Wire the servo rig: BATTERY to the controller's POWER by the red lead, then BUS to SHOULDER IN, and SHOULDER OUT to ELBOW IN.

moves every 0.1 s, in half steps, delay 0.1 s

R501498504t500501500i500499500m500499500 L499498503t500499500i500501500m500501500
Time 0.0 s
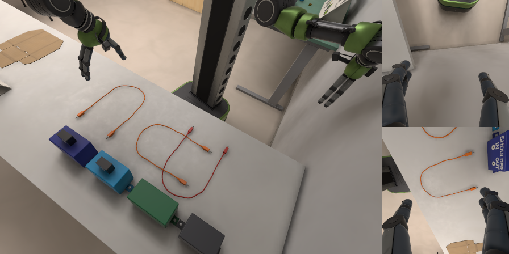C557 R434615386500600500433500426126t500425646i512574647m488574647e452532450 L641615378500600500567500574126t500575645i512426647m488426647e577575433

R506506498494492500500t500509500i500491500m500491500 L482500504500508500500t500491500i500509500m500509500
R516518490485482499500t500512500i500488500m500488500 L457504505497520499500t500488500i500512500m500512500
R527534482474466499500t500511500i500489500m500489500 L425508505497532499500t500489500i500511500m500511500
R537544474468454499500t500510499i500490499m500490499 L400508506497542499500t500489500i500511500m500511500
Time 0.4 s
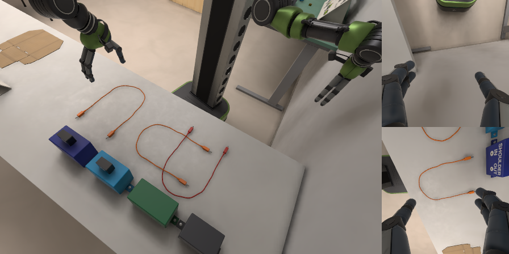C557 R436617384501600495438496421112t500435646i512564647m488564647e453533450 L636616378500600499572500569113t500566646i512436647m488436647e575575435

R545550471463444498500t500511500i500489500m500489500 L386510507498550501500t500489500i500511500m500511500
R548548474464440500500t500511500i500489500m500489500 L379512507498554501500t500489500i500511500m500511500
R552544479465438502500t500512500i500488500m500488500 L379514507500556500500t500489500i500511500m500511500
R554538485467438501500t500511500i500489500m500489500 L379512507501558502500t500489500i500511500m500511500
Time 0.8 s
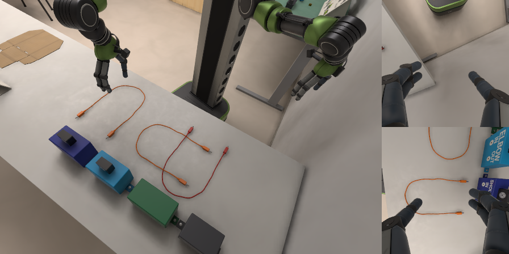C557 R444626378507596474469478408087t500447646i512551647m488551647e459542454 L615618378501600498590500543088t500553646i512448647m488448647e565577447

R554536491469438503500t500511500i500489500m500489500 L381512506501560502500t500489500i500511500m500511500
R554534498472436504500t500511500i500488500m500488500 L381512504501560502500t500489500i500511500m500511500
R554532504474436505500t500512500i500488500m500488500 L379512505501560502500t500489500i500512500m500512500
R553528511475434507500t500512500i500488500m500488500 L379512505501562502500t500488500i500512500m500512500
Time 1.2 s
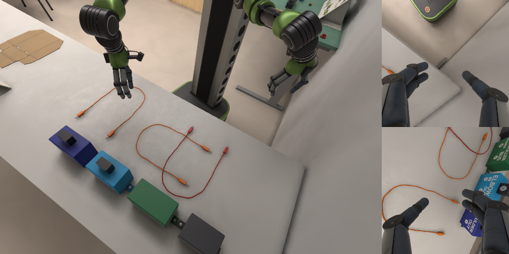C557 R454633375519590461507460409061t500460646i512538647m488538647e465550461 L593620379501600500600499507062t500540646i512461647m488461647e561577461

R553526517477434508500t500512500i500488500m500488500 L379512505501564502500t500488500i500512500m500512500
R550526522480434509500t500504499i500496499m500496499 L379514505501564502500t500498500i500501500m500501500
R548524527481434511500t500516495i500487497m500487497 L379514505501562502500t500489497i500509498m500509498
R547524530483434512500t500503499i500498499m500498499 L379514505501562502500t500495500i500505500m500505500
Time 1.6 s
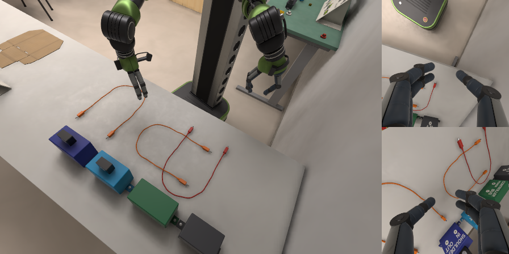C557 R464638378531586460545450426038t500472645i512527646m488527646e470558469 L571623380501600500594499467042t500530646i512471647m488471647e565575470

R543524536486434514500t500515495i500488497m500488497 L381512504499562504500t500488497i500509498m500509498
R539522539486434515500t500497502i500501501m500501501 L383512506499560504500t500478492i500517495m500517495
R535522545489432517500t500507498i500494499m500494499 L393510504499554503500t500495499i500504499m500504499
R531520546489432517500t500493503i500504502m500504502 L408510503499546503500t500507503i500497502m500497502
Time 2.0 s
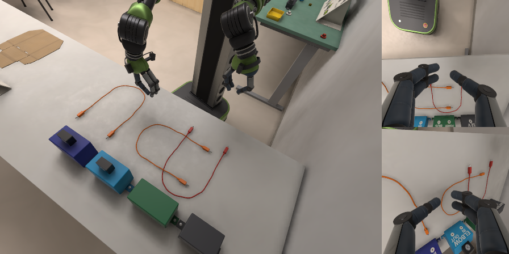C557 R471642383538586466572449452020t500482642i512519645m488519645e474564477 L552625381501600500578500438020t500517643i512480645m488480645e572575471

R528518547492434518500 L435506502501532502500
R522516550492434520500 L465502502501518502500
R518516551494434524500
R512514553494436525500 Lt500501500i500499500m500499500
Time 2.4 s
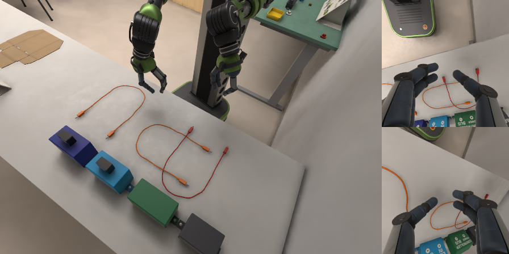C557 R477646393540590480591459496029t500476645i512522646m488522646e478569486 L539626381501600500562500421028t500523646i512478647m488478647e574575468

R508512552495436527500
R504510552495436527500
R499508549497438529500
R496504548498438530500
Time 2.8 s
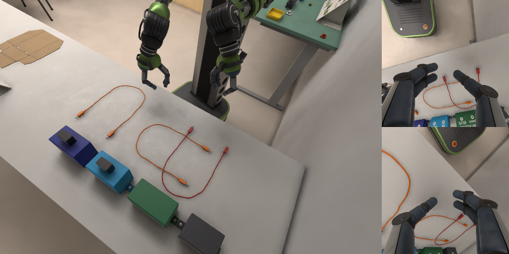C557 R478648402530595492590475535030t500476645i512523646m488523646e480573496 L539626381500600500561500421029t500524646i512477647m488477647e574575468

R491500546499438534500
R488496545499440534500
R486494539499448532500
R487492530499458526500
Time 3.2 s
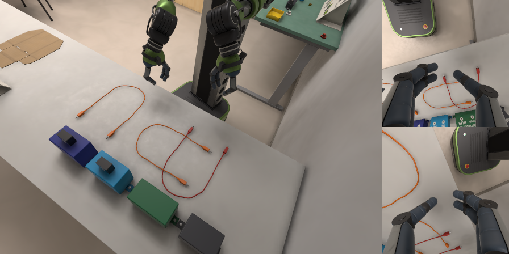C557 R476648410510599500574492567030t500476645i512523646m488523646e482576506 L539626381500600500561500421029t500524646i512477647m488477647e574575468

R492494518500472517500
hold
R499498503499496503500
hold
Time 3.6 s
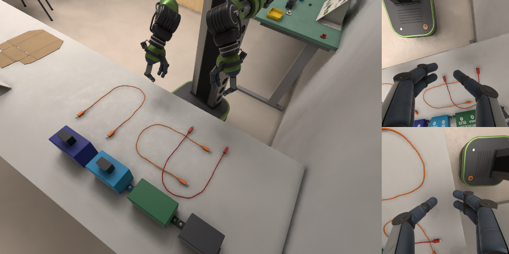C557 R474648413500600501562499578030t500476645i512523646m488523646e482576512 L539626381500600500561500421029t500524646i512477647m488477647e574575467

hold
R501500504
hold
R499500504
R500500506 L501498504
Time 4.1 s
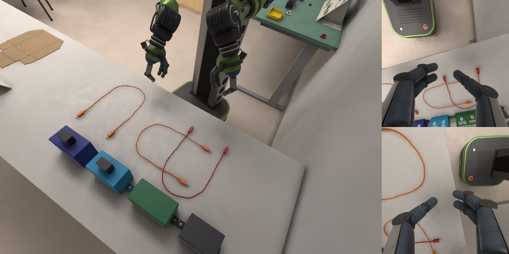C557 R474648413500600500562500578030t500476645i512523646m488523646e482577512 L539626381500600500561500421029t500524646i512477647m488477647e574575468

hold
hold
hold
hold
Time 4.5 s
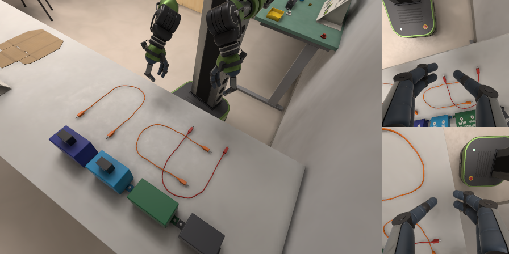C557 R474648414500600500562500578030t500476645i512523646m488523646e482577513 L539626381500600500561500421029t500524646i512477647m488477647e574575468

hold
B504504502
R501498502 B511511504
B518519507
B525525510
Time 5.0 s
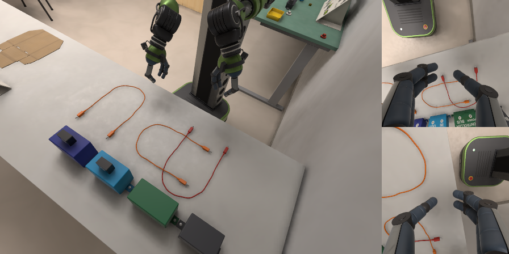C557 R475647410500600499562500579030t500476645i512523646m488523646e482577509 L540625378500600500562500422029t500524646i512477647m488477647e575575465

B531531512
B536537514
B540541515
B543544517
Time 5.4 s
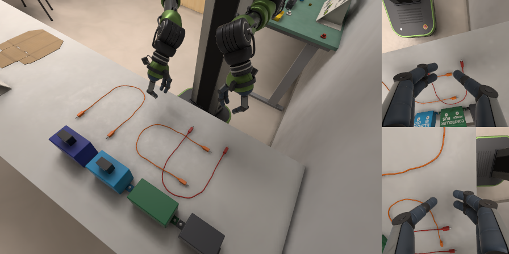C557 R480648386500600500559500581030t500476645i512523646m488523646e483577489 L546626357500600500565500424029t500524646i512477647m488477647e577575448

B545546518
B546548518
B546548518
B545547518
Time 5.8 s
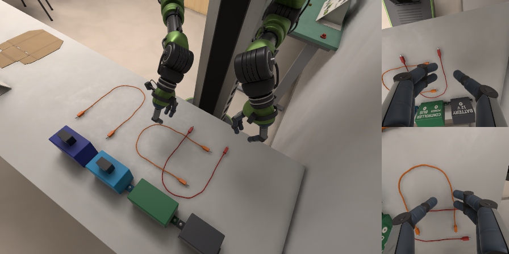C557 R489648355500600500554500584030t500476645i512523646m488523646e486577458 L556626329500600500569500428029t500524646i512477647m488477647e582575422

B543544518
B540541516
B536536514
B530531512
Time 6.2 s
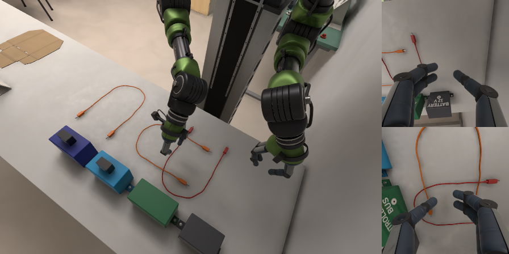C557 R499648325500600500550500587030t500476645i512523646m488523646e491577428 L568626303500600501573500432029t500524646i512477647m488477647e589575397

B524525510
B518519507
B512512504
hold
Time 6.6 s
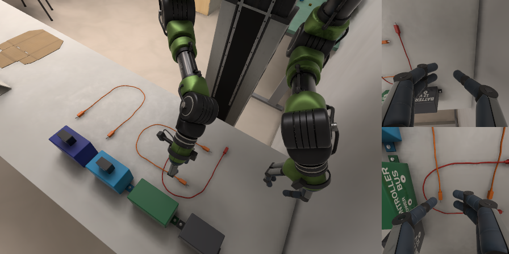C557 R505648310500600500547500588030t500476645i512523646m488523646e494577411 L574626290500600501575500434029t500524646i512477647m488477647e593575383

hold
hold
hold
hold
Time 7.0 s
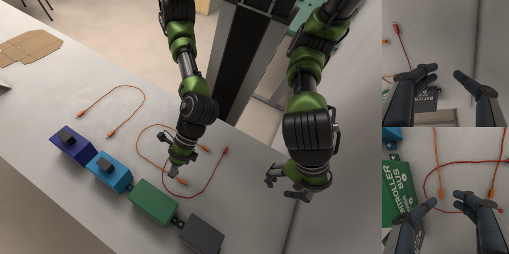C557 R505648311500600500547500588030t500476645i512523646m488523646e494577409 L574626290500600500575500434029t500524646i512477647m488477647e594575381

hold
R505520491
R508542487
R511558482
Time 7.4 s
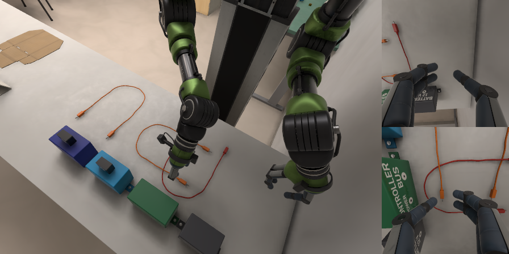C557 R505650309500600500547500588030t500476645i512523646m488523646e495577408 L574626289500600500575500434029t500524646i512477647m488477647e593575381

R511562480
R510564484
R507560491
R503548495
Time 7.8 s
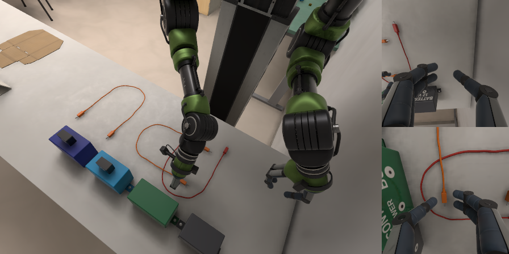C557 R507662305500600500547500588030t500476645i512523646m488523646e497575400 L574626290500600500575500434029t500524646i512477647m488477647e593575381

R500534500
R500518502
hold
hold
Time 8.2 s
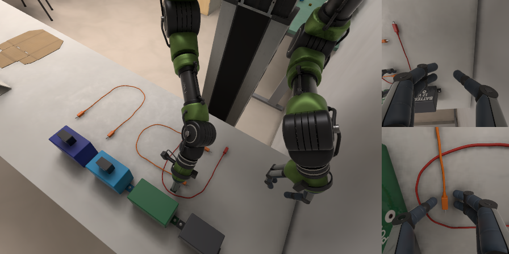C557 R507668305500600500547500588030t500476645i512523646m488523646e498574396 L574626290500600500575500434029t500524646i512477647m488477647e593575381

Rt500504500i500496500m500496500
Ri500495500m500495500
Rt500504500
Rt500504500i500495500m500495500
Rt500504500i500495500m500495500
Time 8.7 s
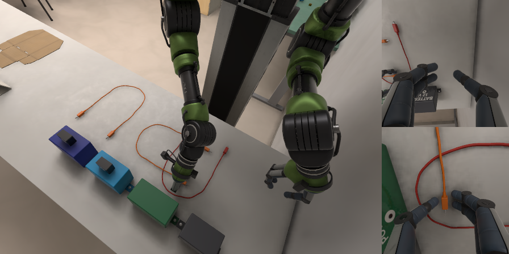C557 R507668305500600500547500588023t500479645i512519646m488519646e498574396 L574626290500600500575500434029t500524646i512477647m488477647e593575381

Rt500504500i500495500m500495500
Rt500504500i500495500m500495500
Rt500504500i500495500m500495500
Rt500504500i500495500m500495500
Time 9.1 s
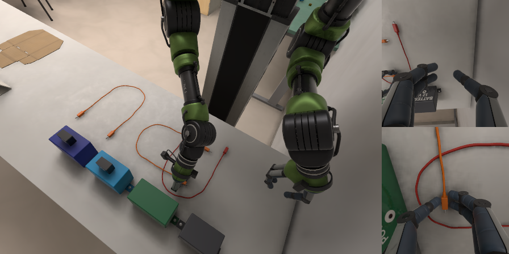C557 R507668305500600500547500588013t500483645i512513647m488513647e498574396 L574626290500600500575500434029t500524646i512477647m488477647e593575381

Rt500504500i500495500m500495500
Rt500501500i500499500m500499500
Rt500510496i500493497m500492497
Rt500520490i500485493m500485493
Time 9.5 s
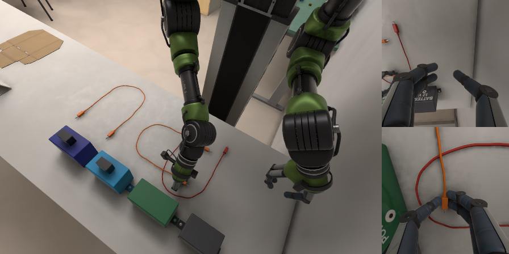C557 R507667305500600500547500588009t500485646i512510647m488511647e498574396 L574626290500600500575500434029t500524646i512477647m488477647e593575381

Rt500526485i500480489m500479489
Rt500525486i500479489m500478489
hold
hold
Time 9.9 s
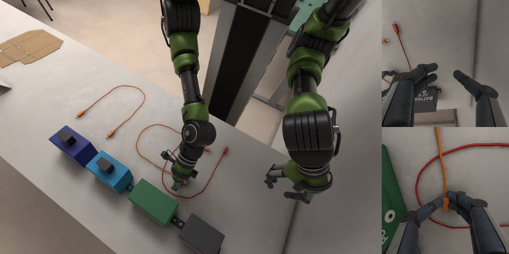C557 R507668305500600500547500588004t500489644i512509646m488510647e498574396 L574626290500600500575500434029t500524646i512477647m488477647e593575381

R503470506500502500500
R504438512500508500500
R504406524500524500500
R496394537500542500500
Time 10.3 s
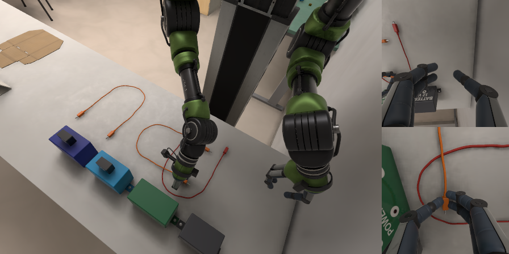C557 R508663306500600500549500587004t500489644i512509646m488510647e497575399 L574626290500600500575500434029t500524646i512477647m488477647e593575381

R477402556500554500500
R453422572500560500500
R433454586502562500500
R420482592502562502500
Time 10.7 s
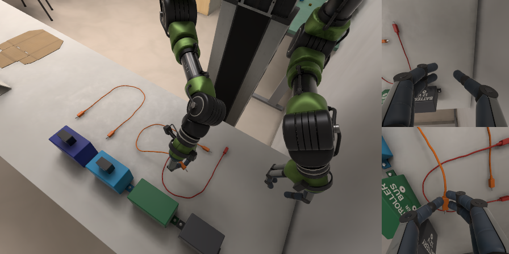C557 R504646314501600499572500569004t500489644i512509646m488510647e495577410 L574626290500600500575500434029t500524646i512477647m488477647e593575381

R414500597502560502500
R412508597502560502500
R410510598502560502500
R412510595500562502500
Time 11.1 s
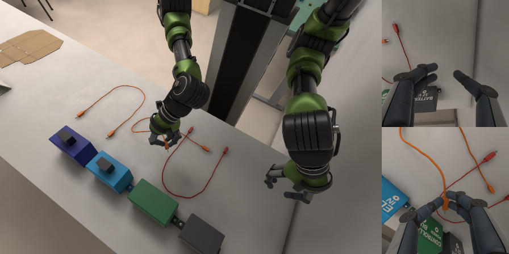C557 R489644331501600500593500537004t500489644i512509646m488510647e491577423 L574626290500600500575500434029t500524646i512477647m488477647e593575381

R412510595500560502500
R412510595500560502500
R412510595502560500500
R414508595500560500500
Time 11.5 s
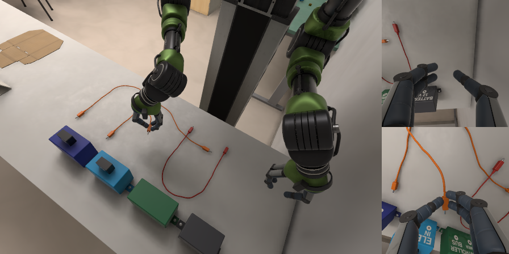C557 R475645346500600500600500504004t500489644i512509646m488510647e492576434 L574626290500600500575500434029t500524646i512477647m488477647e593575381

R414510595500560502500
R412510595502560502500
R412510595502562502500
R412510595502562502500
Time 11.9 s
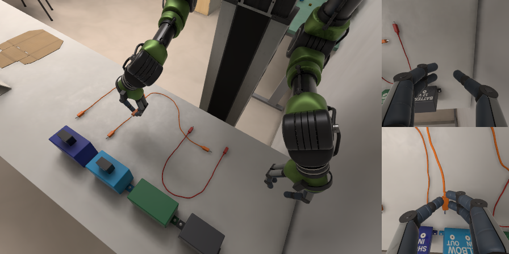C557 R457647366501600499593499462004t500489644i512509646m488510647e498575440 L574626290500600500575500434029t500524646i512477647m488477647e593575381

R412510593502560502500
R412510593502560502500
R412510595503560504500
R412510595503560504500
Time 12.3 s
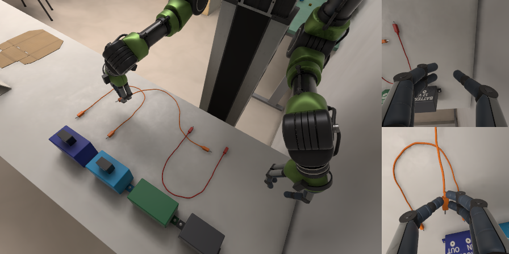C557 R441649383502600499572498430004t500489644i512509646m488510647e505575437 L574626290500600500575500434029t500524646i512477647m488477647e593575381

R412510595502560502500
R412512593502560502500
R413522591502560502500
R420534584502558502500
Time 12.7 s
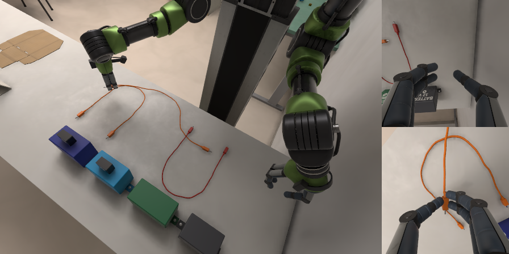C557 R426651400501600499540499408004t500489644i512509646m488510647e504576428 L574626290500600500575500434029t500524646i512477647m488477647e593575381

R441554564502548502500
R462566541502536502500
R481566519502520502500
R493554507
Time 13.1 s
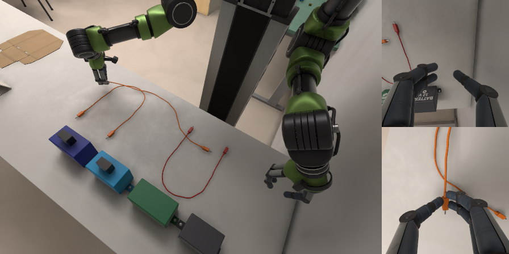C557 R415658412501600499512499401004t500489644i512509646m488510647e494577421 L574626290500600500575500434029t500524646i512477647m488477647e593575381

R498532502
hold
hold
R502500502
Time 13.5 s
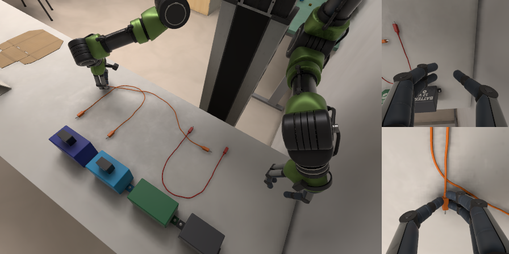C557 R413667413500600500506500400004t500489644i512509646m488510647e489577420 L574626290500600500575500434029t500524646i512477647m488477647e593575381

hold
hold
hold
R502498500
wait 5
Ri500480490m500479489
Rt500517491i500486493m500485492
Rt500501498i500501498m500499497
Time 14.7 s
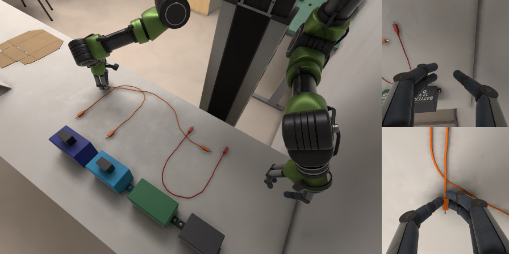C557 R413667413500600500506500400004t500489644i512509646m488511647e490577420 L574626290500600500575500434029t500524646i512477647m488477647e593575381

Rt500489501i500512500m500510499
Rt500487502i500514500m500512500
Rt500486503i500514501m500513501
Rt500494502i500506501m500507501
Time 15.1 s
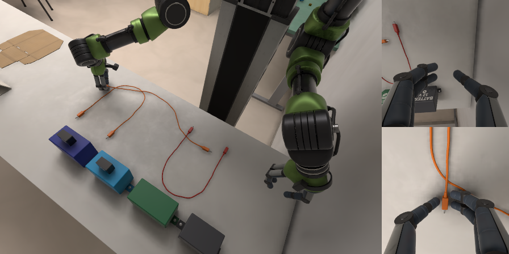C557 R413667413500600500506500400024t500479645i512520646m488519646e490577420 L574626290500600500575500434029t500524646i512477647m488477647e593575381

Rt500499500m500502500
R502494500i500499500 L501500504500498502500
R504472497m500499500 L496504513496482511500
R505444493500496500500 L492510524493460521500
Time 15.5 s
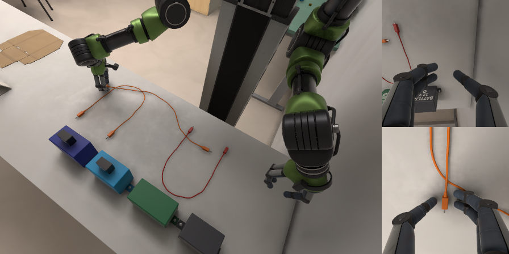C557 R413667413500600500506500400031t500476645i512524647m488524646e490577420 L574626290499600500576501434029t500524646i512477647m488477647e593575381

R511422480498476500500 L489516530492446528500
R519412467500452500500 L487518532493440530500
R528414449500436500500 L487518534493438530500
R533422438500430500500 L487516532495438529500
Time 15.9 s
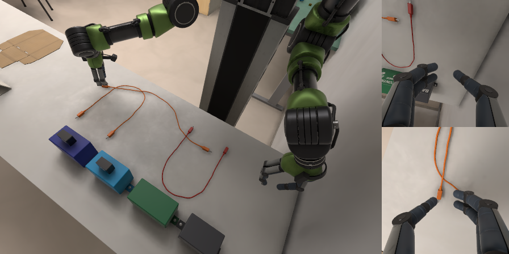C557 R415653408500600500525500403030t500476645i512523647m488523646e496577422 L571629295483598492592513462029t500524646i512477647m488477647e595574386

R537434427500430500500 L485516533496438527500
R540442423500428500500 L485518533498436527500
R542446418498428498500 L483518535502436524500
R542446418498430498500 L483518535502436524500
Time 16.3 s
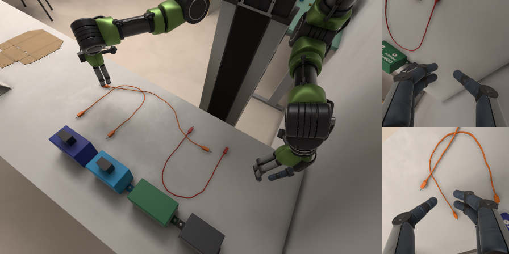C557 R422641395500600501564501423030t500476645i512523647m488523646e504576428 L568632301472594481596529500029t500524646i512477647m488477647e597572391

R540448421498432498500 L481518535504436524500
R539452425498436500500 L481518535506436523500
R532460436498454500500 L481518535507436521500
R526468449498474498500 L481518535507436521500
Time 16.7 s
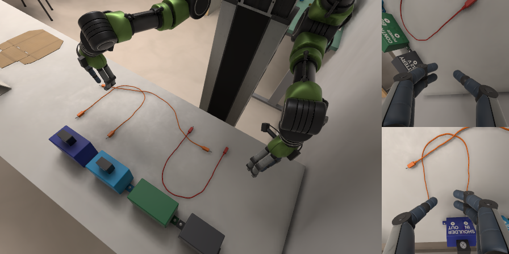C557 R429632381500600501590501456030t500476645i512523647m488523646e505575434 L564636307468590471583541539029t500524646i512477647m488477647e599570396

R515480469500488498500 L481520535509436519500
R508492487 L479520536511436518500
L479520536513434518500
L478520538515434518500
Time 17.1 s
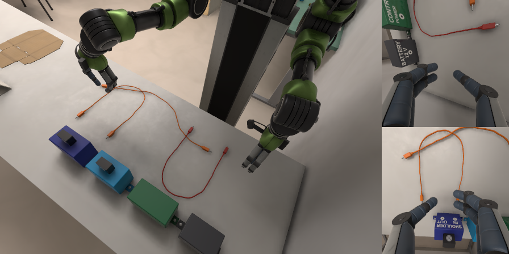C557 R431628375500600501593500463030t500476645i512523647m488523646e504576434 L561639313471589464555546570029t500524646i512477647m488477647e602569398

L478520538517436516500
L478520538518436513500
L477520536520436513500
L477520536522436511500
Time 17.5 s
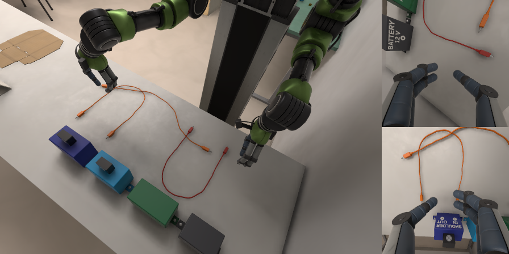C557 R432629375500600501593500463030t500476645i512523647m488523646e504576434 L557643320479590463517541590029t500524646i512477647m488477647e605568399

L479520536524436510500
L479518536524438508500
L479520534525438506500
L479520534527438506500
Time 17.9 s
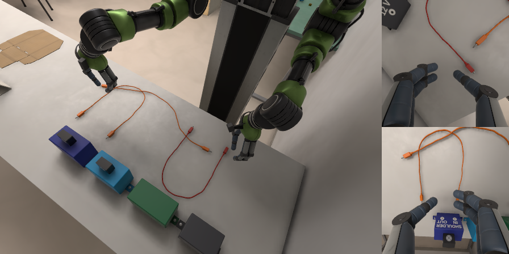C557 R432629375500600500593500463030t500476645i512523647m488523646e504576434 L553647327488594469477527593029t500524646i512477647m488477647e607568398

L483520531527438504500
L484522529529438501500
L486522527528438499500
L490524524528440499500
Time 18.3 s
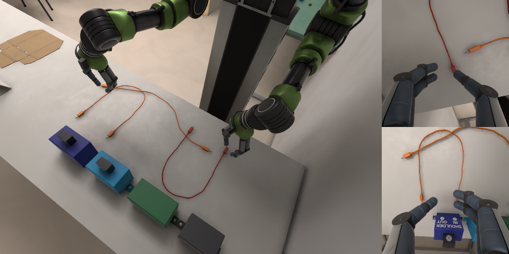C557 R432629375500600500593500463030t500476645i512523647m488523646e504576434 L550651332496599483442511580029t500524646i512477647m488477647e608568396

L496528523526446500500
L499530520522456498500
L501524516514472500500
L502514510
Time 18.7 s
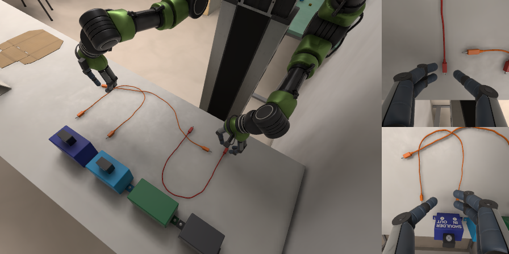C557 R432629375500600500593500463030t500476645i512523647m488523646e504576434 L549656337500600499419501558029t500524646i512477647m488477647e607569395

hold
hold
L500500500
hold
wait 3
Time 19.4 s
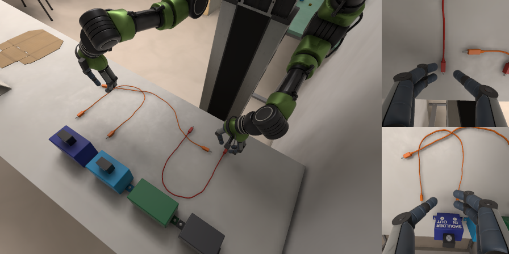C557 R432629375500600500593500463030t500476645i512523647m488523646e504576434 L549657337500600500417500556029t500524646i512477647m488477647e606569395

hold
L502500500
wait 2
L500500500
hold
L500502500
L504514497
L506532497
L506542497
L506544499
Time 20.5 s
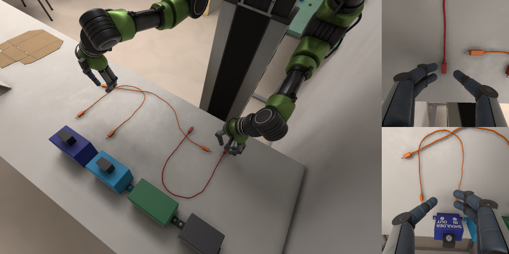C557 R432629375500600500593500463030t500476645i512523647m488523646e504576434 L549660337500600500417500556029t500524646i512477647m488477647e605570394

L504536499
L502526500
L500514500500498500500
hold
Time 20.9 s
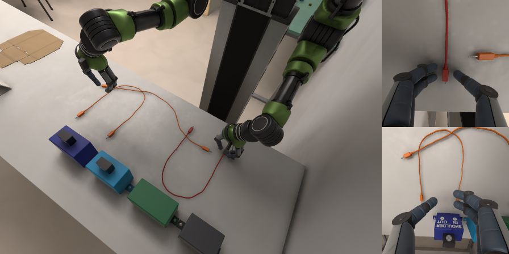C557 R431629375500600500593500463030t500476645i512523647m488523646e504576434 L550667336500600500417500556029t500524646i512477647m488477647e603571392

hold
Lt500497500i500503500m500504500
Lt500495500i500505500m500505500
Lm500505500
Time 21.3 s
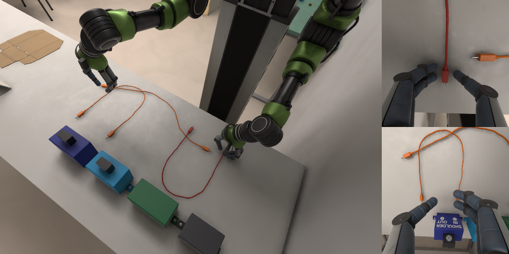C557 R432629375500600500593500463030t500476645i512523647m488523646e504576434 L550667336500600500417500555027t500523645i512478647m488478647e603571392

Lt500495500i500505500m500505500
Lt500495500i500505500m500505500
Lt500495500i500505500m500505500
Lt500495500i500505500m500505500
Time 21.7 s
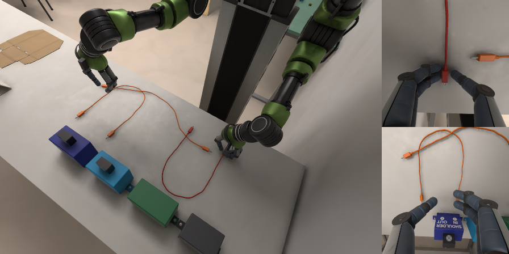C557 R431629375500600500593500463030t500476645i512523647m488523646e504576434 L550667336500600500417500555016t500518646i512484647m488484647e603571392

Lt500495500i500505500m500505500
Lt500495500i500505500m500505500
Lt500495500i500505500m500506500
Lt500499500i500501500m500501500
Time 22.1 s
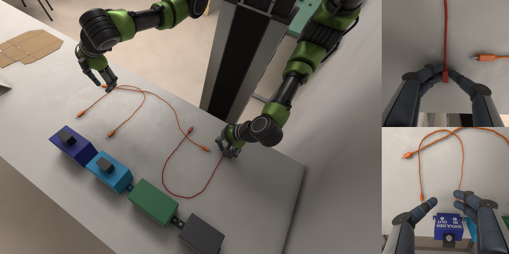C557 R431629375500600500593500463030t500476645i512523647m488523646e504576434 L550667336500600500417500555009t500514646i512488647m488488647e603571392

L502504502t500490495i500507496m500508496
Lt500480490i500515493m500515493
Lt500473484i500521489m500521489
Lm500522489
Lt500475486
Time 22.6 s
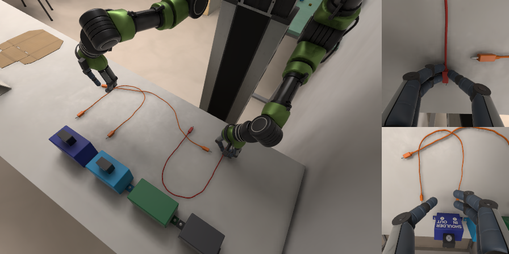C557 R432629375500600500593500463030t500476645i512523647m488523646e504576434 L550667336500600500417500555005t500512644i512490646m488489647e603571392

hold
hold
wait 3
L502478498498506500500
L499456492496514501500
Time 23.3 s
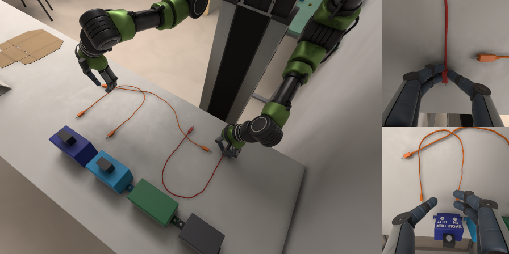C557 R431629375500600500593500463030t500476645i512523647m488523646e504576434 L550667336500600500417500556004t500511644i512490646m488489647e603571392

L496448486492532499500
L495458483488552500500
L494468477486564500500
L493474471486568500500
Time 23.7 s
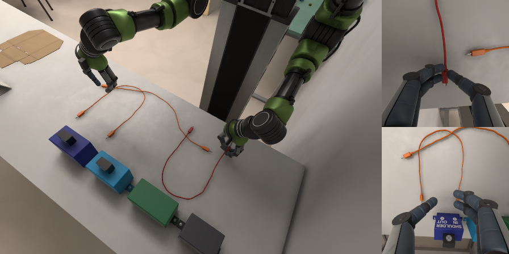C557 R432629375500600500593500463030t500476645i512523647m488523646e504576434 L549659334499600494432504573004t500511644i512490646m488489647e604571392

L490480465488568498500
L490484463488568498500
L489488459489570498500
L489492459489570498500
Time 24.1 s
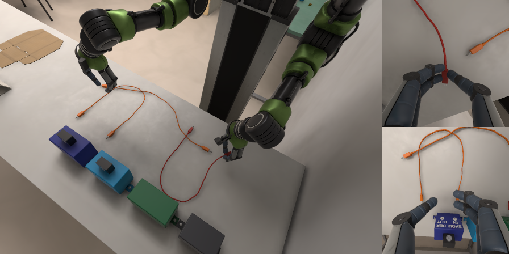C557 R431629375500600501593500463030t500476645i512523647m488523646e504576434 L547656327495599486469511594004t500511644i512490646m488489647e602573387

L489496459489568496500
L489500459489568496500
L489500457491568493500
L489502457493570493500
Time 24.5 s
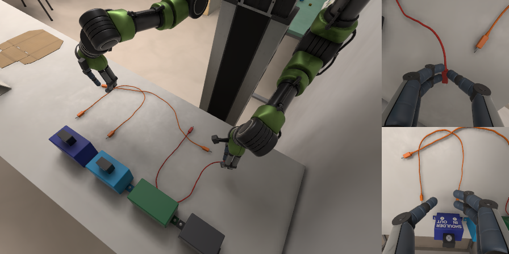C557 R431629375500600501593500463030t500476645i512523647m488523646e504576434 L545655319490598483513518597004t500511644i512490646m488489647e598575380

L489502457493570493500
L489502457493570493500
L489502457493568493500
L489500457493568493500
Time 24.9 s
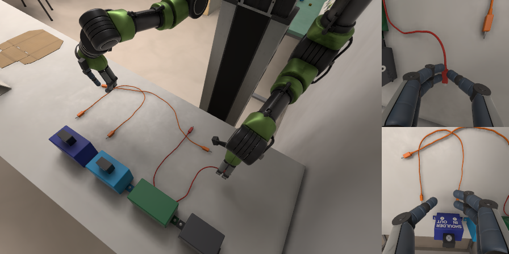C557 R431629375500600501593500463030t500476645i512523647m488523646e504576434 L543656311487598483554521581004t500511644i512490646m488489647e594577372

L489502457495568493500
L489500457494570491500
L489502457496570490500
L489502457496570490500
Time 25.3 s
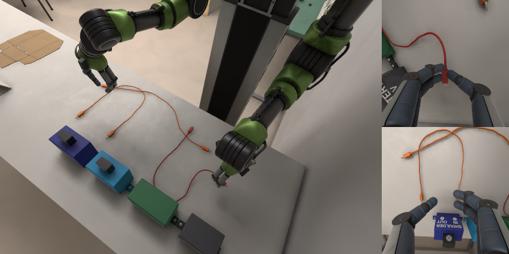C557 R431629375500600501593500463030t500476645i512523647m488523646e504576434 L541656303484598486584520550004t500511644i512490646m488489647e589577366

L489500457496568488500
L489500459498568488500
L489500457498568488500
L487502458500570488500
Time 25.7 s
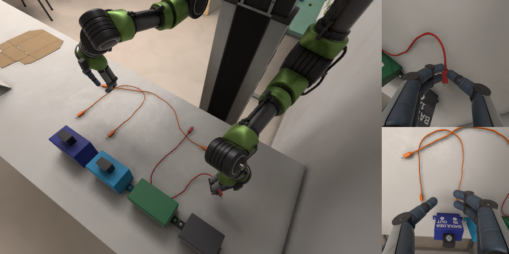C557 R431629375500600501593500463030t500476645i512523647m488523646e504576434 L539657296486599491598515514004t500511644i512490646m488489647e585577361

L487502458500570486500
L485504458502568486500
L485504458501568484500
L483506458503564483500
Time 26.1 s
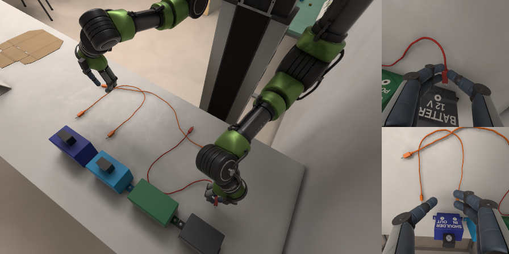C557 R431629375500600501593500463030t500476645i512523647m488523646e504576434 L536657287493600498594506465004t500511644i512490646m488489647e580577356

L483508460502548488500
L481508460501530494500
L487506472500514498500
L494504487
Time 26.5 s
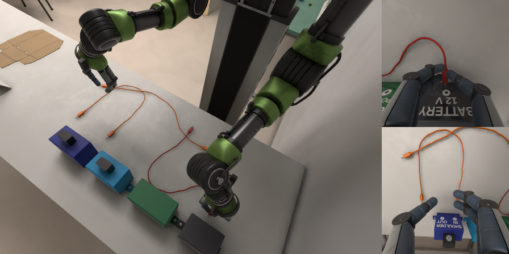C557 R431629375500600501593500463030t500476645i512523647m488523646e504576434 L533659280499600500581501441004t500511644i512490646m488489647e575576351

hold
hold
hold
hold
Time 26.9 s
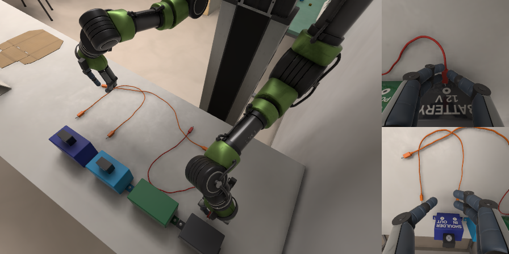C557 R431629375500600501593500463030t500476645i512523647m488523646e504576434 L532660278500600500580500440004t500511644i512490646m488489647e573576349

L499498492502500498500
L495498483504500497500
L493498479
L493498481
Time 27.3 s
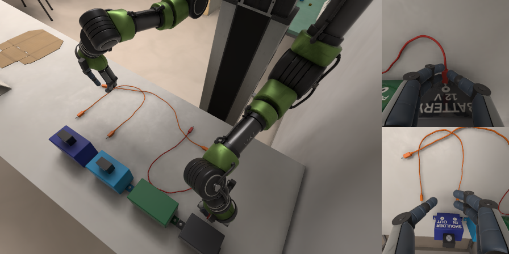C557 R431629375500600501593500463030t500476645i512523647m488523646e504576434 L531660276501600501580500440004t500511644i512490646m488489647e572575347

L493498485500500498500
L492498485
L489496484
L489496482
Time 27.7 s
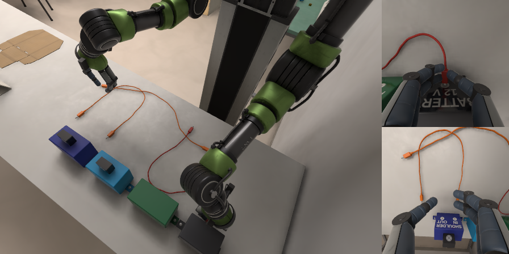C557 R432629375500600500593500463030t500476645i512523647m488523646e504576434 L530660274502600502580500440004t500511644i512490646m488489647e569574344

L486496478
L484496474
hold
hold
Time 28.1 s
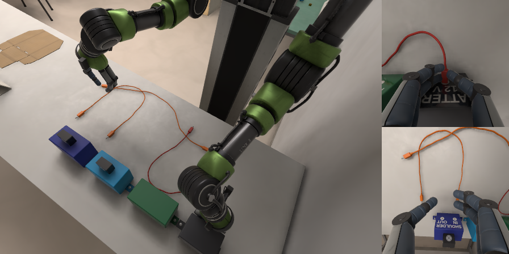C557 R432628376500600500593500463030t500476645i512523647m488523646e504576434 L529660273502600503580500440004t500510644i512490646m488489647e567573342

L492498487
L497498492
L500498500
L503500506
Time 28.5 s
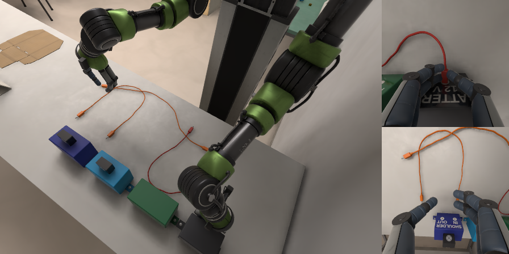C557 R432629376500600500593500463030t500476645i512523647m488523646e504576434 L530659273502600502580500440004t500510644i512490646m488489647e568573342

L505500507
hold
hold
hold
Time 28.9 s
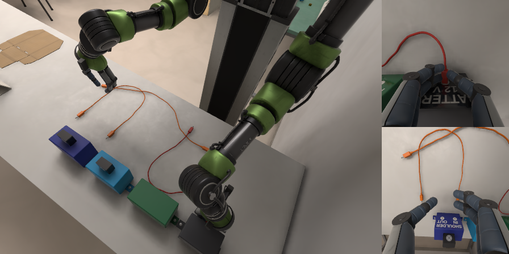C557 R431629375500600501593500463030t500476645i512523647m488523646e504576434 L530659273501600501580500440004t500510644i512490646m488489647e569574343

Lt500479489i500518491m500519490
Lt500492496i500506497m500507496
Lt500508501i500492500m500494499
Lt500513502i500487501m500489500
Lt500515502i500486500m500488500
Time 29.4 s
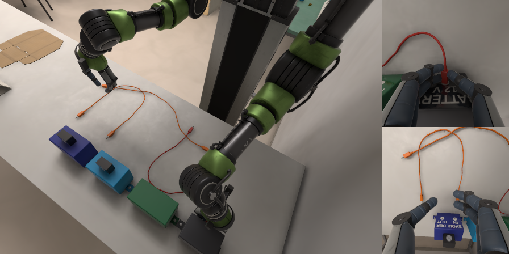C557 R431629375500600501593500463030t500476645i512523647m488523646e504576434 L530660273501600501580500440009t500513644i512487646m488486646e569574344

L500498502t500510501i500491500
Lt500503500i500497500m500497500
hold
L504488510
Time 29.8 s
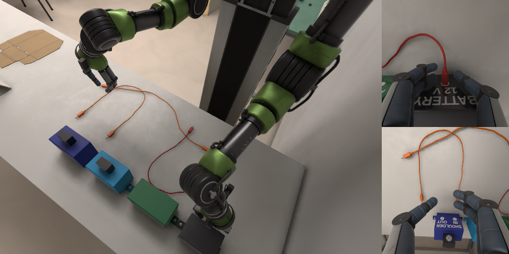C557 R431629375500600501593500463030t500476645i512523647m488523646e504576434 L530659274502600501580500440031t500525645i512477646m488476646e569574344

L506466527
L509454543495490509500
L508458549487472522500
L506470552483456533500
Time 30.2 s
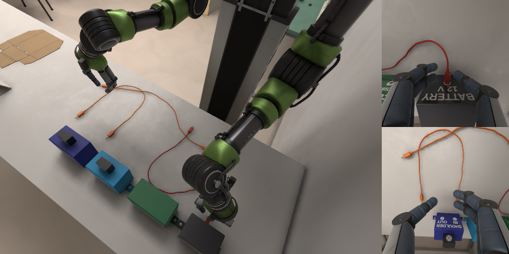C557 R431629375500600501593500463030t500476645i512523647m488523646e504576434 L531654278498600500582501443030t500524645i512477647m488477646e573575348

L501480555484448539500
L497486555488444538500
L493492558492442538500
L490496560496440535500
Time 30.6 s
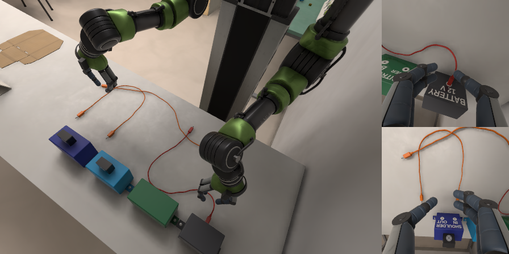C557 R432629375500600501593500463030t500476645i512523647m488523646e504576434 L530650288478596486594518471030t500524645i512477647m488477646e584577360

L488500563497438533500
L488502563501438532500
L488502563505438532500
L486502563507438529500
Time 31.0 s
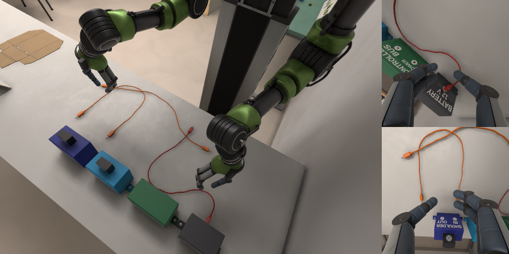C557 R431629375500600501593500463030t500476645i512523647m488523646e504576434 L527650299466590473592538508030t500524645i512477647m488477646e592577368

L486502563509438529500
L486504563510438527500
L486504563514438526500
L484502563516438526500
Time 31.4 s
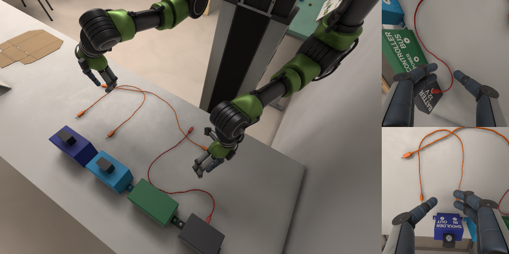C557 R431629375500600501593500463030t500476645i512523647m488523646e504576434 L525650310463586464574551544030t500524645i512477647m488477646e599576373

L484502563518436523500
L484502561520436521500
L484502561521436519500
L483502559523438519500
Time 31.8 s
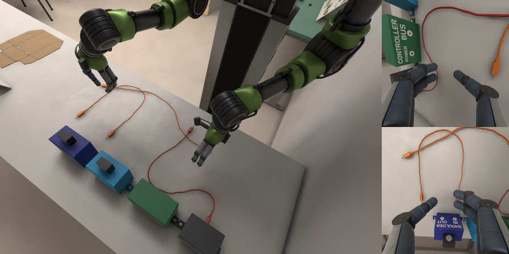C557 R431629375500600501593500463030t500476645i512523647m488523646e504576434 L522651321467585459542552574030t500524645i512477647m488477646e604575374

L483502557523438517500
L483502555525438514500
L483500555526438512500
L484500553528438512500
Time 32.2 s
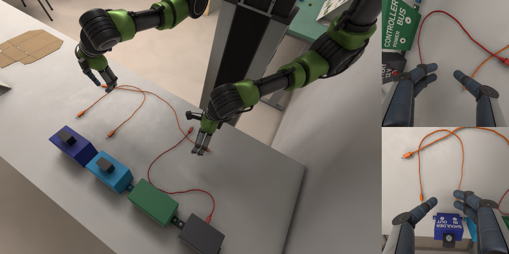C557 R431629375500600501593500463030t500476645i512523647m488523646e504576434 L519651332476588460504542591030t500524645i512477647m488477646e608574373

L486500553530438509500
L486502551532438507500
L486502551531438505500
L485502547531438503500
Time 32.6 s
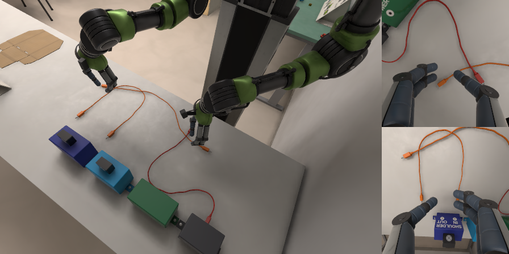C557 R431629375500600501593500463030t500476645i512523647m488523646e504576434 L516652342485594469466524591030t500524645i512477647m488477646e609574371

L487502547533438501500
L487506545534440499500
L489510544534440497500
L495518541532448495500
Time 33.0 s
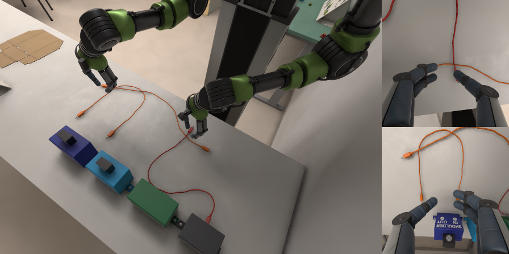C557 R431629375500600501593500463030t500476645i512523647m488523646e504576434 L514653350495599486433507574030t500524645i512477647m488477646e609574369

L500526540523458494500
L503528532515474495500
L503518520
L501508508
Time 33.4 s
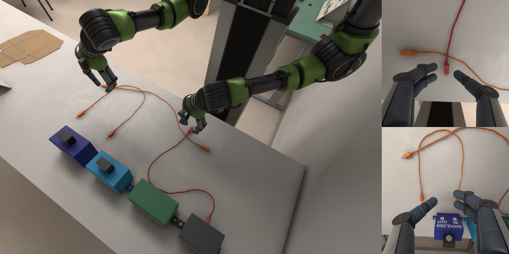C557 R431629375500600501593500463030t500476645i512523647m488523646e504576434 L514657357500600499417501556030t500524645i512477647m488477646e607575368

hold
hold
hold
L503516504
L501534508
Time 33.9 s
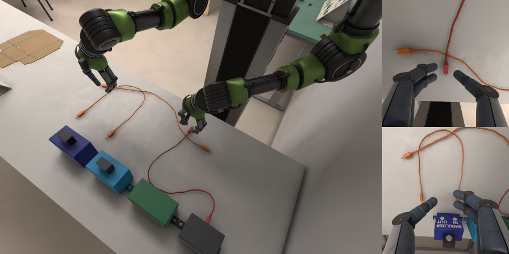C557 R431629375500600501593500463030t500476645i512523647m488523646e504576434 L514658358500600500417500556030t500524645i512477647m488477646e607575368

L501544508500498500500
L501542506
L501534504
L502524502
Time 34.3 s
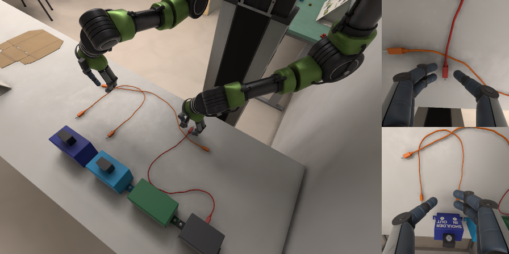C557 R431629375500600501593500463030t500476645i512523647m488523646e504576434 L514664359501600500417501555030t500524645i512477647m488477646e605575367

L502514500
hold
hold
Lt500496500i500505500m500505500
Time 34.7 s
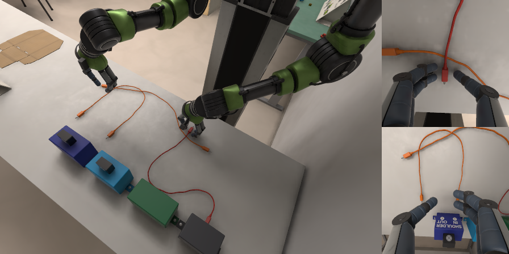C557 R432629375500600500593500463030t500476645i512523647m488523646e504576434 L514667359500600500416500555030t500524645i512477646m488477646e604575367

hold
hold
Lt500496500i500505500m500505500
Li500505500m500504500
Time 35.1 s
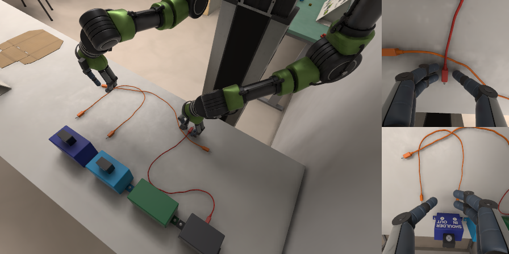C557 R431629375500600500593500463030t500476645i512523647m488523646e504576434 L514667359500600500416500555024t500522645i512481646m488481646e604575367

Lt500496500m500505500
Lt500496500i500505500m500505500
Li500505500
Lt500496500i500505500m500505500
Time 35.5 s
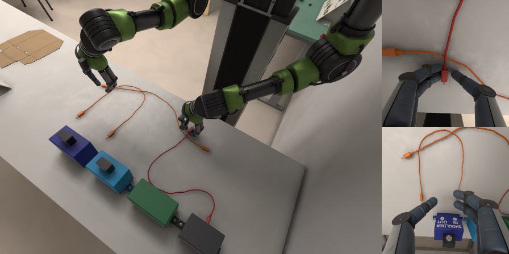C557 R431629375500600500593500463030t500476645i512523647m488523646e504576434 L513667359500600500416500555017t500519645i512485646m488485646e604575367

Lt500496500i500505500m500505500
Li500505500m500505500
Lt500496500i500505500m500505500
Lt500499500i500501500m500501500
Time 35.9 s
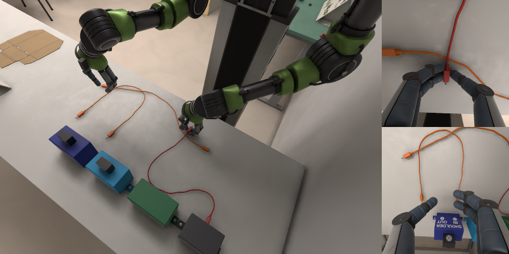C557 R431629375500600500593500463030t500476645i512523647m488523646e504576434 L513667359500600500416500555010t500517645i512490647m488490647e604575367

L504506501t500490496i500507497m500507497
Lt500480491i500514493m500514493
Lt500473485i500520489m500520489
Lt500476487m500519490
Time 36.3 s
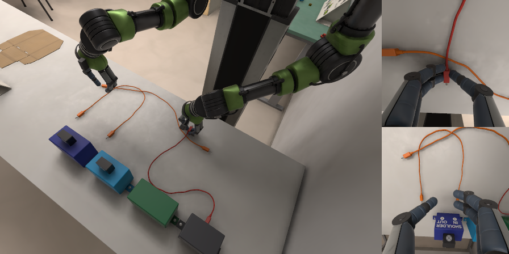C557 R431629375500600501593500463030t500476645i512523647m488523646e504576434 L514668359500600500416500555005t500514644i512492646m488492646e604575367

Lm500519490
Lt500477488
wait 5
L502478498500506500500
L501456492498514500500
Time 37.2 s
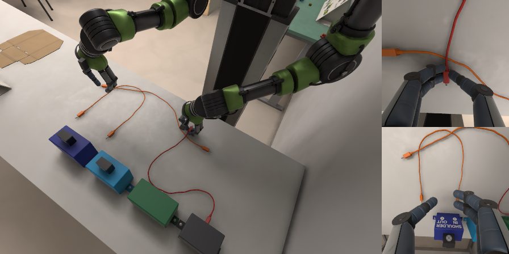C557 R431629375500600501593500463030t500476645i512523647m488523646e504576434 L514668359500600500416501555004t500514644i512492646m488492646e604575367

L497446484492532503500t500479490i500517492m500518492
L499456480486550504500t500484493i500513494m500513494
L498468474483564505500
L497474468482568503500m500514494
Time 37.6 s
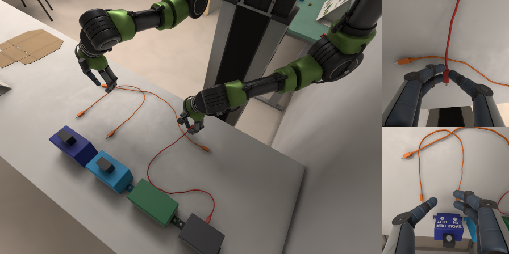C557 R431629375500600501593500463030t500476645i512523647m488523646e504576434 L513659356498600494431503572005t500514644i512492646m488491646e606575368

L496480462484568501500
L498486460484568501500
L495490458484570499500t500482491i500516492m500516492
L497494458486570498500t500484493i500514494m500514494
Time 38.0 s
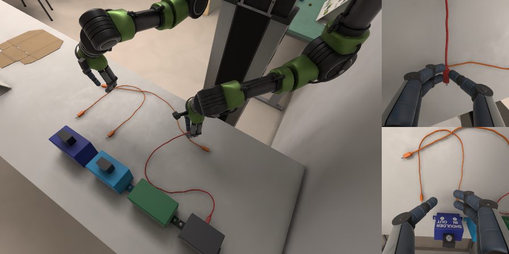C557 R431629375500600500593500463030t500476645i512523647m488523646e504576434 L512656348491599486468511594005t500514644i512492646m488491646e602576368

L495496456485568496500t500483492i500515493m500515493
L497500456485568494500t500480491i500517492m500517492
L495502456487570494500t500484493i500514493m500514493
L497502456487570492500t500482491i500516492m500516492
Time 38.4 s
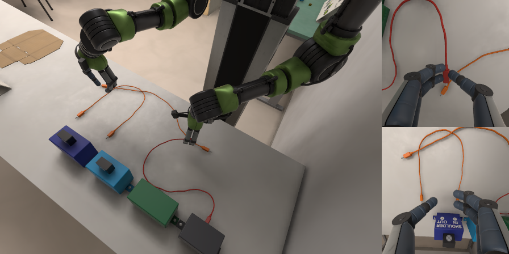C557 R431629375500600501593500463030t500476645i512523647m488523646e504576434 L512656340486597481511521597005t500513644i512492646m488491646e595577366

L495502454489570492500t500483492i500515493m500515493
L497502454489568492500t500484493i500514494m500514494
L497502454491568491500t500482491i500516492m500516492
L497500454490568489500t500479490i500518491m500518491
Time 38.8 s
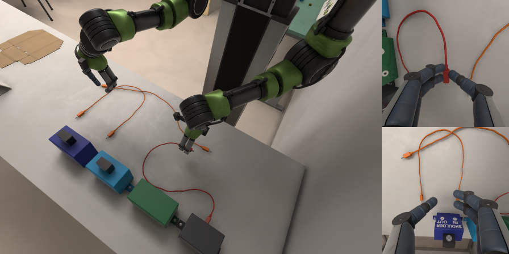C557 R431629375500600501593500463030t500476645i512523647m488523646e504576434 L510656333482597481548525584005t500514644i512492646m488491646e588577364

L495500454490570489500t500477488i500520490m500520490
L495502454492570489500
L494502452492570487500t500480490i500518491m500518491
L496502452494568487500t500477488i500520490m500520490
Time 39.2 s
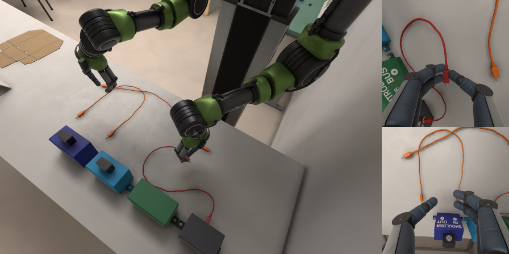C557 R431629375500600501593500463030t500476645i512523647m488523646e504576434 L509657323480597485584525549004t500513643i512492646m488491646e581577360

L494502452494568487500
L494500452496570486500
L494500452495570485500
L494500452497568484500
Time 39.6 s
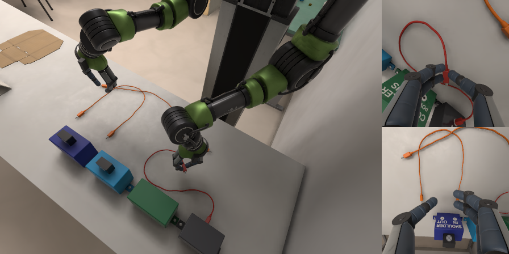C557 R431629375500600501593500463030t500476645i512523647m488523646e504576434 L508657314482598490598518507004t500513643i512492646m488491646e575577357

L494504452497568482500
L492504453499568482500
L490504451503568479500
L488506453505564479500
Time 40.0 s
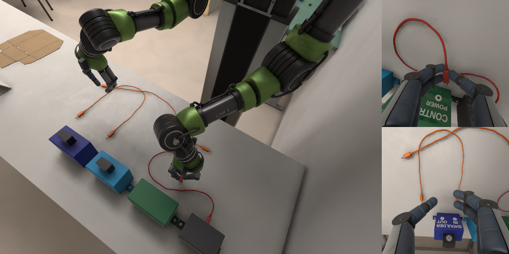C557 R431629375500600501593500463030t500476645i512523647m488523646e504576434 L507658306489599495595509470004t500513643i512492646m488491646e569575353

L484508454503548483500
L483510456502528489500
L487506470501512496500
L493504485t500480490i500518491m500518491
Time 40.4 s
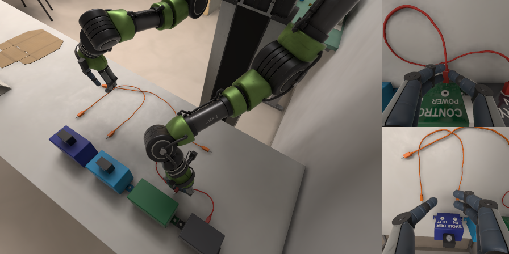C557 R431629375500600501593500463030t500476645i512523647m488523646e504576434 L504660296499600500580500441004t500513643i512492646m488491646e560573348

L499500496498502500500t500482491i500516492m500516492
Lt500485494i500514494m500514494
L502498502
Lt500484493
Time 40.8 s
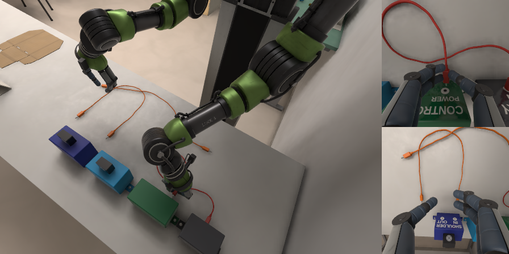C557 R431629375500600500593500463030t500476645i512523647m488523646e504576434 L503660295500600500580500439005t500514644i512492646m488491646e558572346

hold
hold
L495496497504500497500
L489494492507500495500
L488494486508500497500
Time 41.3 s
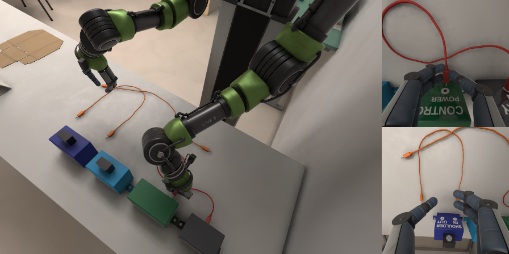C557 R431629375500600501593500463030t500476645i512523647m488523646e504576434 L503660295500600500580500439005t500514644i512492646m488491646e558572346

L489496484
L492498485502500500500
L492496485
L492496485t500483492i500515493m500515493
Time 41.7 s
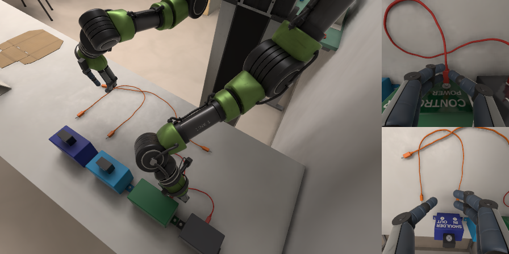C557 R431629375500600501593500463030t500476645i512523647m488523646e504576434 L501660292502600504580501439005t500514644i512491647m488491646e553569342

L491496481t500481491i500517492m500517492
L488496478t500478489i500519490m500519490
L486496476t500477488i500520489m500520489
L486496476
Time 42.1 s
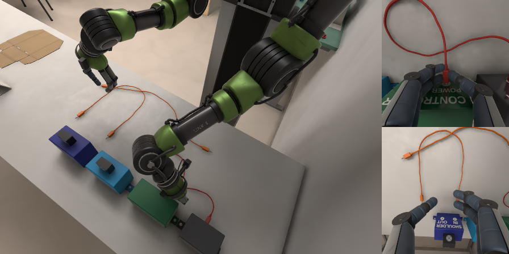C557 R432629376500600500593500463030t500476645i512523647m488523646e504576434 L500660291503600505579500439005t500513643i512491647m488491646e551568340

hold
L492496489
L495496495
L500498502
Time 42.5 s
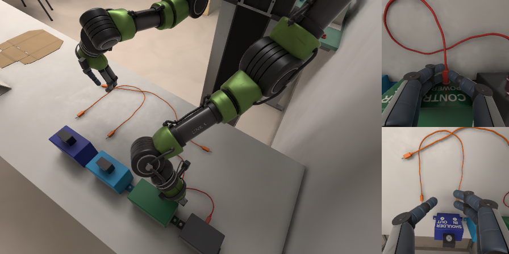C557 R432628376500600500593500463030t500476645i512523647m488523646e504576434 L500660290503600505579500439004t500512643i512491646m488491646e550567340

L503498508
L506498509
hold
Lt500480490i500518491m500519491
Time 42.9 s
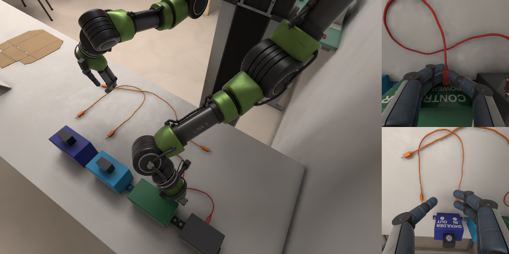C557 R431629375500600501593500463030t500476645i512523647m488523646e504576434 L500660291502600504580501439004t500513643i512491646m488491646e552568341

Lt500478489i500520490m500520490
hold
hold
Lt500485493i500512494m500512494
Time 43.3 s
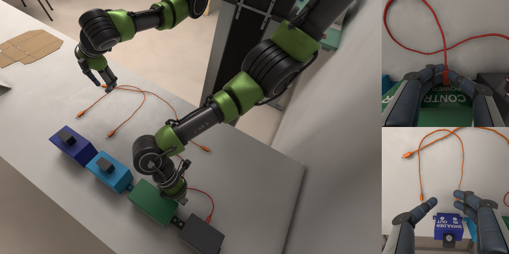C557 R431629375500600501593500463030t500476645i512523647m488523646e504576434 L500659291502600503580501439004t500513643i512492646m488491646e552569341

Lt500500499i500497498m500498498
Lt500510502i500487500m500488500
Lt500512502i500485500m500486500
Lt500512502m500487501
Lt500505501i500494501m500494501
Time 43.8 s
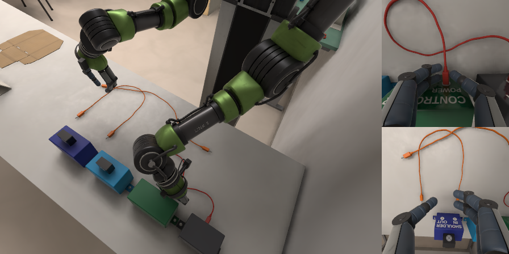C557 R431629375500600500593500463030t500476645i512523647m488523646e504576434 L500659292502600504580501439020t500520645i512483646m488482646e552569342

hold
R502502498 L502496502t500499500
R504514485498502500500 L511476508m500501500
R507530468498506500500 L527456518i500501500
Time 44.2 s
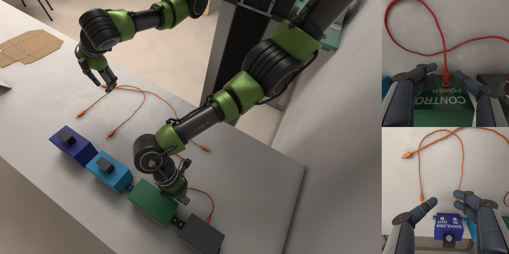C557 R431629375500600501593500463030t500476645i512523647m488523646e504576434 L500659292502600504580501439031t500525646i512476647m488476647e552569342

R512550451500508500500 L554440520
R516562439500508500500 L580436517498502500500
R517570430500508500500 L601442508
R515572431500510500500 L611452498498504500500
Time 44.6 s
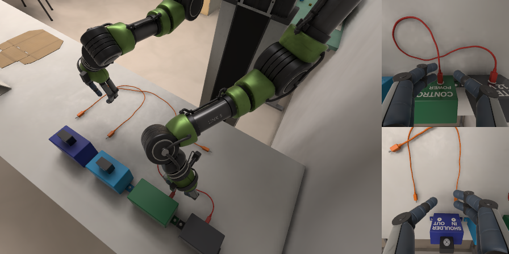C557 R433637367500600500591500460030t500476645i512523647m488523646e499577430 L508650294502600503579501439030t500524645i512477647m488477647e564574348

R514570435500510500500 L614460494
R509568442498508500500 L618466491
R503560455498506500500 L618468489498502500500
R499550466 L618468489498504500500
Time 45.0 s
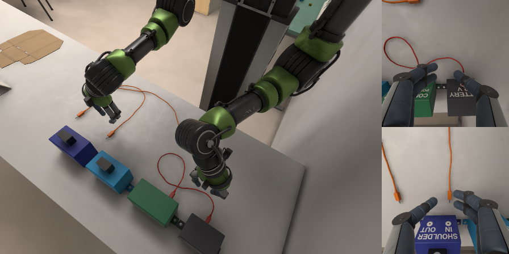C557 R435650355500600501589500454030t500476645i512523647m488523646e492577420 L528642293501600502578501438030t500524645i512477647m488477647e580577358

R499532480 L618468491498504500500
R501516492 L616468491
L616470491498502500500
L612470490498504500500
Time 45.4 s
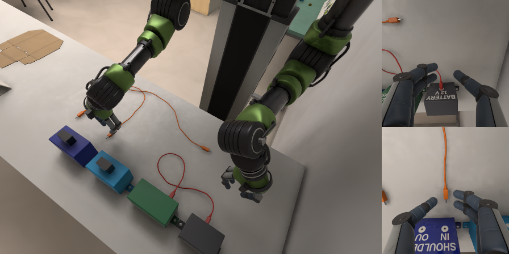C557 R435657350500600500588500453030t500476645i512523647m488523646e489577415 L550636291500600502577501436030t500524645i512477647m488477647e590577368

R500500502500502500500 L602472492
L588476492498502498500
L572482494
L554486495
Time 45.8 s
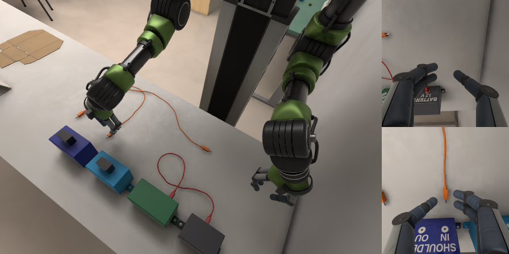C557 R435658350500600500588500452030t500476645i512523647m488523646e489577415 L568631289499600501576501435030t500524645i512477647m488477647e593576377

L532490499
R500498502
hold
hold
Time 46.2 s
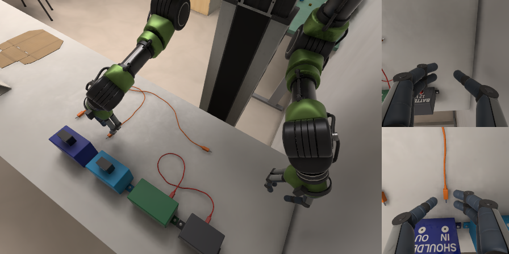C557 R435658350500600500588500452030t500476645i512523647m488523646e489577415 L576629288500600501576501435030t500524645i512477647m488477647e592576380

L500500502
R500502502
R502516502500498500500
R502532502
R502542500
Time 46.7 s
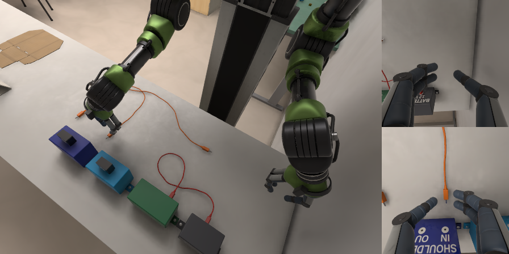C557 R435658350500600500588500452030t500476645i512523647m488523646e489577414 L576629288500600501576500435030t500524645i512477647m488477647e592576380

R500542500
R500534500
R500524502
R502512502
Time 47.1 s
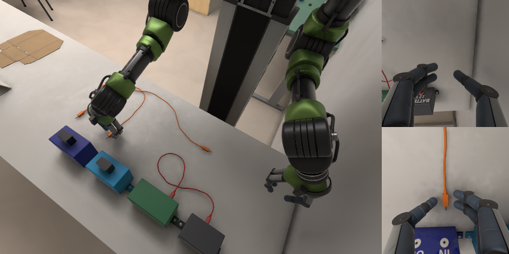C557 R435666350500600500588500453030t500476645i512523647m488523646e487577412 L576629288500600501576500435030t500524645i512477647m488477647e592576380

hold
hold
Rt500503500i500496500m500496500
Rt500504500i500495500
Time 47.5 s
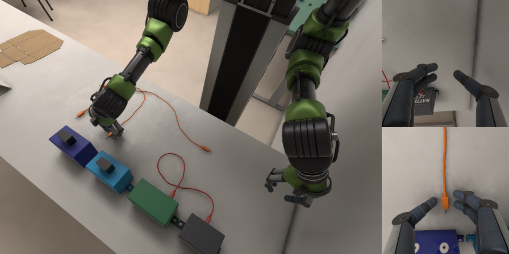C557 R435668350500600500588500453030t500476645i512523646m488523646e487577411 L576629288500600501576500435030t500524645i512477647m488477647e592575380

R500500502m500495500
Rt500504500i500495500m500495500
Rt500504500i500495500m500495500
Rt500504500i500495500m500495500
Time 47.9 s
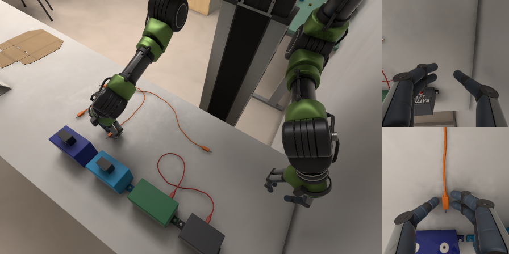C557 R435668350500600500588500453022t500480645i512518646m488518646e487577411 L576629288500600501576500435030t500524645i512477647m488477647e592576380

Rt500504500i500495500m500495500
Rt500504500i500495500m500495500
Rt500504500i500495500m500495500
Rt500504500i500495500m500495500
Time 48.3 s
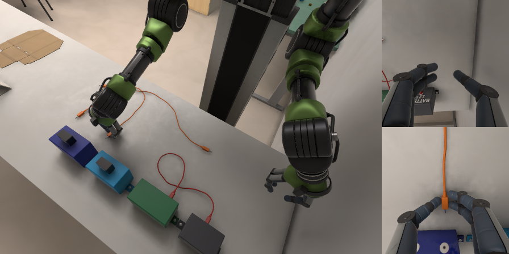C557 R435668350500600500588500453011t500484645i512512647m488512647e487577411 L576629288500600501576500435030t500524645i512477647m488477647e592576380

Rt500499500i500499500m500499500
Rt500510496i500493497m500493497
Rt500519490i500486493m500486493
Rt500526486i500480490m500480490
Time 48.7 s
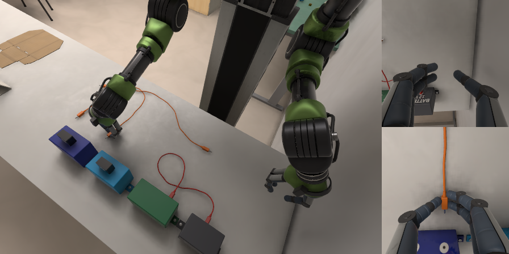C557 R435668350500600500588500453009t500485645i512510647m488510647e487577411 L576629288500600501576500435030t500524645i512477647m488477647e592576380

hold
Ri500480490m500480490
hold
hold
hold
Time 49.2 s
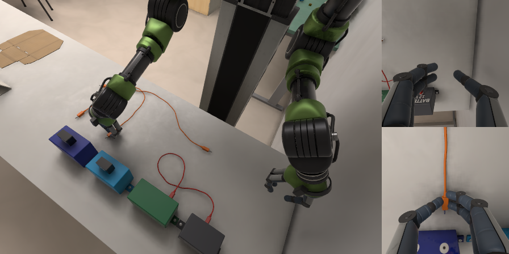C557 R435668350500600500588500453005t500488643i512510646m488510646e487577411 L576629288500600501576500435030t500524645i512477647m488477647e592576380

hold
hold
hold
R502496500
R506472497
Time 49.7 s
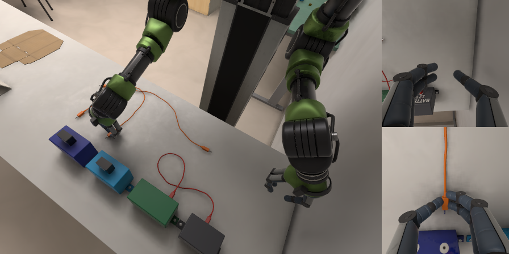C557 R435668350500600500588500453005t500488643i512510646m488510646e487577411 L576629288500600501576500435030t500524645i512477647m488477647e592576380

R517446491
R540432473500498500500
R568438455500496500500
R589460439
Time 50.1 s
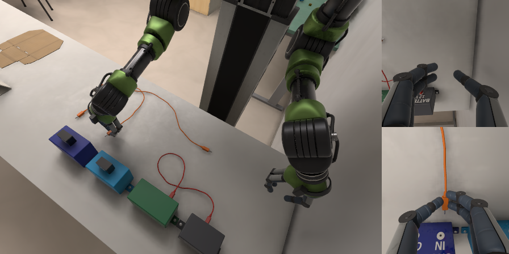C557 R438660348500600500588500453005t500488643i512510646m488510646e489577414 L575629288500600501576500435030t500524645i512477647m488477647e592576380

R600482431502496498500
R604498429
R606504426502496498500
R606506428
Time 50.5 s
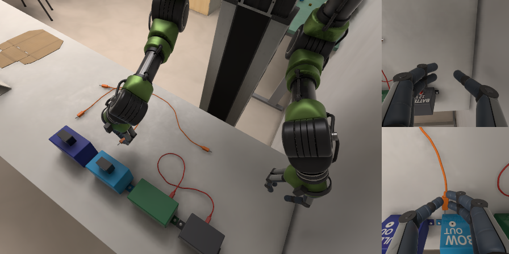C557 R452655337500600501589500455005t500488643i512510646m488510646e489577408 L576629288500600501576500435030t500524645i512477647m488477647e592576380

R608504428500496498500
R606504428
R604506429500496498500
R594508428
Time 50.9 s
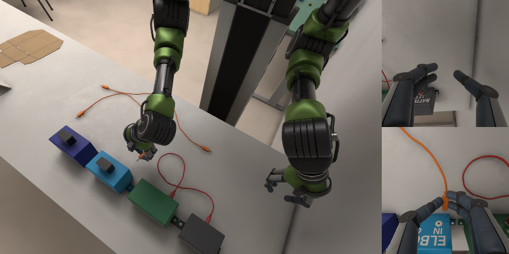C557 R474656322500600501590500457005t500488643i512510646m488510646e491574396 L576629288500600501576500435030t500524645i512477647m488477647e592575380

R578510431502498498500
R548510435
R522512446
R504508465
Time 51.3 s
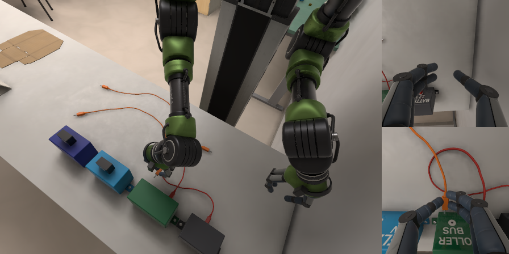C557 R489659309501600502591500459005t500488643i512510646m488510646e496568379 L576629288500600501576500435030t500524645i512477647m488477647e592575380

R497504484
hold
hold
hold
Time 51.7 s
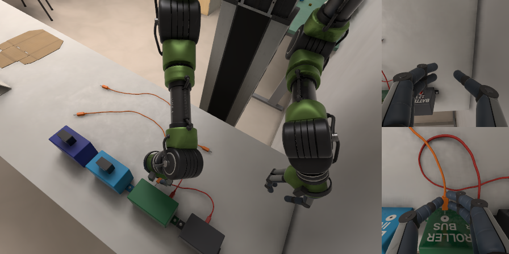C557 R489660304501600502591500459005t500488643i512510646m488510646e497564372 L576629288500600501576500435030t500524645i512477647m488477647e593575380

hold
hold
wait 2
R499498504
hold
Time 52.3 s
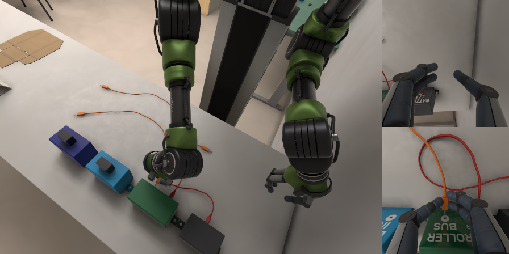C557 R489660304501600502591500459005t500488643i512510646m488510646e497564372 L576629288500600501576500435030t500524645i512477647m488477647e592575380

hold
hold
R497498496500498500500
R495496493502496498500
R492496487
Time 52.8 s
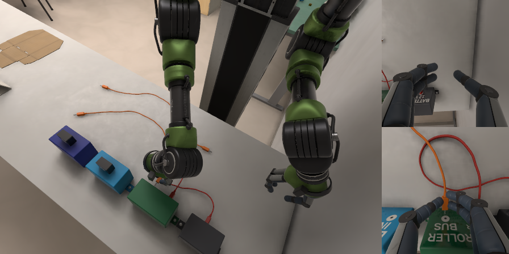C557 R489660304501600502591500459005t500488643i512510646m488510646e497564372 L576629288500600501576500435030t500524645i512477647m488477647e592575380

R490496485
R489496484
R487498484
R487498484
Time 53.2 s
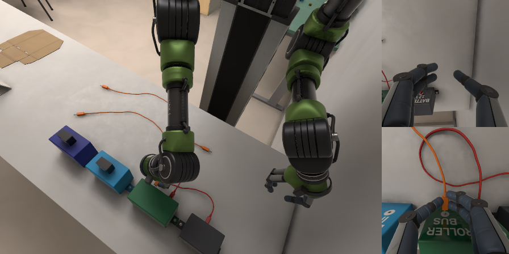C557 R487660301502600503592499460005t500488643i512510646m488510646e496561368 L576629288500600501576500435030t500524645i512477647m488477647e592575380

R487496480
R486496478
R484496476
R487496480
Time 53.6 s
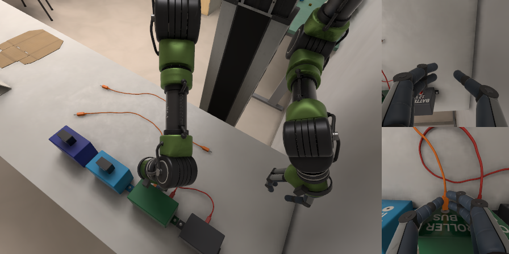C557 R486660299502600504592499460005t500489643i512510646m488510646e496557362 L576629288500600500576500435030t500524645i512477647m488477647e593575380

hold
R492496489
R495496495
R498498502
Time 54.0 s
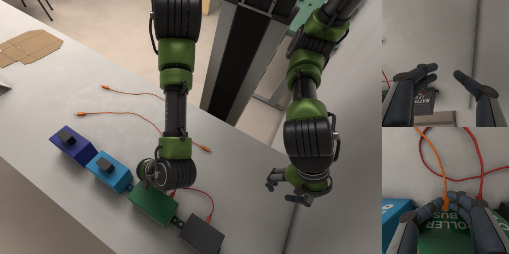C557 R486660299503600504592499461005t500489643i512510646m488511646e496556360 L576629288500600500576500435030t500524645i512477647m488477647e592576380

R503498508
R504498510
hold
hold
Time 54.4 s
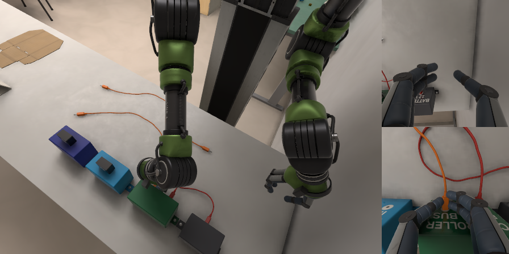C557 R486660299502600503592499460005t500489643i512510646m488511646e496559364 L576630288500600501576500435030t500524645i512477647m488477647e592576380

hold
hold
Ri500481490m500480490
Rt500514493i500488494m500487494
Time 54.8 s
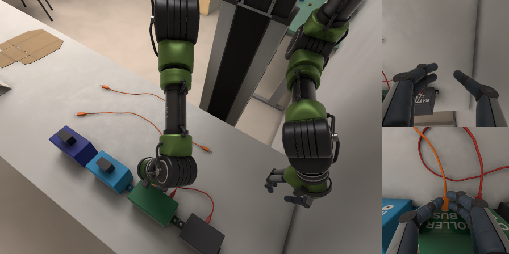C557 R486659299502600503592499460004t500489643i512510646m488511646e496559365 L576629288500600501576500435030t500524645i512477647m488477647e592575380

Rt500499499i500502498m500501498
Rt500489502i500512500m500511500
Rt500487502i500513500m500513500
Rt500487503i500512502m500512501
Rt500494501i500506501m500506500
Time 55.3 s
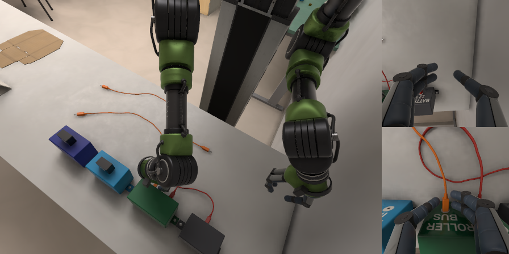C557 R486659300502600503592499460024t500479645i512520646m488520646e496560365 L576629288500600501576500435030t500524645i512477647m488477647e593575380

Rt500499500i500502500m500501500
R498496502t500501500
R497476519
R492452538500504500500
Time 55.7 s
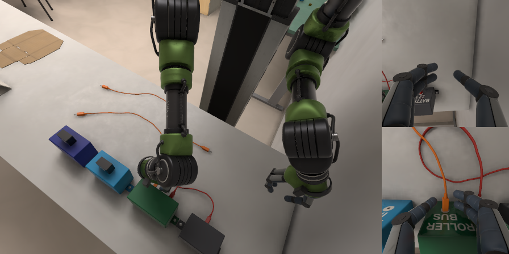C557 R486659300502600503592499460031t500475645i512523646m488523646e496560365 L576629288500600501576500435030t500524645i512477647m488477647e593575380

R470444564498512500500
R442452580498522500500 L499498504498500500500
R417472588500528500500
R403488587500530502500
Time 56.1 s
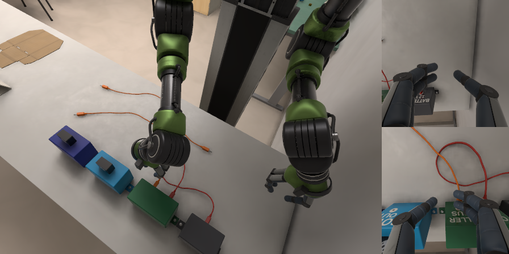C557 R480650311502600502588499452031t500476646i512523646m488523646e493569382 L576629288500600500576500435030t500524645i512477647m488477647e593575380

R396498584500532502500
R396502582500532502500
R398502581500530502500
R398502581500530502500
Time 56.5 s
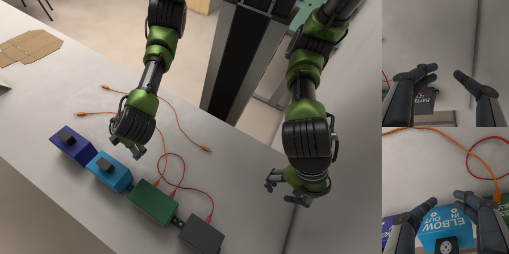C557 R461650326502600501577499436031t500476646i512523646m488523646e488574395 L575630288500600500576500435030t500524645i512477647m488477647e593575380

R398504581500530502500
R398504581500530502500
R397502579500530502500
R397502579500530502500
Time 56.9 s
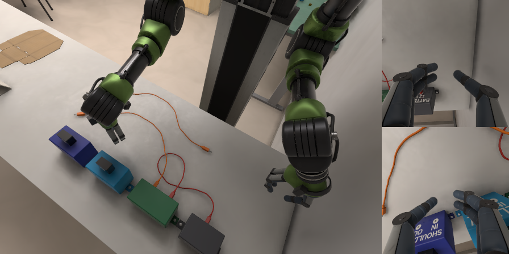C557 R442651340502600501563499423031t500476646i512523646m488523646e485576403 L576629288500600500576500435030t500524645i512477647m488477647e593575380

R397502579501532504500
R397502579501532504500 L502498502
R397502579501530504500
R397502579500530502500
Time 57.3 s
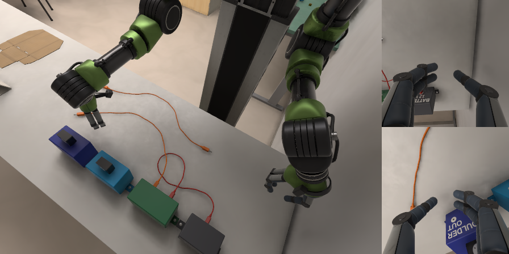C557 R423651355502600500547499412031t500476646i512523646m488523646e482576406 L576629288500600500576500435030t500524645i512477647m488477647e593575380

R399506577500530502500
R404512570500528502500
R419524552501520504500
R438532532500512502500
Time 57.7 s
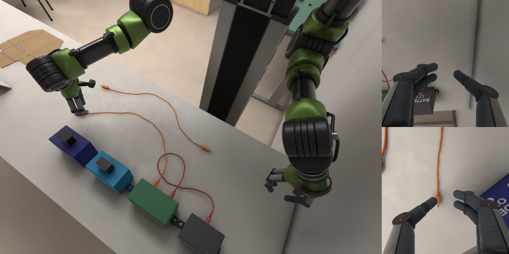C557 R405653368501600500530499405031t500476646i512523646m488523646e475575405 L576629288500600500576500435030t500524645i512477647m488477647e593575380

R464526516
R485514507
hold
R502498500500500502500
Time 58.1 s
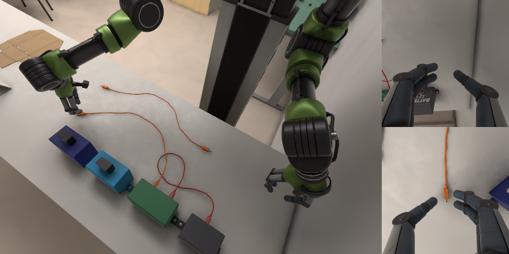C557 R399658371501600500527499404031t500476646i512523646m488523646e468573403 L575629288500600500576500435030t500524645i512477647m488477647e593575380

R502498500
hold
hold
hold
hold
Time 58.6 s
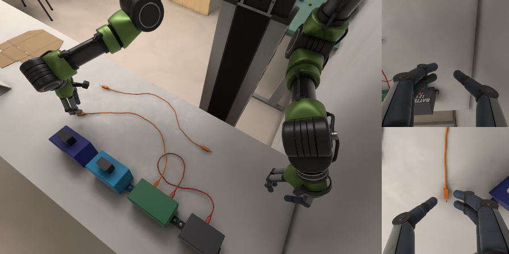C557 R399658371500600500527500404031t500476646i512523646m488523646e468573403 L576629288500600500576500435030t500524645i512477647m488477647e593575380

hold
R504498501
hold
R502498500
R500498500
hold
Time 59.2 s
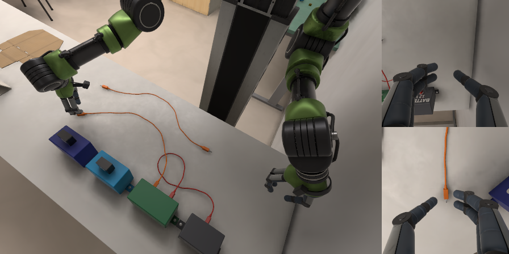C557 R399657371500600500527500404031t500476646i512523646m488523646e469573403 L576629288500600500576500435030t500524645i512477647m488477647e593575380

R502502502
R502516502
R502532500
R502542500500498500500
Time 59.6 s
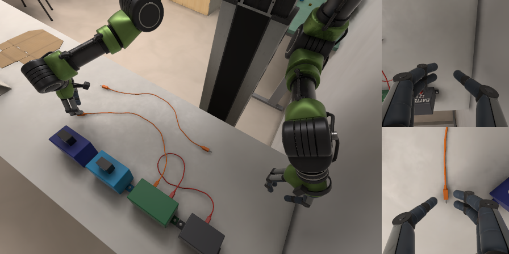C557 R399658371500600500526500404031t500476646i512523646m488523646e468573403 L576629288500600500576500435030t500524645i512477647m488477647e593575380

R502542500
R502534500
R502524500
R502512502
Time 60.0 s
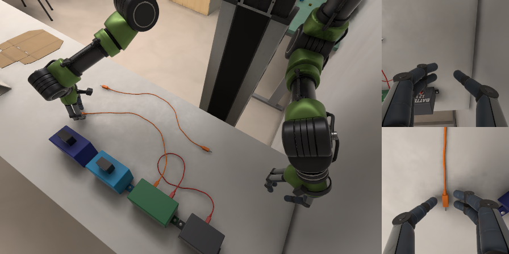C557 R399667371500600500527500404031t500476646i512523646m488523646e465571400 L576629288500600500576500435030t500524645i512477647m488477647e593575380

hold
R502500502
Rt500505500i500496500m500496500
hold
Rt500505500m500496500
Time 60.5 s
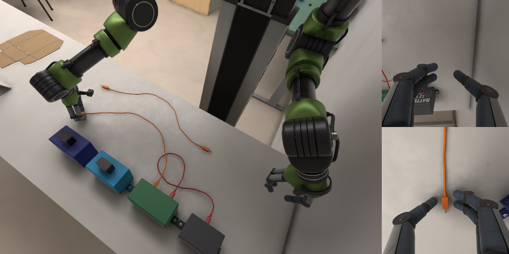C557 R399668371500600500527500404027t500477646i512522646m488522646e465571400 L576629288500600500576500435030t500524645i512477647m488477647e593575380

Rt500505500i500496500m500496500
Rt500505500i500496500m500496500
Rt500505500m500496500
Rt500505500i500496500m500496500
Rt500505500i500496500m500496500
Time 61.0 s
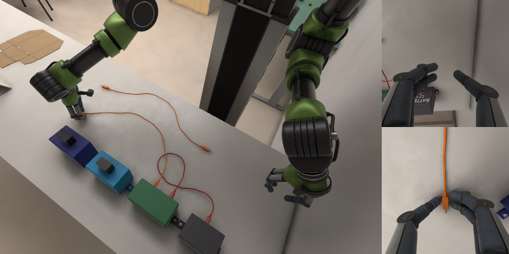C557 R399668371500600500527500404016t500483646i512517646m488516646e465571400 L576629288500600500576500435030t500524645i512477647m488477647e593575380

Rt500505500m500496500
Rt500505500i500496500m500496500
Rt500500499i500496500m500498500
Rt500502499i500499500m500499500
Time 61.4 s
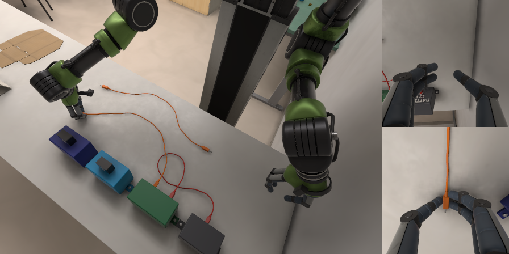C557 R399667371500600500527500404009t500487646i512514646m488513647e465571400 L576629288500600500576500435030t500524645i512477647m488477647e593575380

Rt500512495i500493497m500492497
Rt500522490i500486494m500485493
Rt500527485i500481491m500479490
Ri500480491
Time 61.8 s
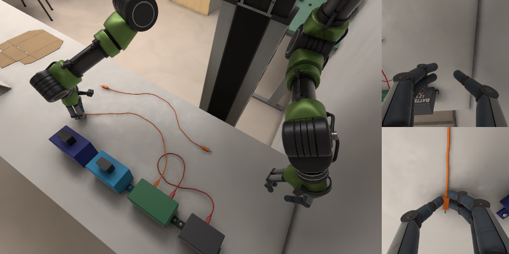C557 R399668371500600500527500404006t500489645i512512646m488512646e465571400 L576629288500600500576500435030t500524645i512477647m488477647e593575380

hold
hold
hold
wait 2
R506474497500496500500
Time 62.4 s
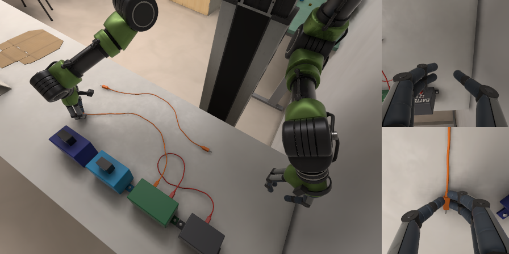C557 R399668371500600500527500404005t500491644i512512646m488512646e465571400 L576629288500600500576500435030t500524645i512477647m488477647e593575380

R513448490500488500500
R534434474500468500500
R556440460500450500500
R577460447500438500500
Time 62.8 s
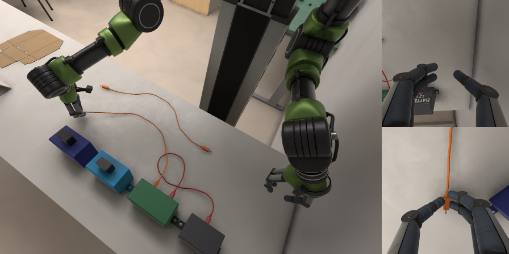C557 R401661368500600500535500406005t500491644i512512646m488512647e470573403 L575629288500600500576500435030t500524645i512477647m488477647e593575380

R583482440500432500500
R587498435500432500500
R585506434498432500500
R579510435498436500500
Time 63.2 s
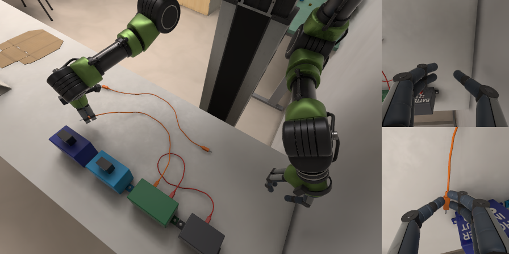C557 R415656358500600501569500428005t500491644i512512646m488512647e481576408 L576629288500600500576500435030t500524645i512477647m488477647e593575380

R569512436498442500500
R547512440498458500500
R524514449498476498500
R507510466
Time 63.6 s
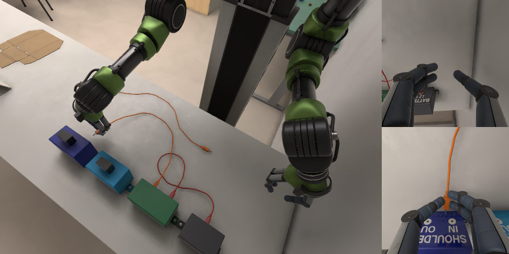C557 R427658347499600500589501455005t500491644i512512646m488512647e485577409 L576629288500600500576500435030t500524645i512477647m488477647e593575380

hold
R499502496
hold
hold
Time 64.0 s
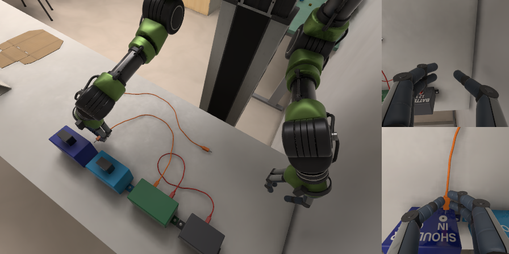C557 R429659341500600500592500461005t500491644i512512646m488512647e484576406 L576629288500600500576500435030t500524645i512477647m488477647e593575380

hold
hold
hold
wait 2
R493498497504498499500
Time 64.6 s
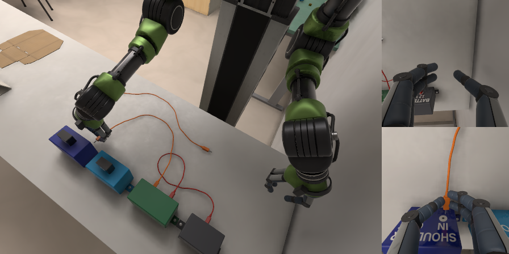C557 R428660341500600500592500461005t500491644i512512646m488512647e484576406 L576629288500600500576500435030t500524645i512477647m488477647e593575380

R485498492508498497500
R482496487
R485498484
R489498484
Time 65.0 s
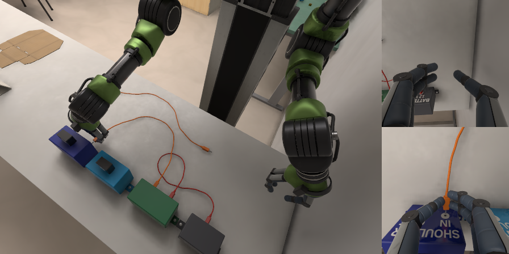C557 R426659339502600503592500462005t500491644i512512646m488512647e482575403 L576629288500600500576500435030t500524645i512477647m488477647e593575380

R491498483
R489496482
R486496478
R486498478
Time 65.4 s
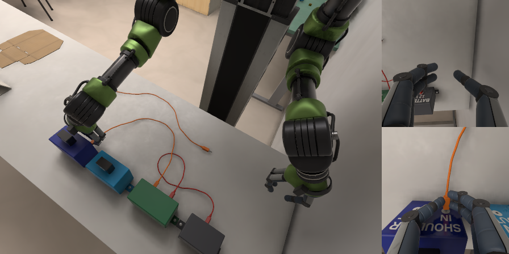C557 R425659337502600504592499462005t500491644i512513646m488513647e480574399 L576629288500600500576500435030t500524645i512477647m488477647e593575380

R486496474
R486494476
hold
R492496489
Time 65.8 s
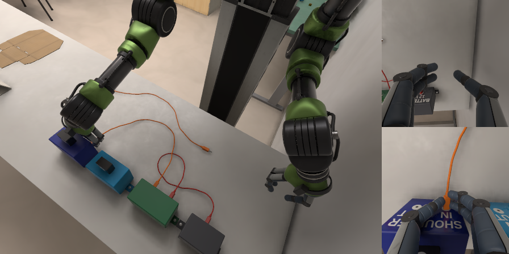C557 R424659336502600504592499462005t500492644i512513646m488513647e478573396 L576629288500600500576500435030t500524645i512477647m488477647e593575380

R497496494
R500498500
R505498505
R505498507
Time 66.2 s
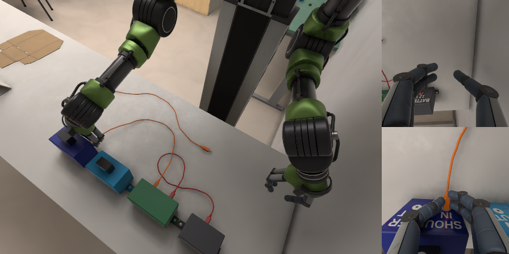C557 R424659336502600503592499462005t500491644i512513646m488513647e479574397 L576629288500600500576500435030t500524645i512477647m488477647e593575380

hold
hold
hold
Rt500520489i500483492m500481491
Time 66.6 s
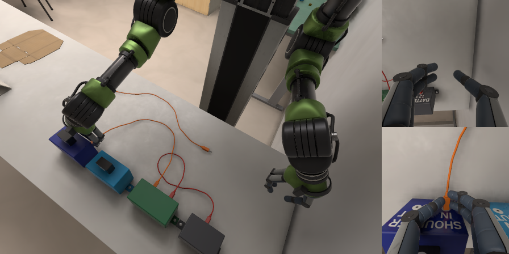C557 R424659336502600503592500462004t500491644i512512646m488513647e480574399 L576629288500600500576500435030t500524645i512477647m488477647e593575380

Rt500507496i500494496m500492496
Rt500491500i500506499m500505499
Rt500485502i500510501m500510500
Rt500484502i500511501m500511500
Rt500489502i500508501
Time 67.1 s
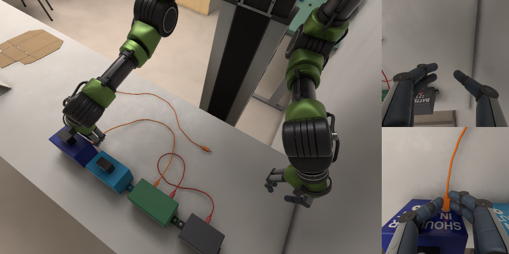C557 R424659336502600503592500462015t500485644i512516646m488516646e480574399 L576629288500600500576500435030t500524645i512477647m488477647e593575380

Rt500497500i500503500m500503500
hold
R502488510t500501500
R507466529
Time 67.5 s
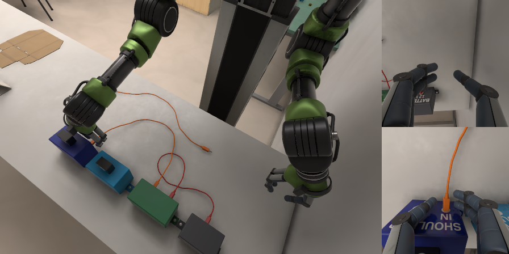C557 R424659337502600503592500462031t500475645i512523647m488524646e480574399 L576629288500600500576500435030t500524645i512477647m488477647e593575380

R510450559500510500500
R504448588500530500500
R496462612498548502500
R488480626498560502500
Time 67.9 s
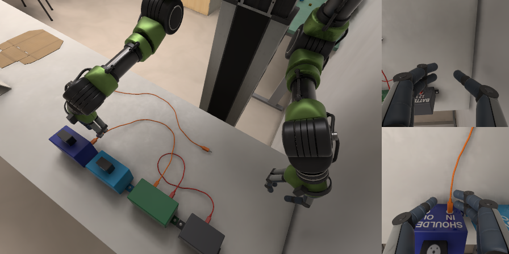C557 R425652345502600503590500455031t500476646i512523647m488524646e484576408 L576629288500600500576500435030t500524645i512477647m488477647e593575380

R482496628500562500500
R480502629500564500500
R480506629500564502500
R480504629500564502500
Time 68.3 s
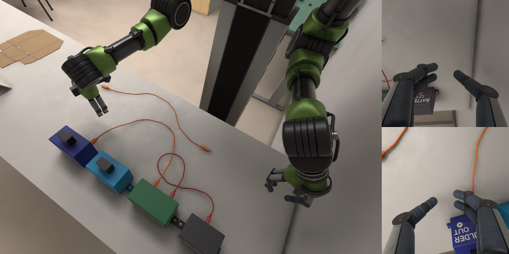C557 R423650368502600500567499425031t500476646i512523647m488524646e490577418 L576629288500600500576500435030t500524645i512477647m488477647e593575380

R480504629502562502500
R479504631502562502500
R478508627502562502500
R477512623502560502500
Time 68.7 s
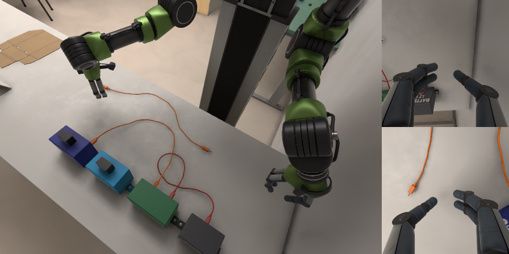C557 R419651391501600500533499405031t500476646i512523647m488524646e494577422 L576629288500600500576500435030t500524645i512477647m488477647e593575380

R476520605502552502500
R474532579502538502500
R477534548502524502500
R486522525
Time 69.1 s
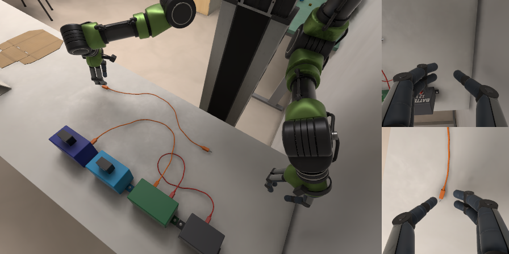C557 R415654411501600499500499400031t500476646i512523647m488524646e493577421 L576629288500600500576500435030t500524645i512477647m488477647e593575380

R493508509
hold
hold
hold
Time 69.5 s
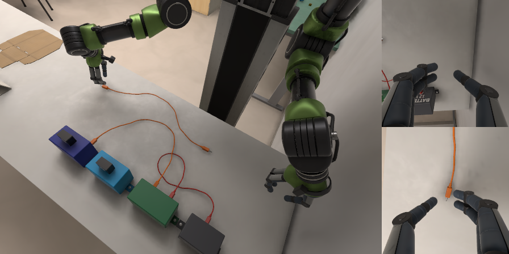C557 R413657414500600500495500400031t500476646i512523647m488524646e491577420 L575629288500600500576500435030t500524645i512477647m488477647e593575380

R505514493500518500500
R506530489500534500500
R504542489500540500500
R503544493500536500500
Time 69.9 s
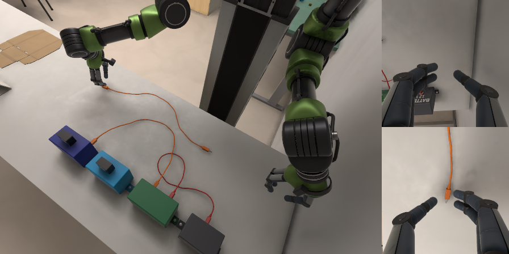C557 R413659413500600500489500401031t500476646i512523647m488524646e489577419 L576629288500600500576500435030t500524645i512477647m488477647e593575380

R502538498500522500500
R502528500t500504500i500496500m500496500
R502514500498502500500t500505500i500495500
Rt500505500i500495500m500495500
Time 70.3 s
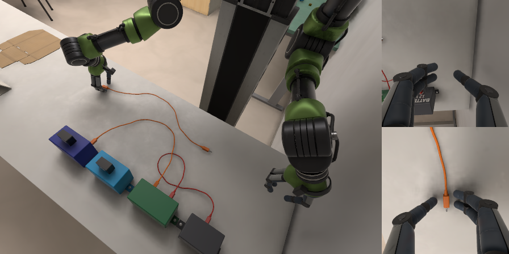C557 R413667412500600501470501405030t500476646i512523647m488523646e484577418 L575629288500600500576500435030t500524645i512477647m488477647e593575380

R502502502t500505500i500495500m500495500
Rt500505500i500495500m500495500
Rt500505500i500495500m500495500
Rt500505500i500495500m500495500
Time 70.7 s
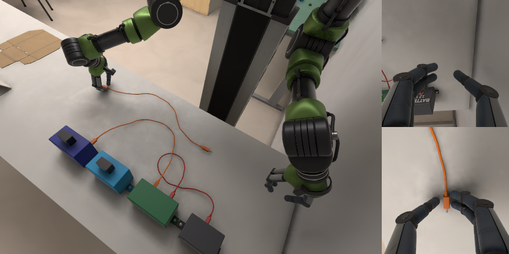C557 R413668412500600500470500405019t500481646i512517647m488517646e483577418 L576629288500600500576500435030t500524645i512477647m488477647e593575380

Rt500505500i500495500m500495500
Rt500505500i500495500m500495500
Rt500506500i500495500m500495500
Rt500505498i500497499m500497499
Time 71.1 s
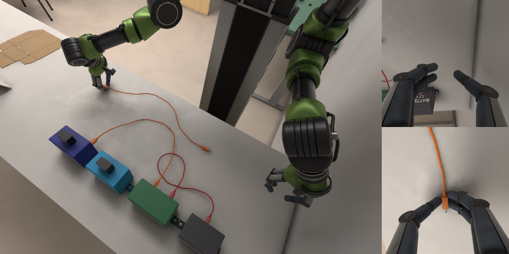C557 R413668412500600500470500405010t500485646i512512647m488512647e483577418 L576629288500600500576500435030t500524645i512477647m488477647e593575380

Rt500515493i500489495m500490495
Rt500524486i500482491m500483491
Rt500526485i500480489m500480490
Ri500480490m500480490
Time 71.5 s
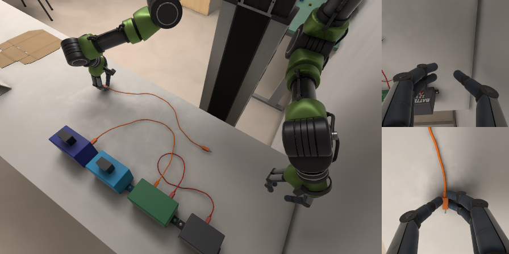C557 R413668412500600500470500405006t500488645i512510646m488511646e483577418 L576629288500600500576500435030t500524645i512477647m488477647e593575380

hold
hold
R503472493500494500500
R503444483500486500500
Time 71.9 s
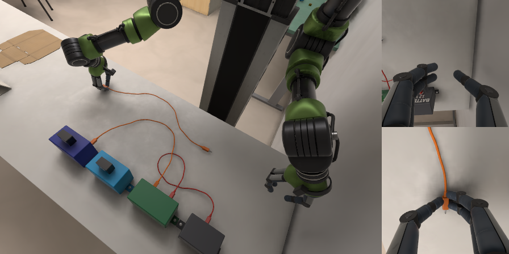C557 R413668411500600500470500405005t500489644i512510646m488511646e483577418 L576629288500600500576500435030t500524645i512477647m488477647e593575380

R505432459500466500500t500519491i500484493m500484493
R510440434500448500500t500518491i500485493m500485493
R510460413500434500500t500520490i500483492m500483492
R510480401500430502500t500523488i500481491m500481491
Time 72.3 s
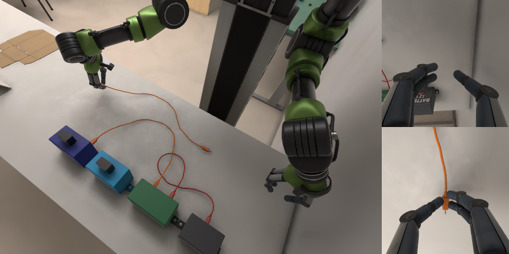C557 R414657403500600500493500400005t500489644i512510646m488511646e488577419 L576629288500600500576500435030t500524645i512477647m488477647e593575380

R512494397500428502500t500524487i500480490m500480490
R512502397498428500500
R512504397498428500500
R512504397498430500500
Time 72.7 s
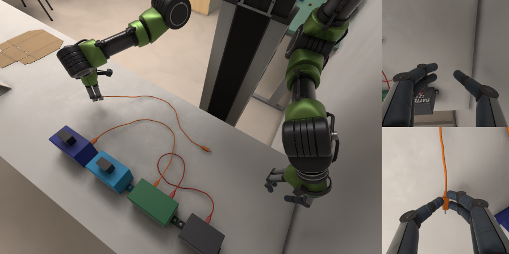C557 R416656384500600501538501407005t500489644i512510646m488511646e489577418 L576629288500600500576500435030t500524645i512477647m488477647e593575380

R511504395498430500500
R509506395498430500500
R506508398498430500500
R500510403496434501500
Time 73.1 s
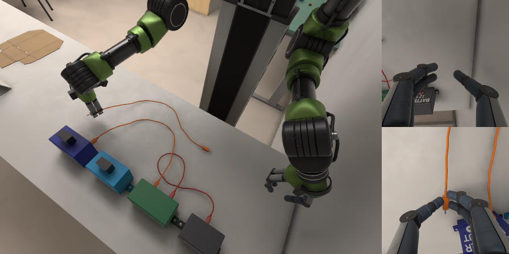C557 R417657364499600500574501433005t500489644i512510646m488511646e487577415 L576629288500600500576500435030t500524645i512477647m488477647e593575380

R493512418496452501500
R488512437498472500500
R490508463
R495504483t500521488i500482491m500482491
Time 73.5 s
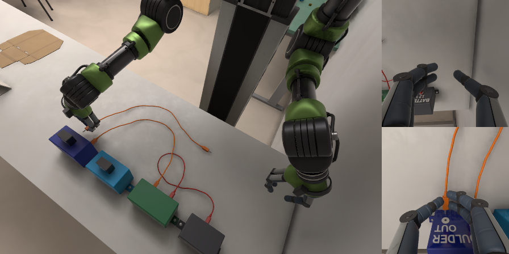C557 R416659350499600500590501456005t500489644i512510646m488511646e483576408 L576629288500600500576500435030t500524645i512477647m488477647e593575380

R499500496t500516492i500486494m500486494
R500498500498500500500
R500498502
hold
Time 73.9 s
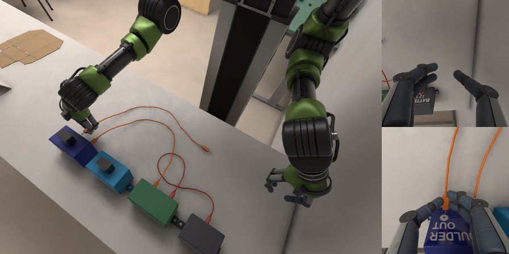C557 R415659348499600499590500456005t500489644i512511646m488511646e481576406 L576629288500600500576500435030t500524645i512477647m488477647e593575380

hold
R493498497504498497500
R487498492509496494500
R486498486507496495500
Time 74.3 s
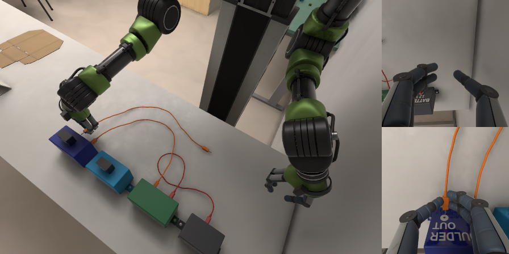C557 R415659348500600500590500457005t500489644i512511646m488511646e481576406 L576629288500600500576500435030t500524645i512477647m488477647e593575380

R487498484
R489498484
R489496482
R489498482500500500500t500518492i500484493m500484493
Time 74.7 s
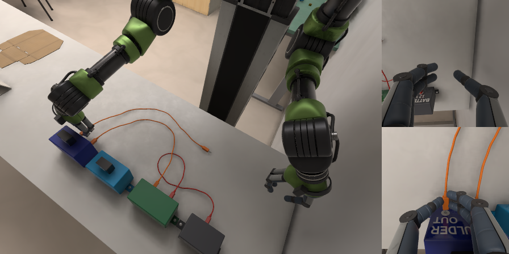C557 R413660345502600503591499458005t500489644i512511647m488511646e477574401 L576629288500600500576500435030t500524645i512477647m488477647e593575380

R486496478t500520490i500482492m500482492
R486496476t500522488i500480490m500481491
R484496474t500523487m500480490
R486496478
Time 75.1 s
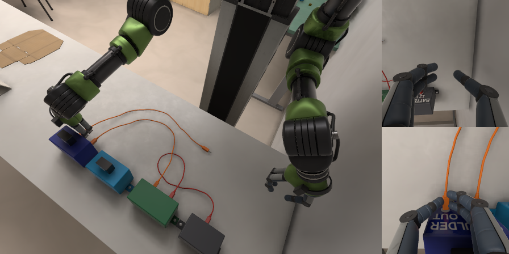C557 R411659343503600504591499458005t500489644i512511647m488511646e475573398 L576629288500600500576500435030t500524645i512477647m488477647e593575380

hold
R492496487
R495496493
R500498500
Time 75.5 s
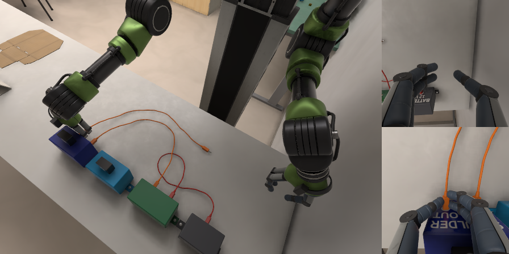C557 R411660343503600504591499459005t500490643i512511647m488511646e474573397 L576629288500600500576500435030t500524645i512477647m488477647e593575380

R503498506
R505498505
hold
Rt500521489i500481491m500481491
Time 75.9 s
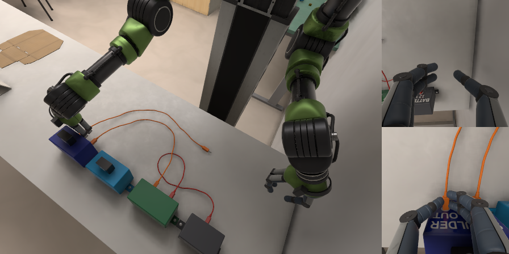C557 R411659343502600503591499459005t500489643i512511646m488511646e475573399 L575629288500600500576500435030t500524645i512477647m488477647e592575380

R503498504t500516493i500485494m500485494
Rt500518491i500483492m500483492
Rt500519490
Rt500512494i500489495m500489495
Rt500498499i500502498m500502498
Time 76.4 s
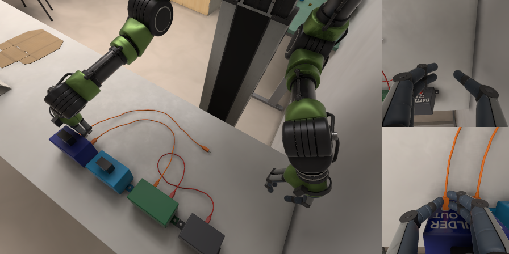C557 R411659343502600503591499458005t500489644i512511647m488511646e476574399 L576629288500600500576500435030t500524645i512477647m488477647e593575380

Rt500488502i500511500m500510500
Rt500487502i500513500m500512500
Rt500488502i500512501m500511501
Rt500495501i500505501m500505501
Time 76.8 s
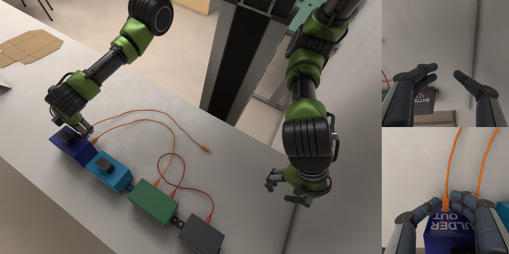C557 R412659344502600503591499458021t500481645i512518646m488518646e476574399 L576629288500600500576500435030t500524645i512477647m488477647e593575380

Ri500501500
R503496504
R514476512m500499500
R531456519500498500500
R562448520500484500500
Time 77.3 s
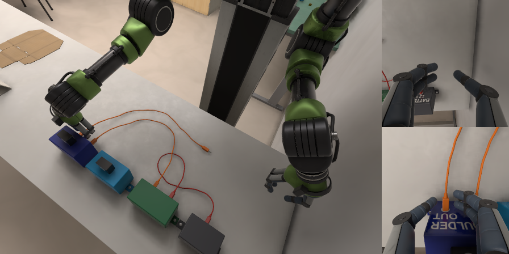C557 R412658344502600503591499458031t500476646i512523646m488524647e477574400 L576629288500600500576500435030t500524645i512477647m488477647e593575380

R590454518500470500500
R611470510500460500500
R620484501498456500500
R623496494498454500500
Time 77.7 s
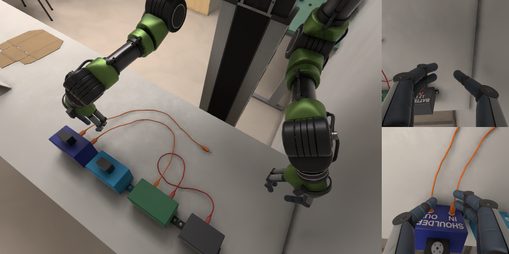C557 R426650347501600503596500472031t500476646i512523646m488523647e487577412 L576629288500600500576500435030t500524645i512477647m488477647e593575380

R623500494498454498500
R622502492498454498500
R622504492498454498500
R624504492498454498500
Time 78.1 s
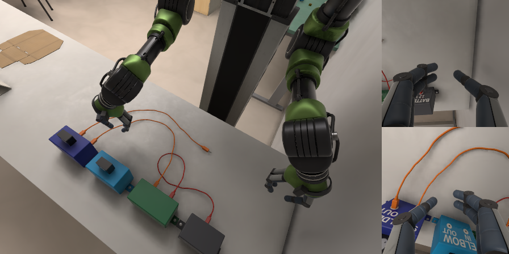C557 R449650346500600503600500501031t500476646i512523646m488523647e493577425 L576629288500600500576500435030t500524645i512477647m488477647e593575380

R625504494500454498500
R625502494500454498500
R624504492498454498500
R624504492497454496500
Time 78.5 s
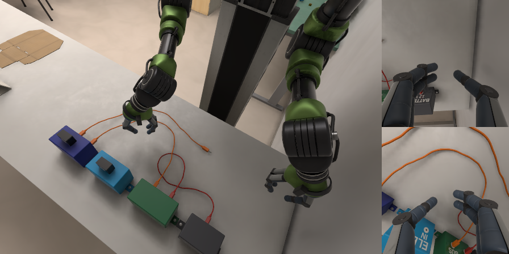C557 R471650344499600502596501529031t500476646i512523646m488523647e492577432 L576629288500600500576500435030t500524645i512477647m488477647e593575380

R624504492497454496500
R624502492499454496500
R624504492500454498500
R624504490500454498500
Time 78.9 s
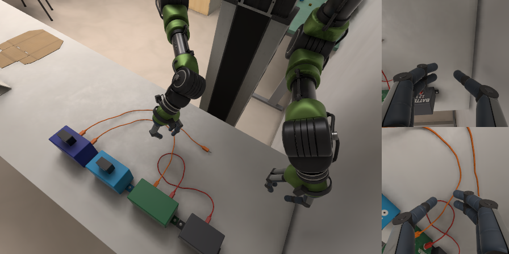C557 R493651342499600501583501555031t500476646i512523646m488523647e489576433 L576629288500600500576500435030t500524645i512477647m488477647e593575380

R622504490499456496500
R618508491499456496500
R610514490499460496500
R592524491500470498500
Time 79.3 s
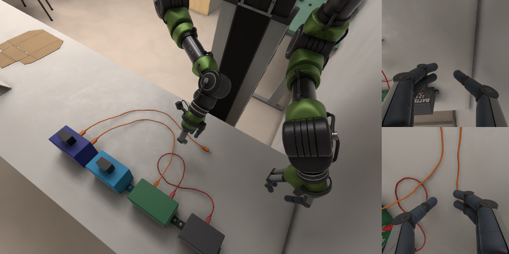C557 R515652340499600501565500576031t500476646i512523646m488523647e488577428 L576629288500600500576500435030t500524645i512477647m488477647e593575380

R567532491500482498500
R539526494
R517514495
hold
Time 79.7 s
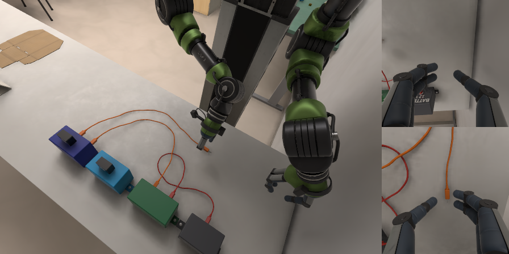C557 R529657338499600500553500585031t500476646i512523646m488523647e491577421 L576629288500600500576500435030t500524645i512477647m488477647e593575380

hold
hold
hold
R501518506
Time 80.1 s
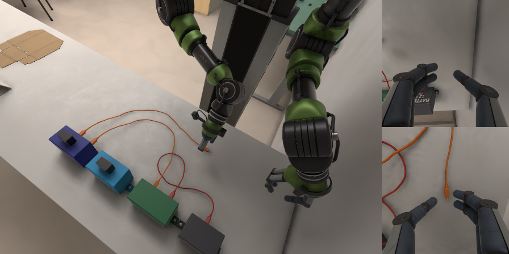C557 R529657338500600500553500585031t500476646i512523646m488523647e491577421 L576629288500600500576500435030t500524645i512477647m488477647e593575380

R499534508
R499546508
R499544506
R501536504
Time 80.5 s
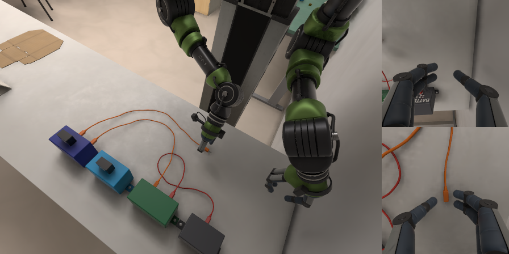C557 R529662339500600500553500585031t500476646i512523646m488523647e492577420 L576629288500600500576500435030t500524645i512477647m488477647e593575380

R501526504
R500514502
hold
hold
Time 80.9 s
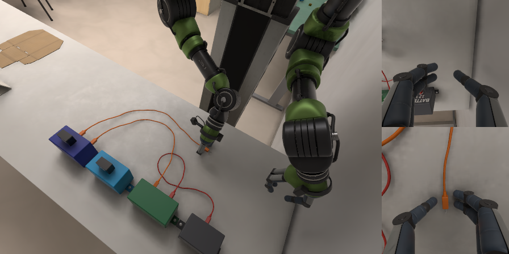C557 R529668339500600500553500585030t500476646i512523646m488523647e493577419 L576629288500600500576500435030t500524645i512477647m488477647e593575380

Rt500505500i500496500m500495500
hold
Rt500506500i500495500m500495500
Rt500506500i500495500m500494500
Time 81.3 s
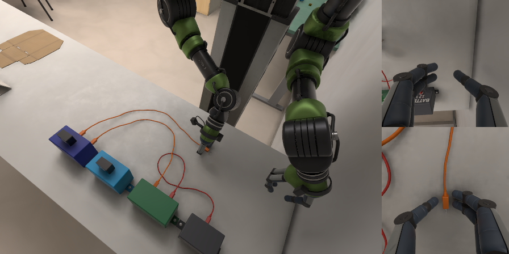C557 R529668339500600500553500585024t500479646i512520646m488519647e493577419 L576629288500600500576500435030t500524645i512477647m488477647e593575380

Rt500506500i500495500m500495500
Rt500506500i500495500m500495500
Rt500506500i500495500m500494500
Rt500506500i500495500m500494500
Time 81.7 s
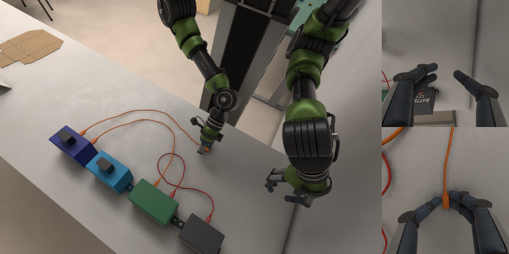C557 R529668339500600500553500585013t500484646i512515646m488514647e493577419 L576629288500600500576500435030t500524645i512477647m488477647e593575380

Rt500506500i500495500m500494500
Rt500503499i500499500m500498499
Rt500512495i500492497m500491496
Rt500522488i500485493m500484492
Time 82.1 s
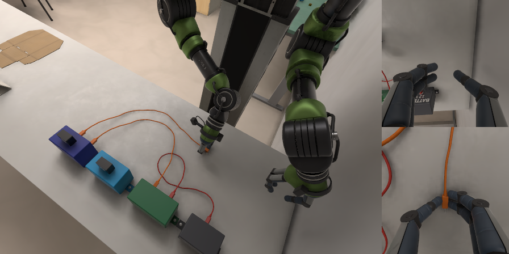C557 R529667339500600500553500585009t500486647i512513647m488511647e493577419 L576629288500600500576500435030t500524645i512477647m488477647e593575380

Rt500527484i500479490m500479489
Ri500480490
Rt500525486i500479490m500479489
Ri500480490
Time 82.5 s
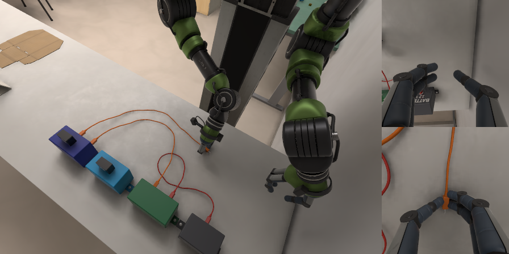C557 R529668339500600500553500585005t500489644i512512646m488510646e493577419 L576629288500600500576500435030t500524645i512477647m488477647e593575380

hold
hold
R492472501500506500500
R482446499500516500500
R454430489500536500500t500520490i500484493m500483492
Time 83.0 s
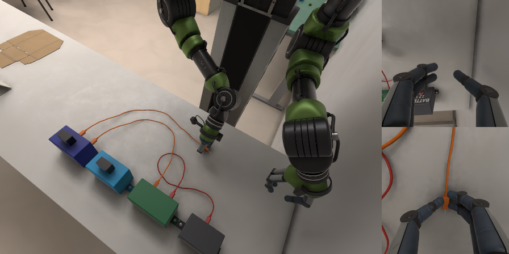C557 R528665339500600500555500584005t500489644i512512646m488511646e493577419 L576629288500600500576500435030t500524645i512477647m488477647e593575380

R426438484500554500500t500519491i500485493m500484493
R403460477500566500500t500521489i500483492m500482491
R391482475500568502500t500523487i500481491m500479490
R386496474500570502500t500525486i500480490
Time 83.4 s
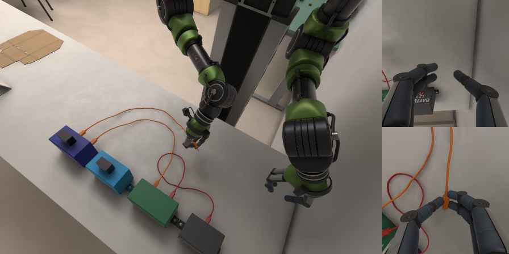C557 R515655336501600500579499561005t500489644i512512646m488511646e491577421 L576629288500600500576500435030t500524645i512477647m488477647e593575380

R384502474500570502500
R384504474500570502500
R384506474502570502500
R384506474502570502500
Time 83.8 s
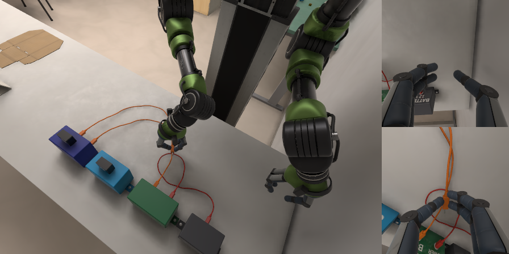C557 R494656331501600500598499522005t500489644i512512646m488511647e493577417 L576629288500600500576500435030t500524645i512477647m488477647e593575380

R384506472500570502500
R392506469500568502500
R401510465500562502500
R421512462500544502500
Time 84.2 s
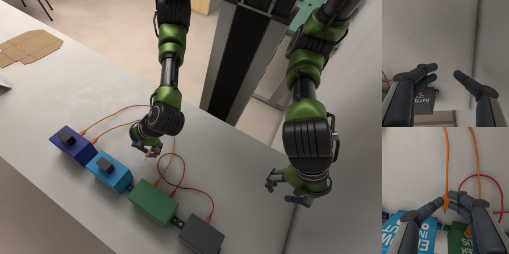C557 R474657325502600501598499478005t500489644i512512646m488511647e492576406 L576629288500600500576500435030t500524645i512477647m488477647e593575380

R444512465500524502500
R470508477
R488504488
R498500498t500519490i500484493m500483492
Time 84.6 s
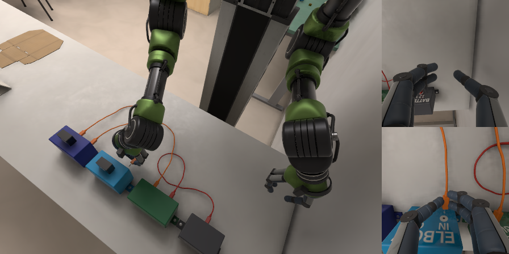C557 R464659319501600501593499464005t500489644i512512646m488511647e489573394 L576629288500600500576500435030t500524645i512477647m488477647e593575380

Rt500517492i500486494m500484493
hold
hold
R495498495502500500500
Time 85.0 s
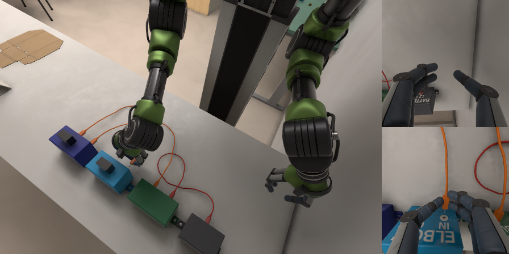C557 R464659319501600501593499464005t500489644i512512646m488511647e489573393 L576629288500600500576500435030t500524645i512477647m488477647e593575380

R492496489
R490496485502500500500
R489498484
R489498484
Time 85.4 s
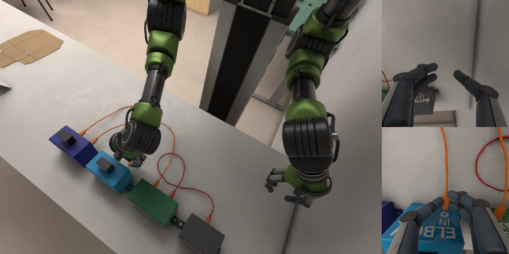C557 R463659317501600502593500464005t500489644i512512646m488511647e488572390 L576629288500600500576500435030t500524645i512477647m488477647e593575380

R489498484
R489498484t500519490i500484493
R486496478t500521489i500482492m500481491
R486496478t500523487i500480491m500479490
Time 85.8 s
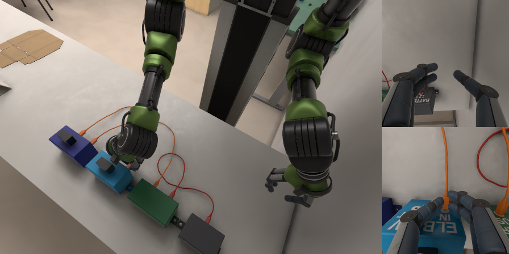C557 R461659315501600503593500464005t500489644i512512646m488511647e487571386 L576629288500600500576500435030t500524645i512477647m488477647e593575380

R484496474t500524486i500479490m500478489
R486496478
hold
R492496487
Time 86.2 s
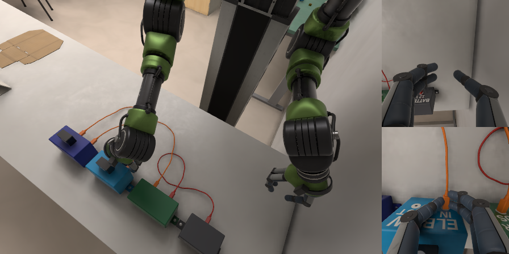C557 R460659314501600504593500464005t500490644i512513647m488511647e487570383 L576629288500600500576500435030t500524645i512477647m488477647e593575380

R497496492
R500496500
R503496506
R503498508
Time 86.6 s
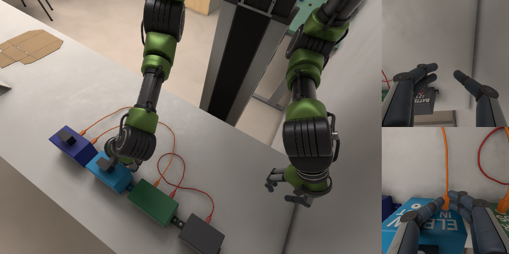C557 R460659314501600502593500464005t500490644i512512646m488511647e487570385 L576629288500600500576500435030t500524645i512477647m488477647e593575380

hold
Rt500522489i500481492m500480491
Rt500518491i500485493m500483492
Rt500520489i500483492m500481491
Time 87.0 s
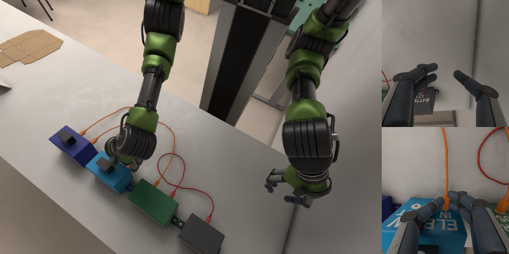C557 R461659314501600502593500464005t500490644i512512646m488511647e487571386 L576629288500600500576500435030t500524645i512477647m488477647e593575380

Rt500517492i500486494m500485493
R503498506t500506497i500495498m500495498
Rt500499500i500501500m500501500
Rt500498500i500502500m500502500
Rt500497500i500503500m500503500
Rt500497500i500504500m500504500
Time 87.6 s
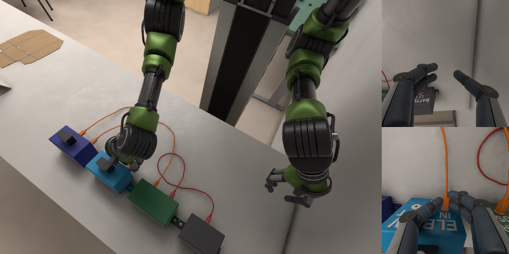C557 R461659314501600502593500464010t500487644i512514647m488513647e487571386 L576629288500600500576500435030t500524645i512477647m488477647e593575380

Rt500489501i500509500m500510500
Rt500491501
Rt500493501m500506500
hold
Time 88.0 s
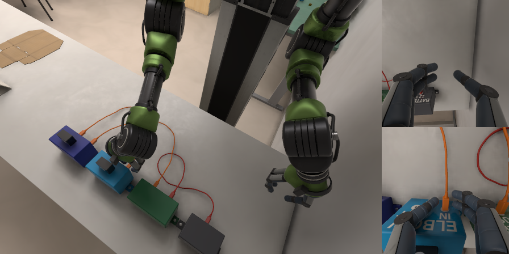C557 R461659314501600502593500464027t500478645i512521647m488522647e487571386 L576629288500600500576500435030t500524645i512477647m488477647e593575380

R501494504
R503476516t500499500
R503456532
R493440558
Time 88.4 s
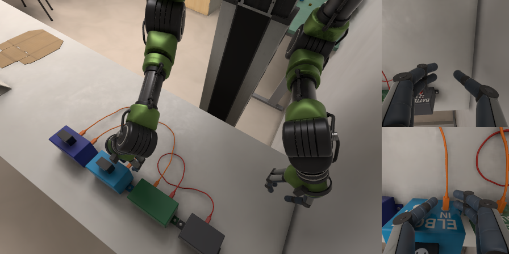C557 R461657316501600502593500464029t500477645i512523647m488523647e488571388 L576629288500600500576500435030t500524645i512477647m488477647e593575380

R480434578
R464440593
R455450598
R446458602
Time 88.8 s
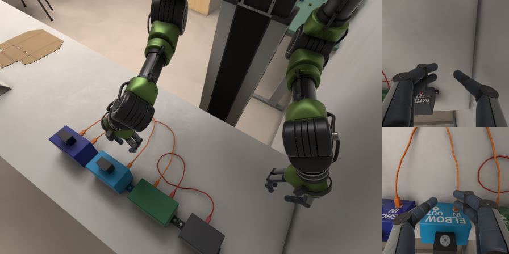C557 R458647327501600502593499464030t500476645i512523647m488523647e489576404 L576629288500600500576500435030t500524645i512477647m488477647e593575380

R442464603
R442466603
R443466600
R445468598
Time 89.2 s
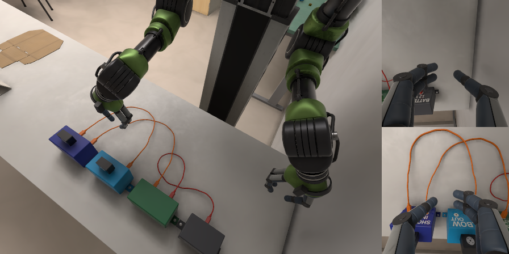C557 R447639348502600502593499464030t500476645i512523647m488523647e492577420 L576629288500600500576500435030t500524645i512477647m488477647e593575380

R446468594
R453472583
R461478569
R477486544
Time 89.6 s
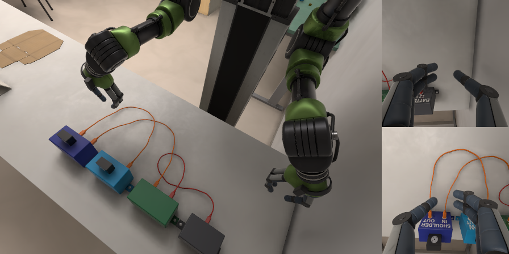C557 R438634362502600501593499464030t500476645i512523647m488523647e497577430 L576629288500600500576500435030t500524645i512477647m488477647e593575380

hold
hold
hold
hold
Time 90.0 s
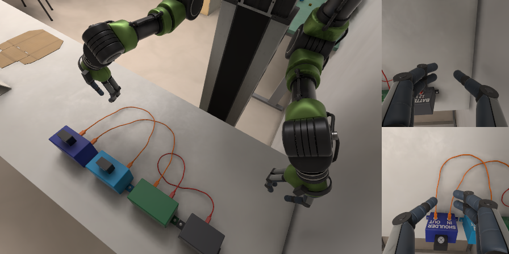C557 R435632368501600502593499464030t500476645i512523647m488523647e500576432 L576629288500600500576500435030t500524645i512477647m488477647e593575380

hold
hold
hold
hold
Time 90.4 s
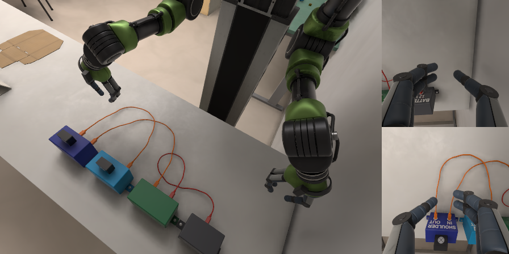C557 R435633368501600502593500464030t500476645i512523647m488523647e500576432 L576629288500600500576500435030t500524645i512477647m488477647e593575380

hold
hold
hold
hold
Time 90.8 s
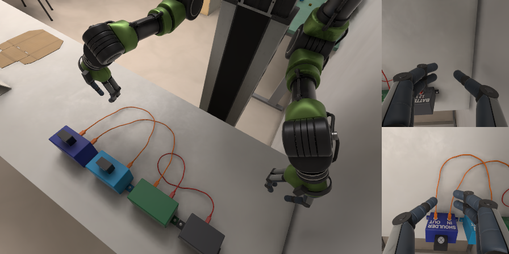C557 R435633368501600502593500464030t500476645i512523647m488523647e500576432 L576629288500600500576500435030t500524645i512477647m488477647e593575380

done
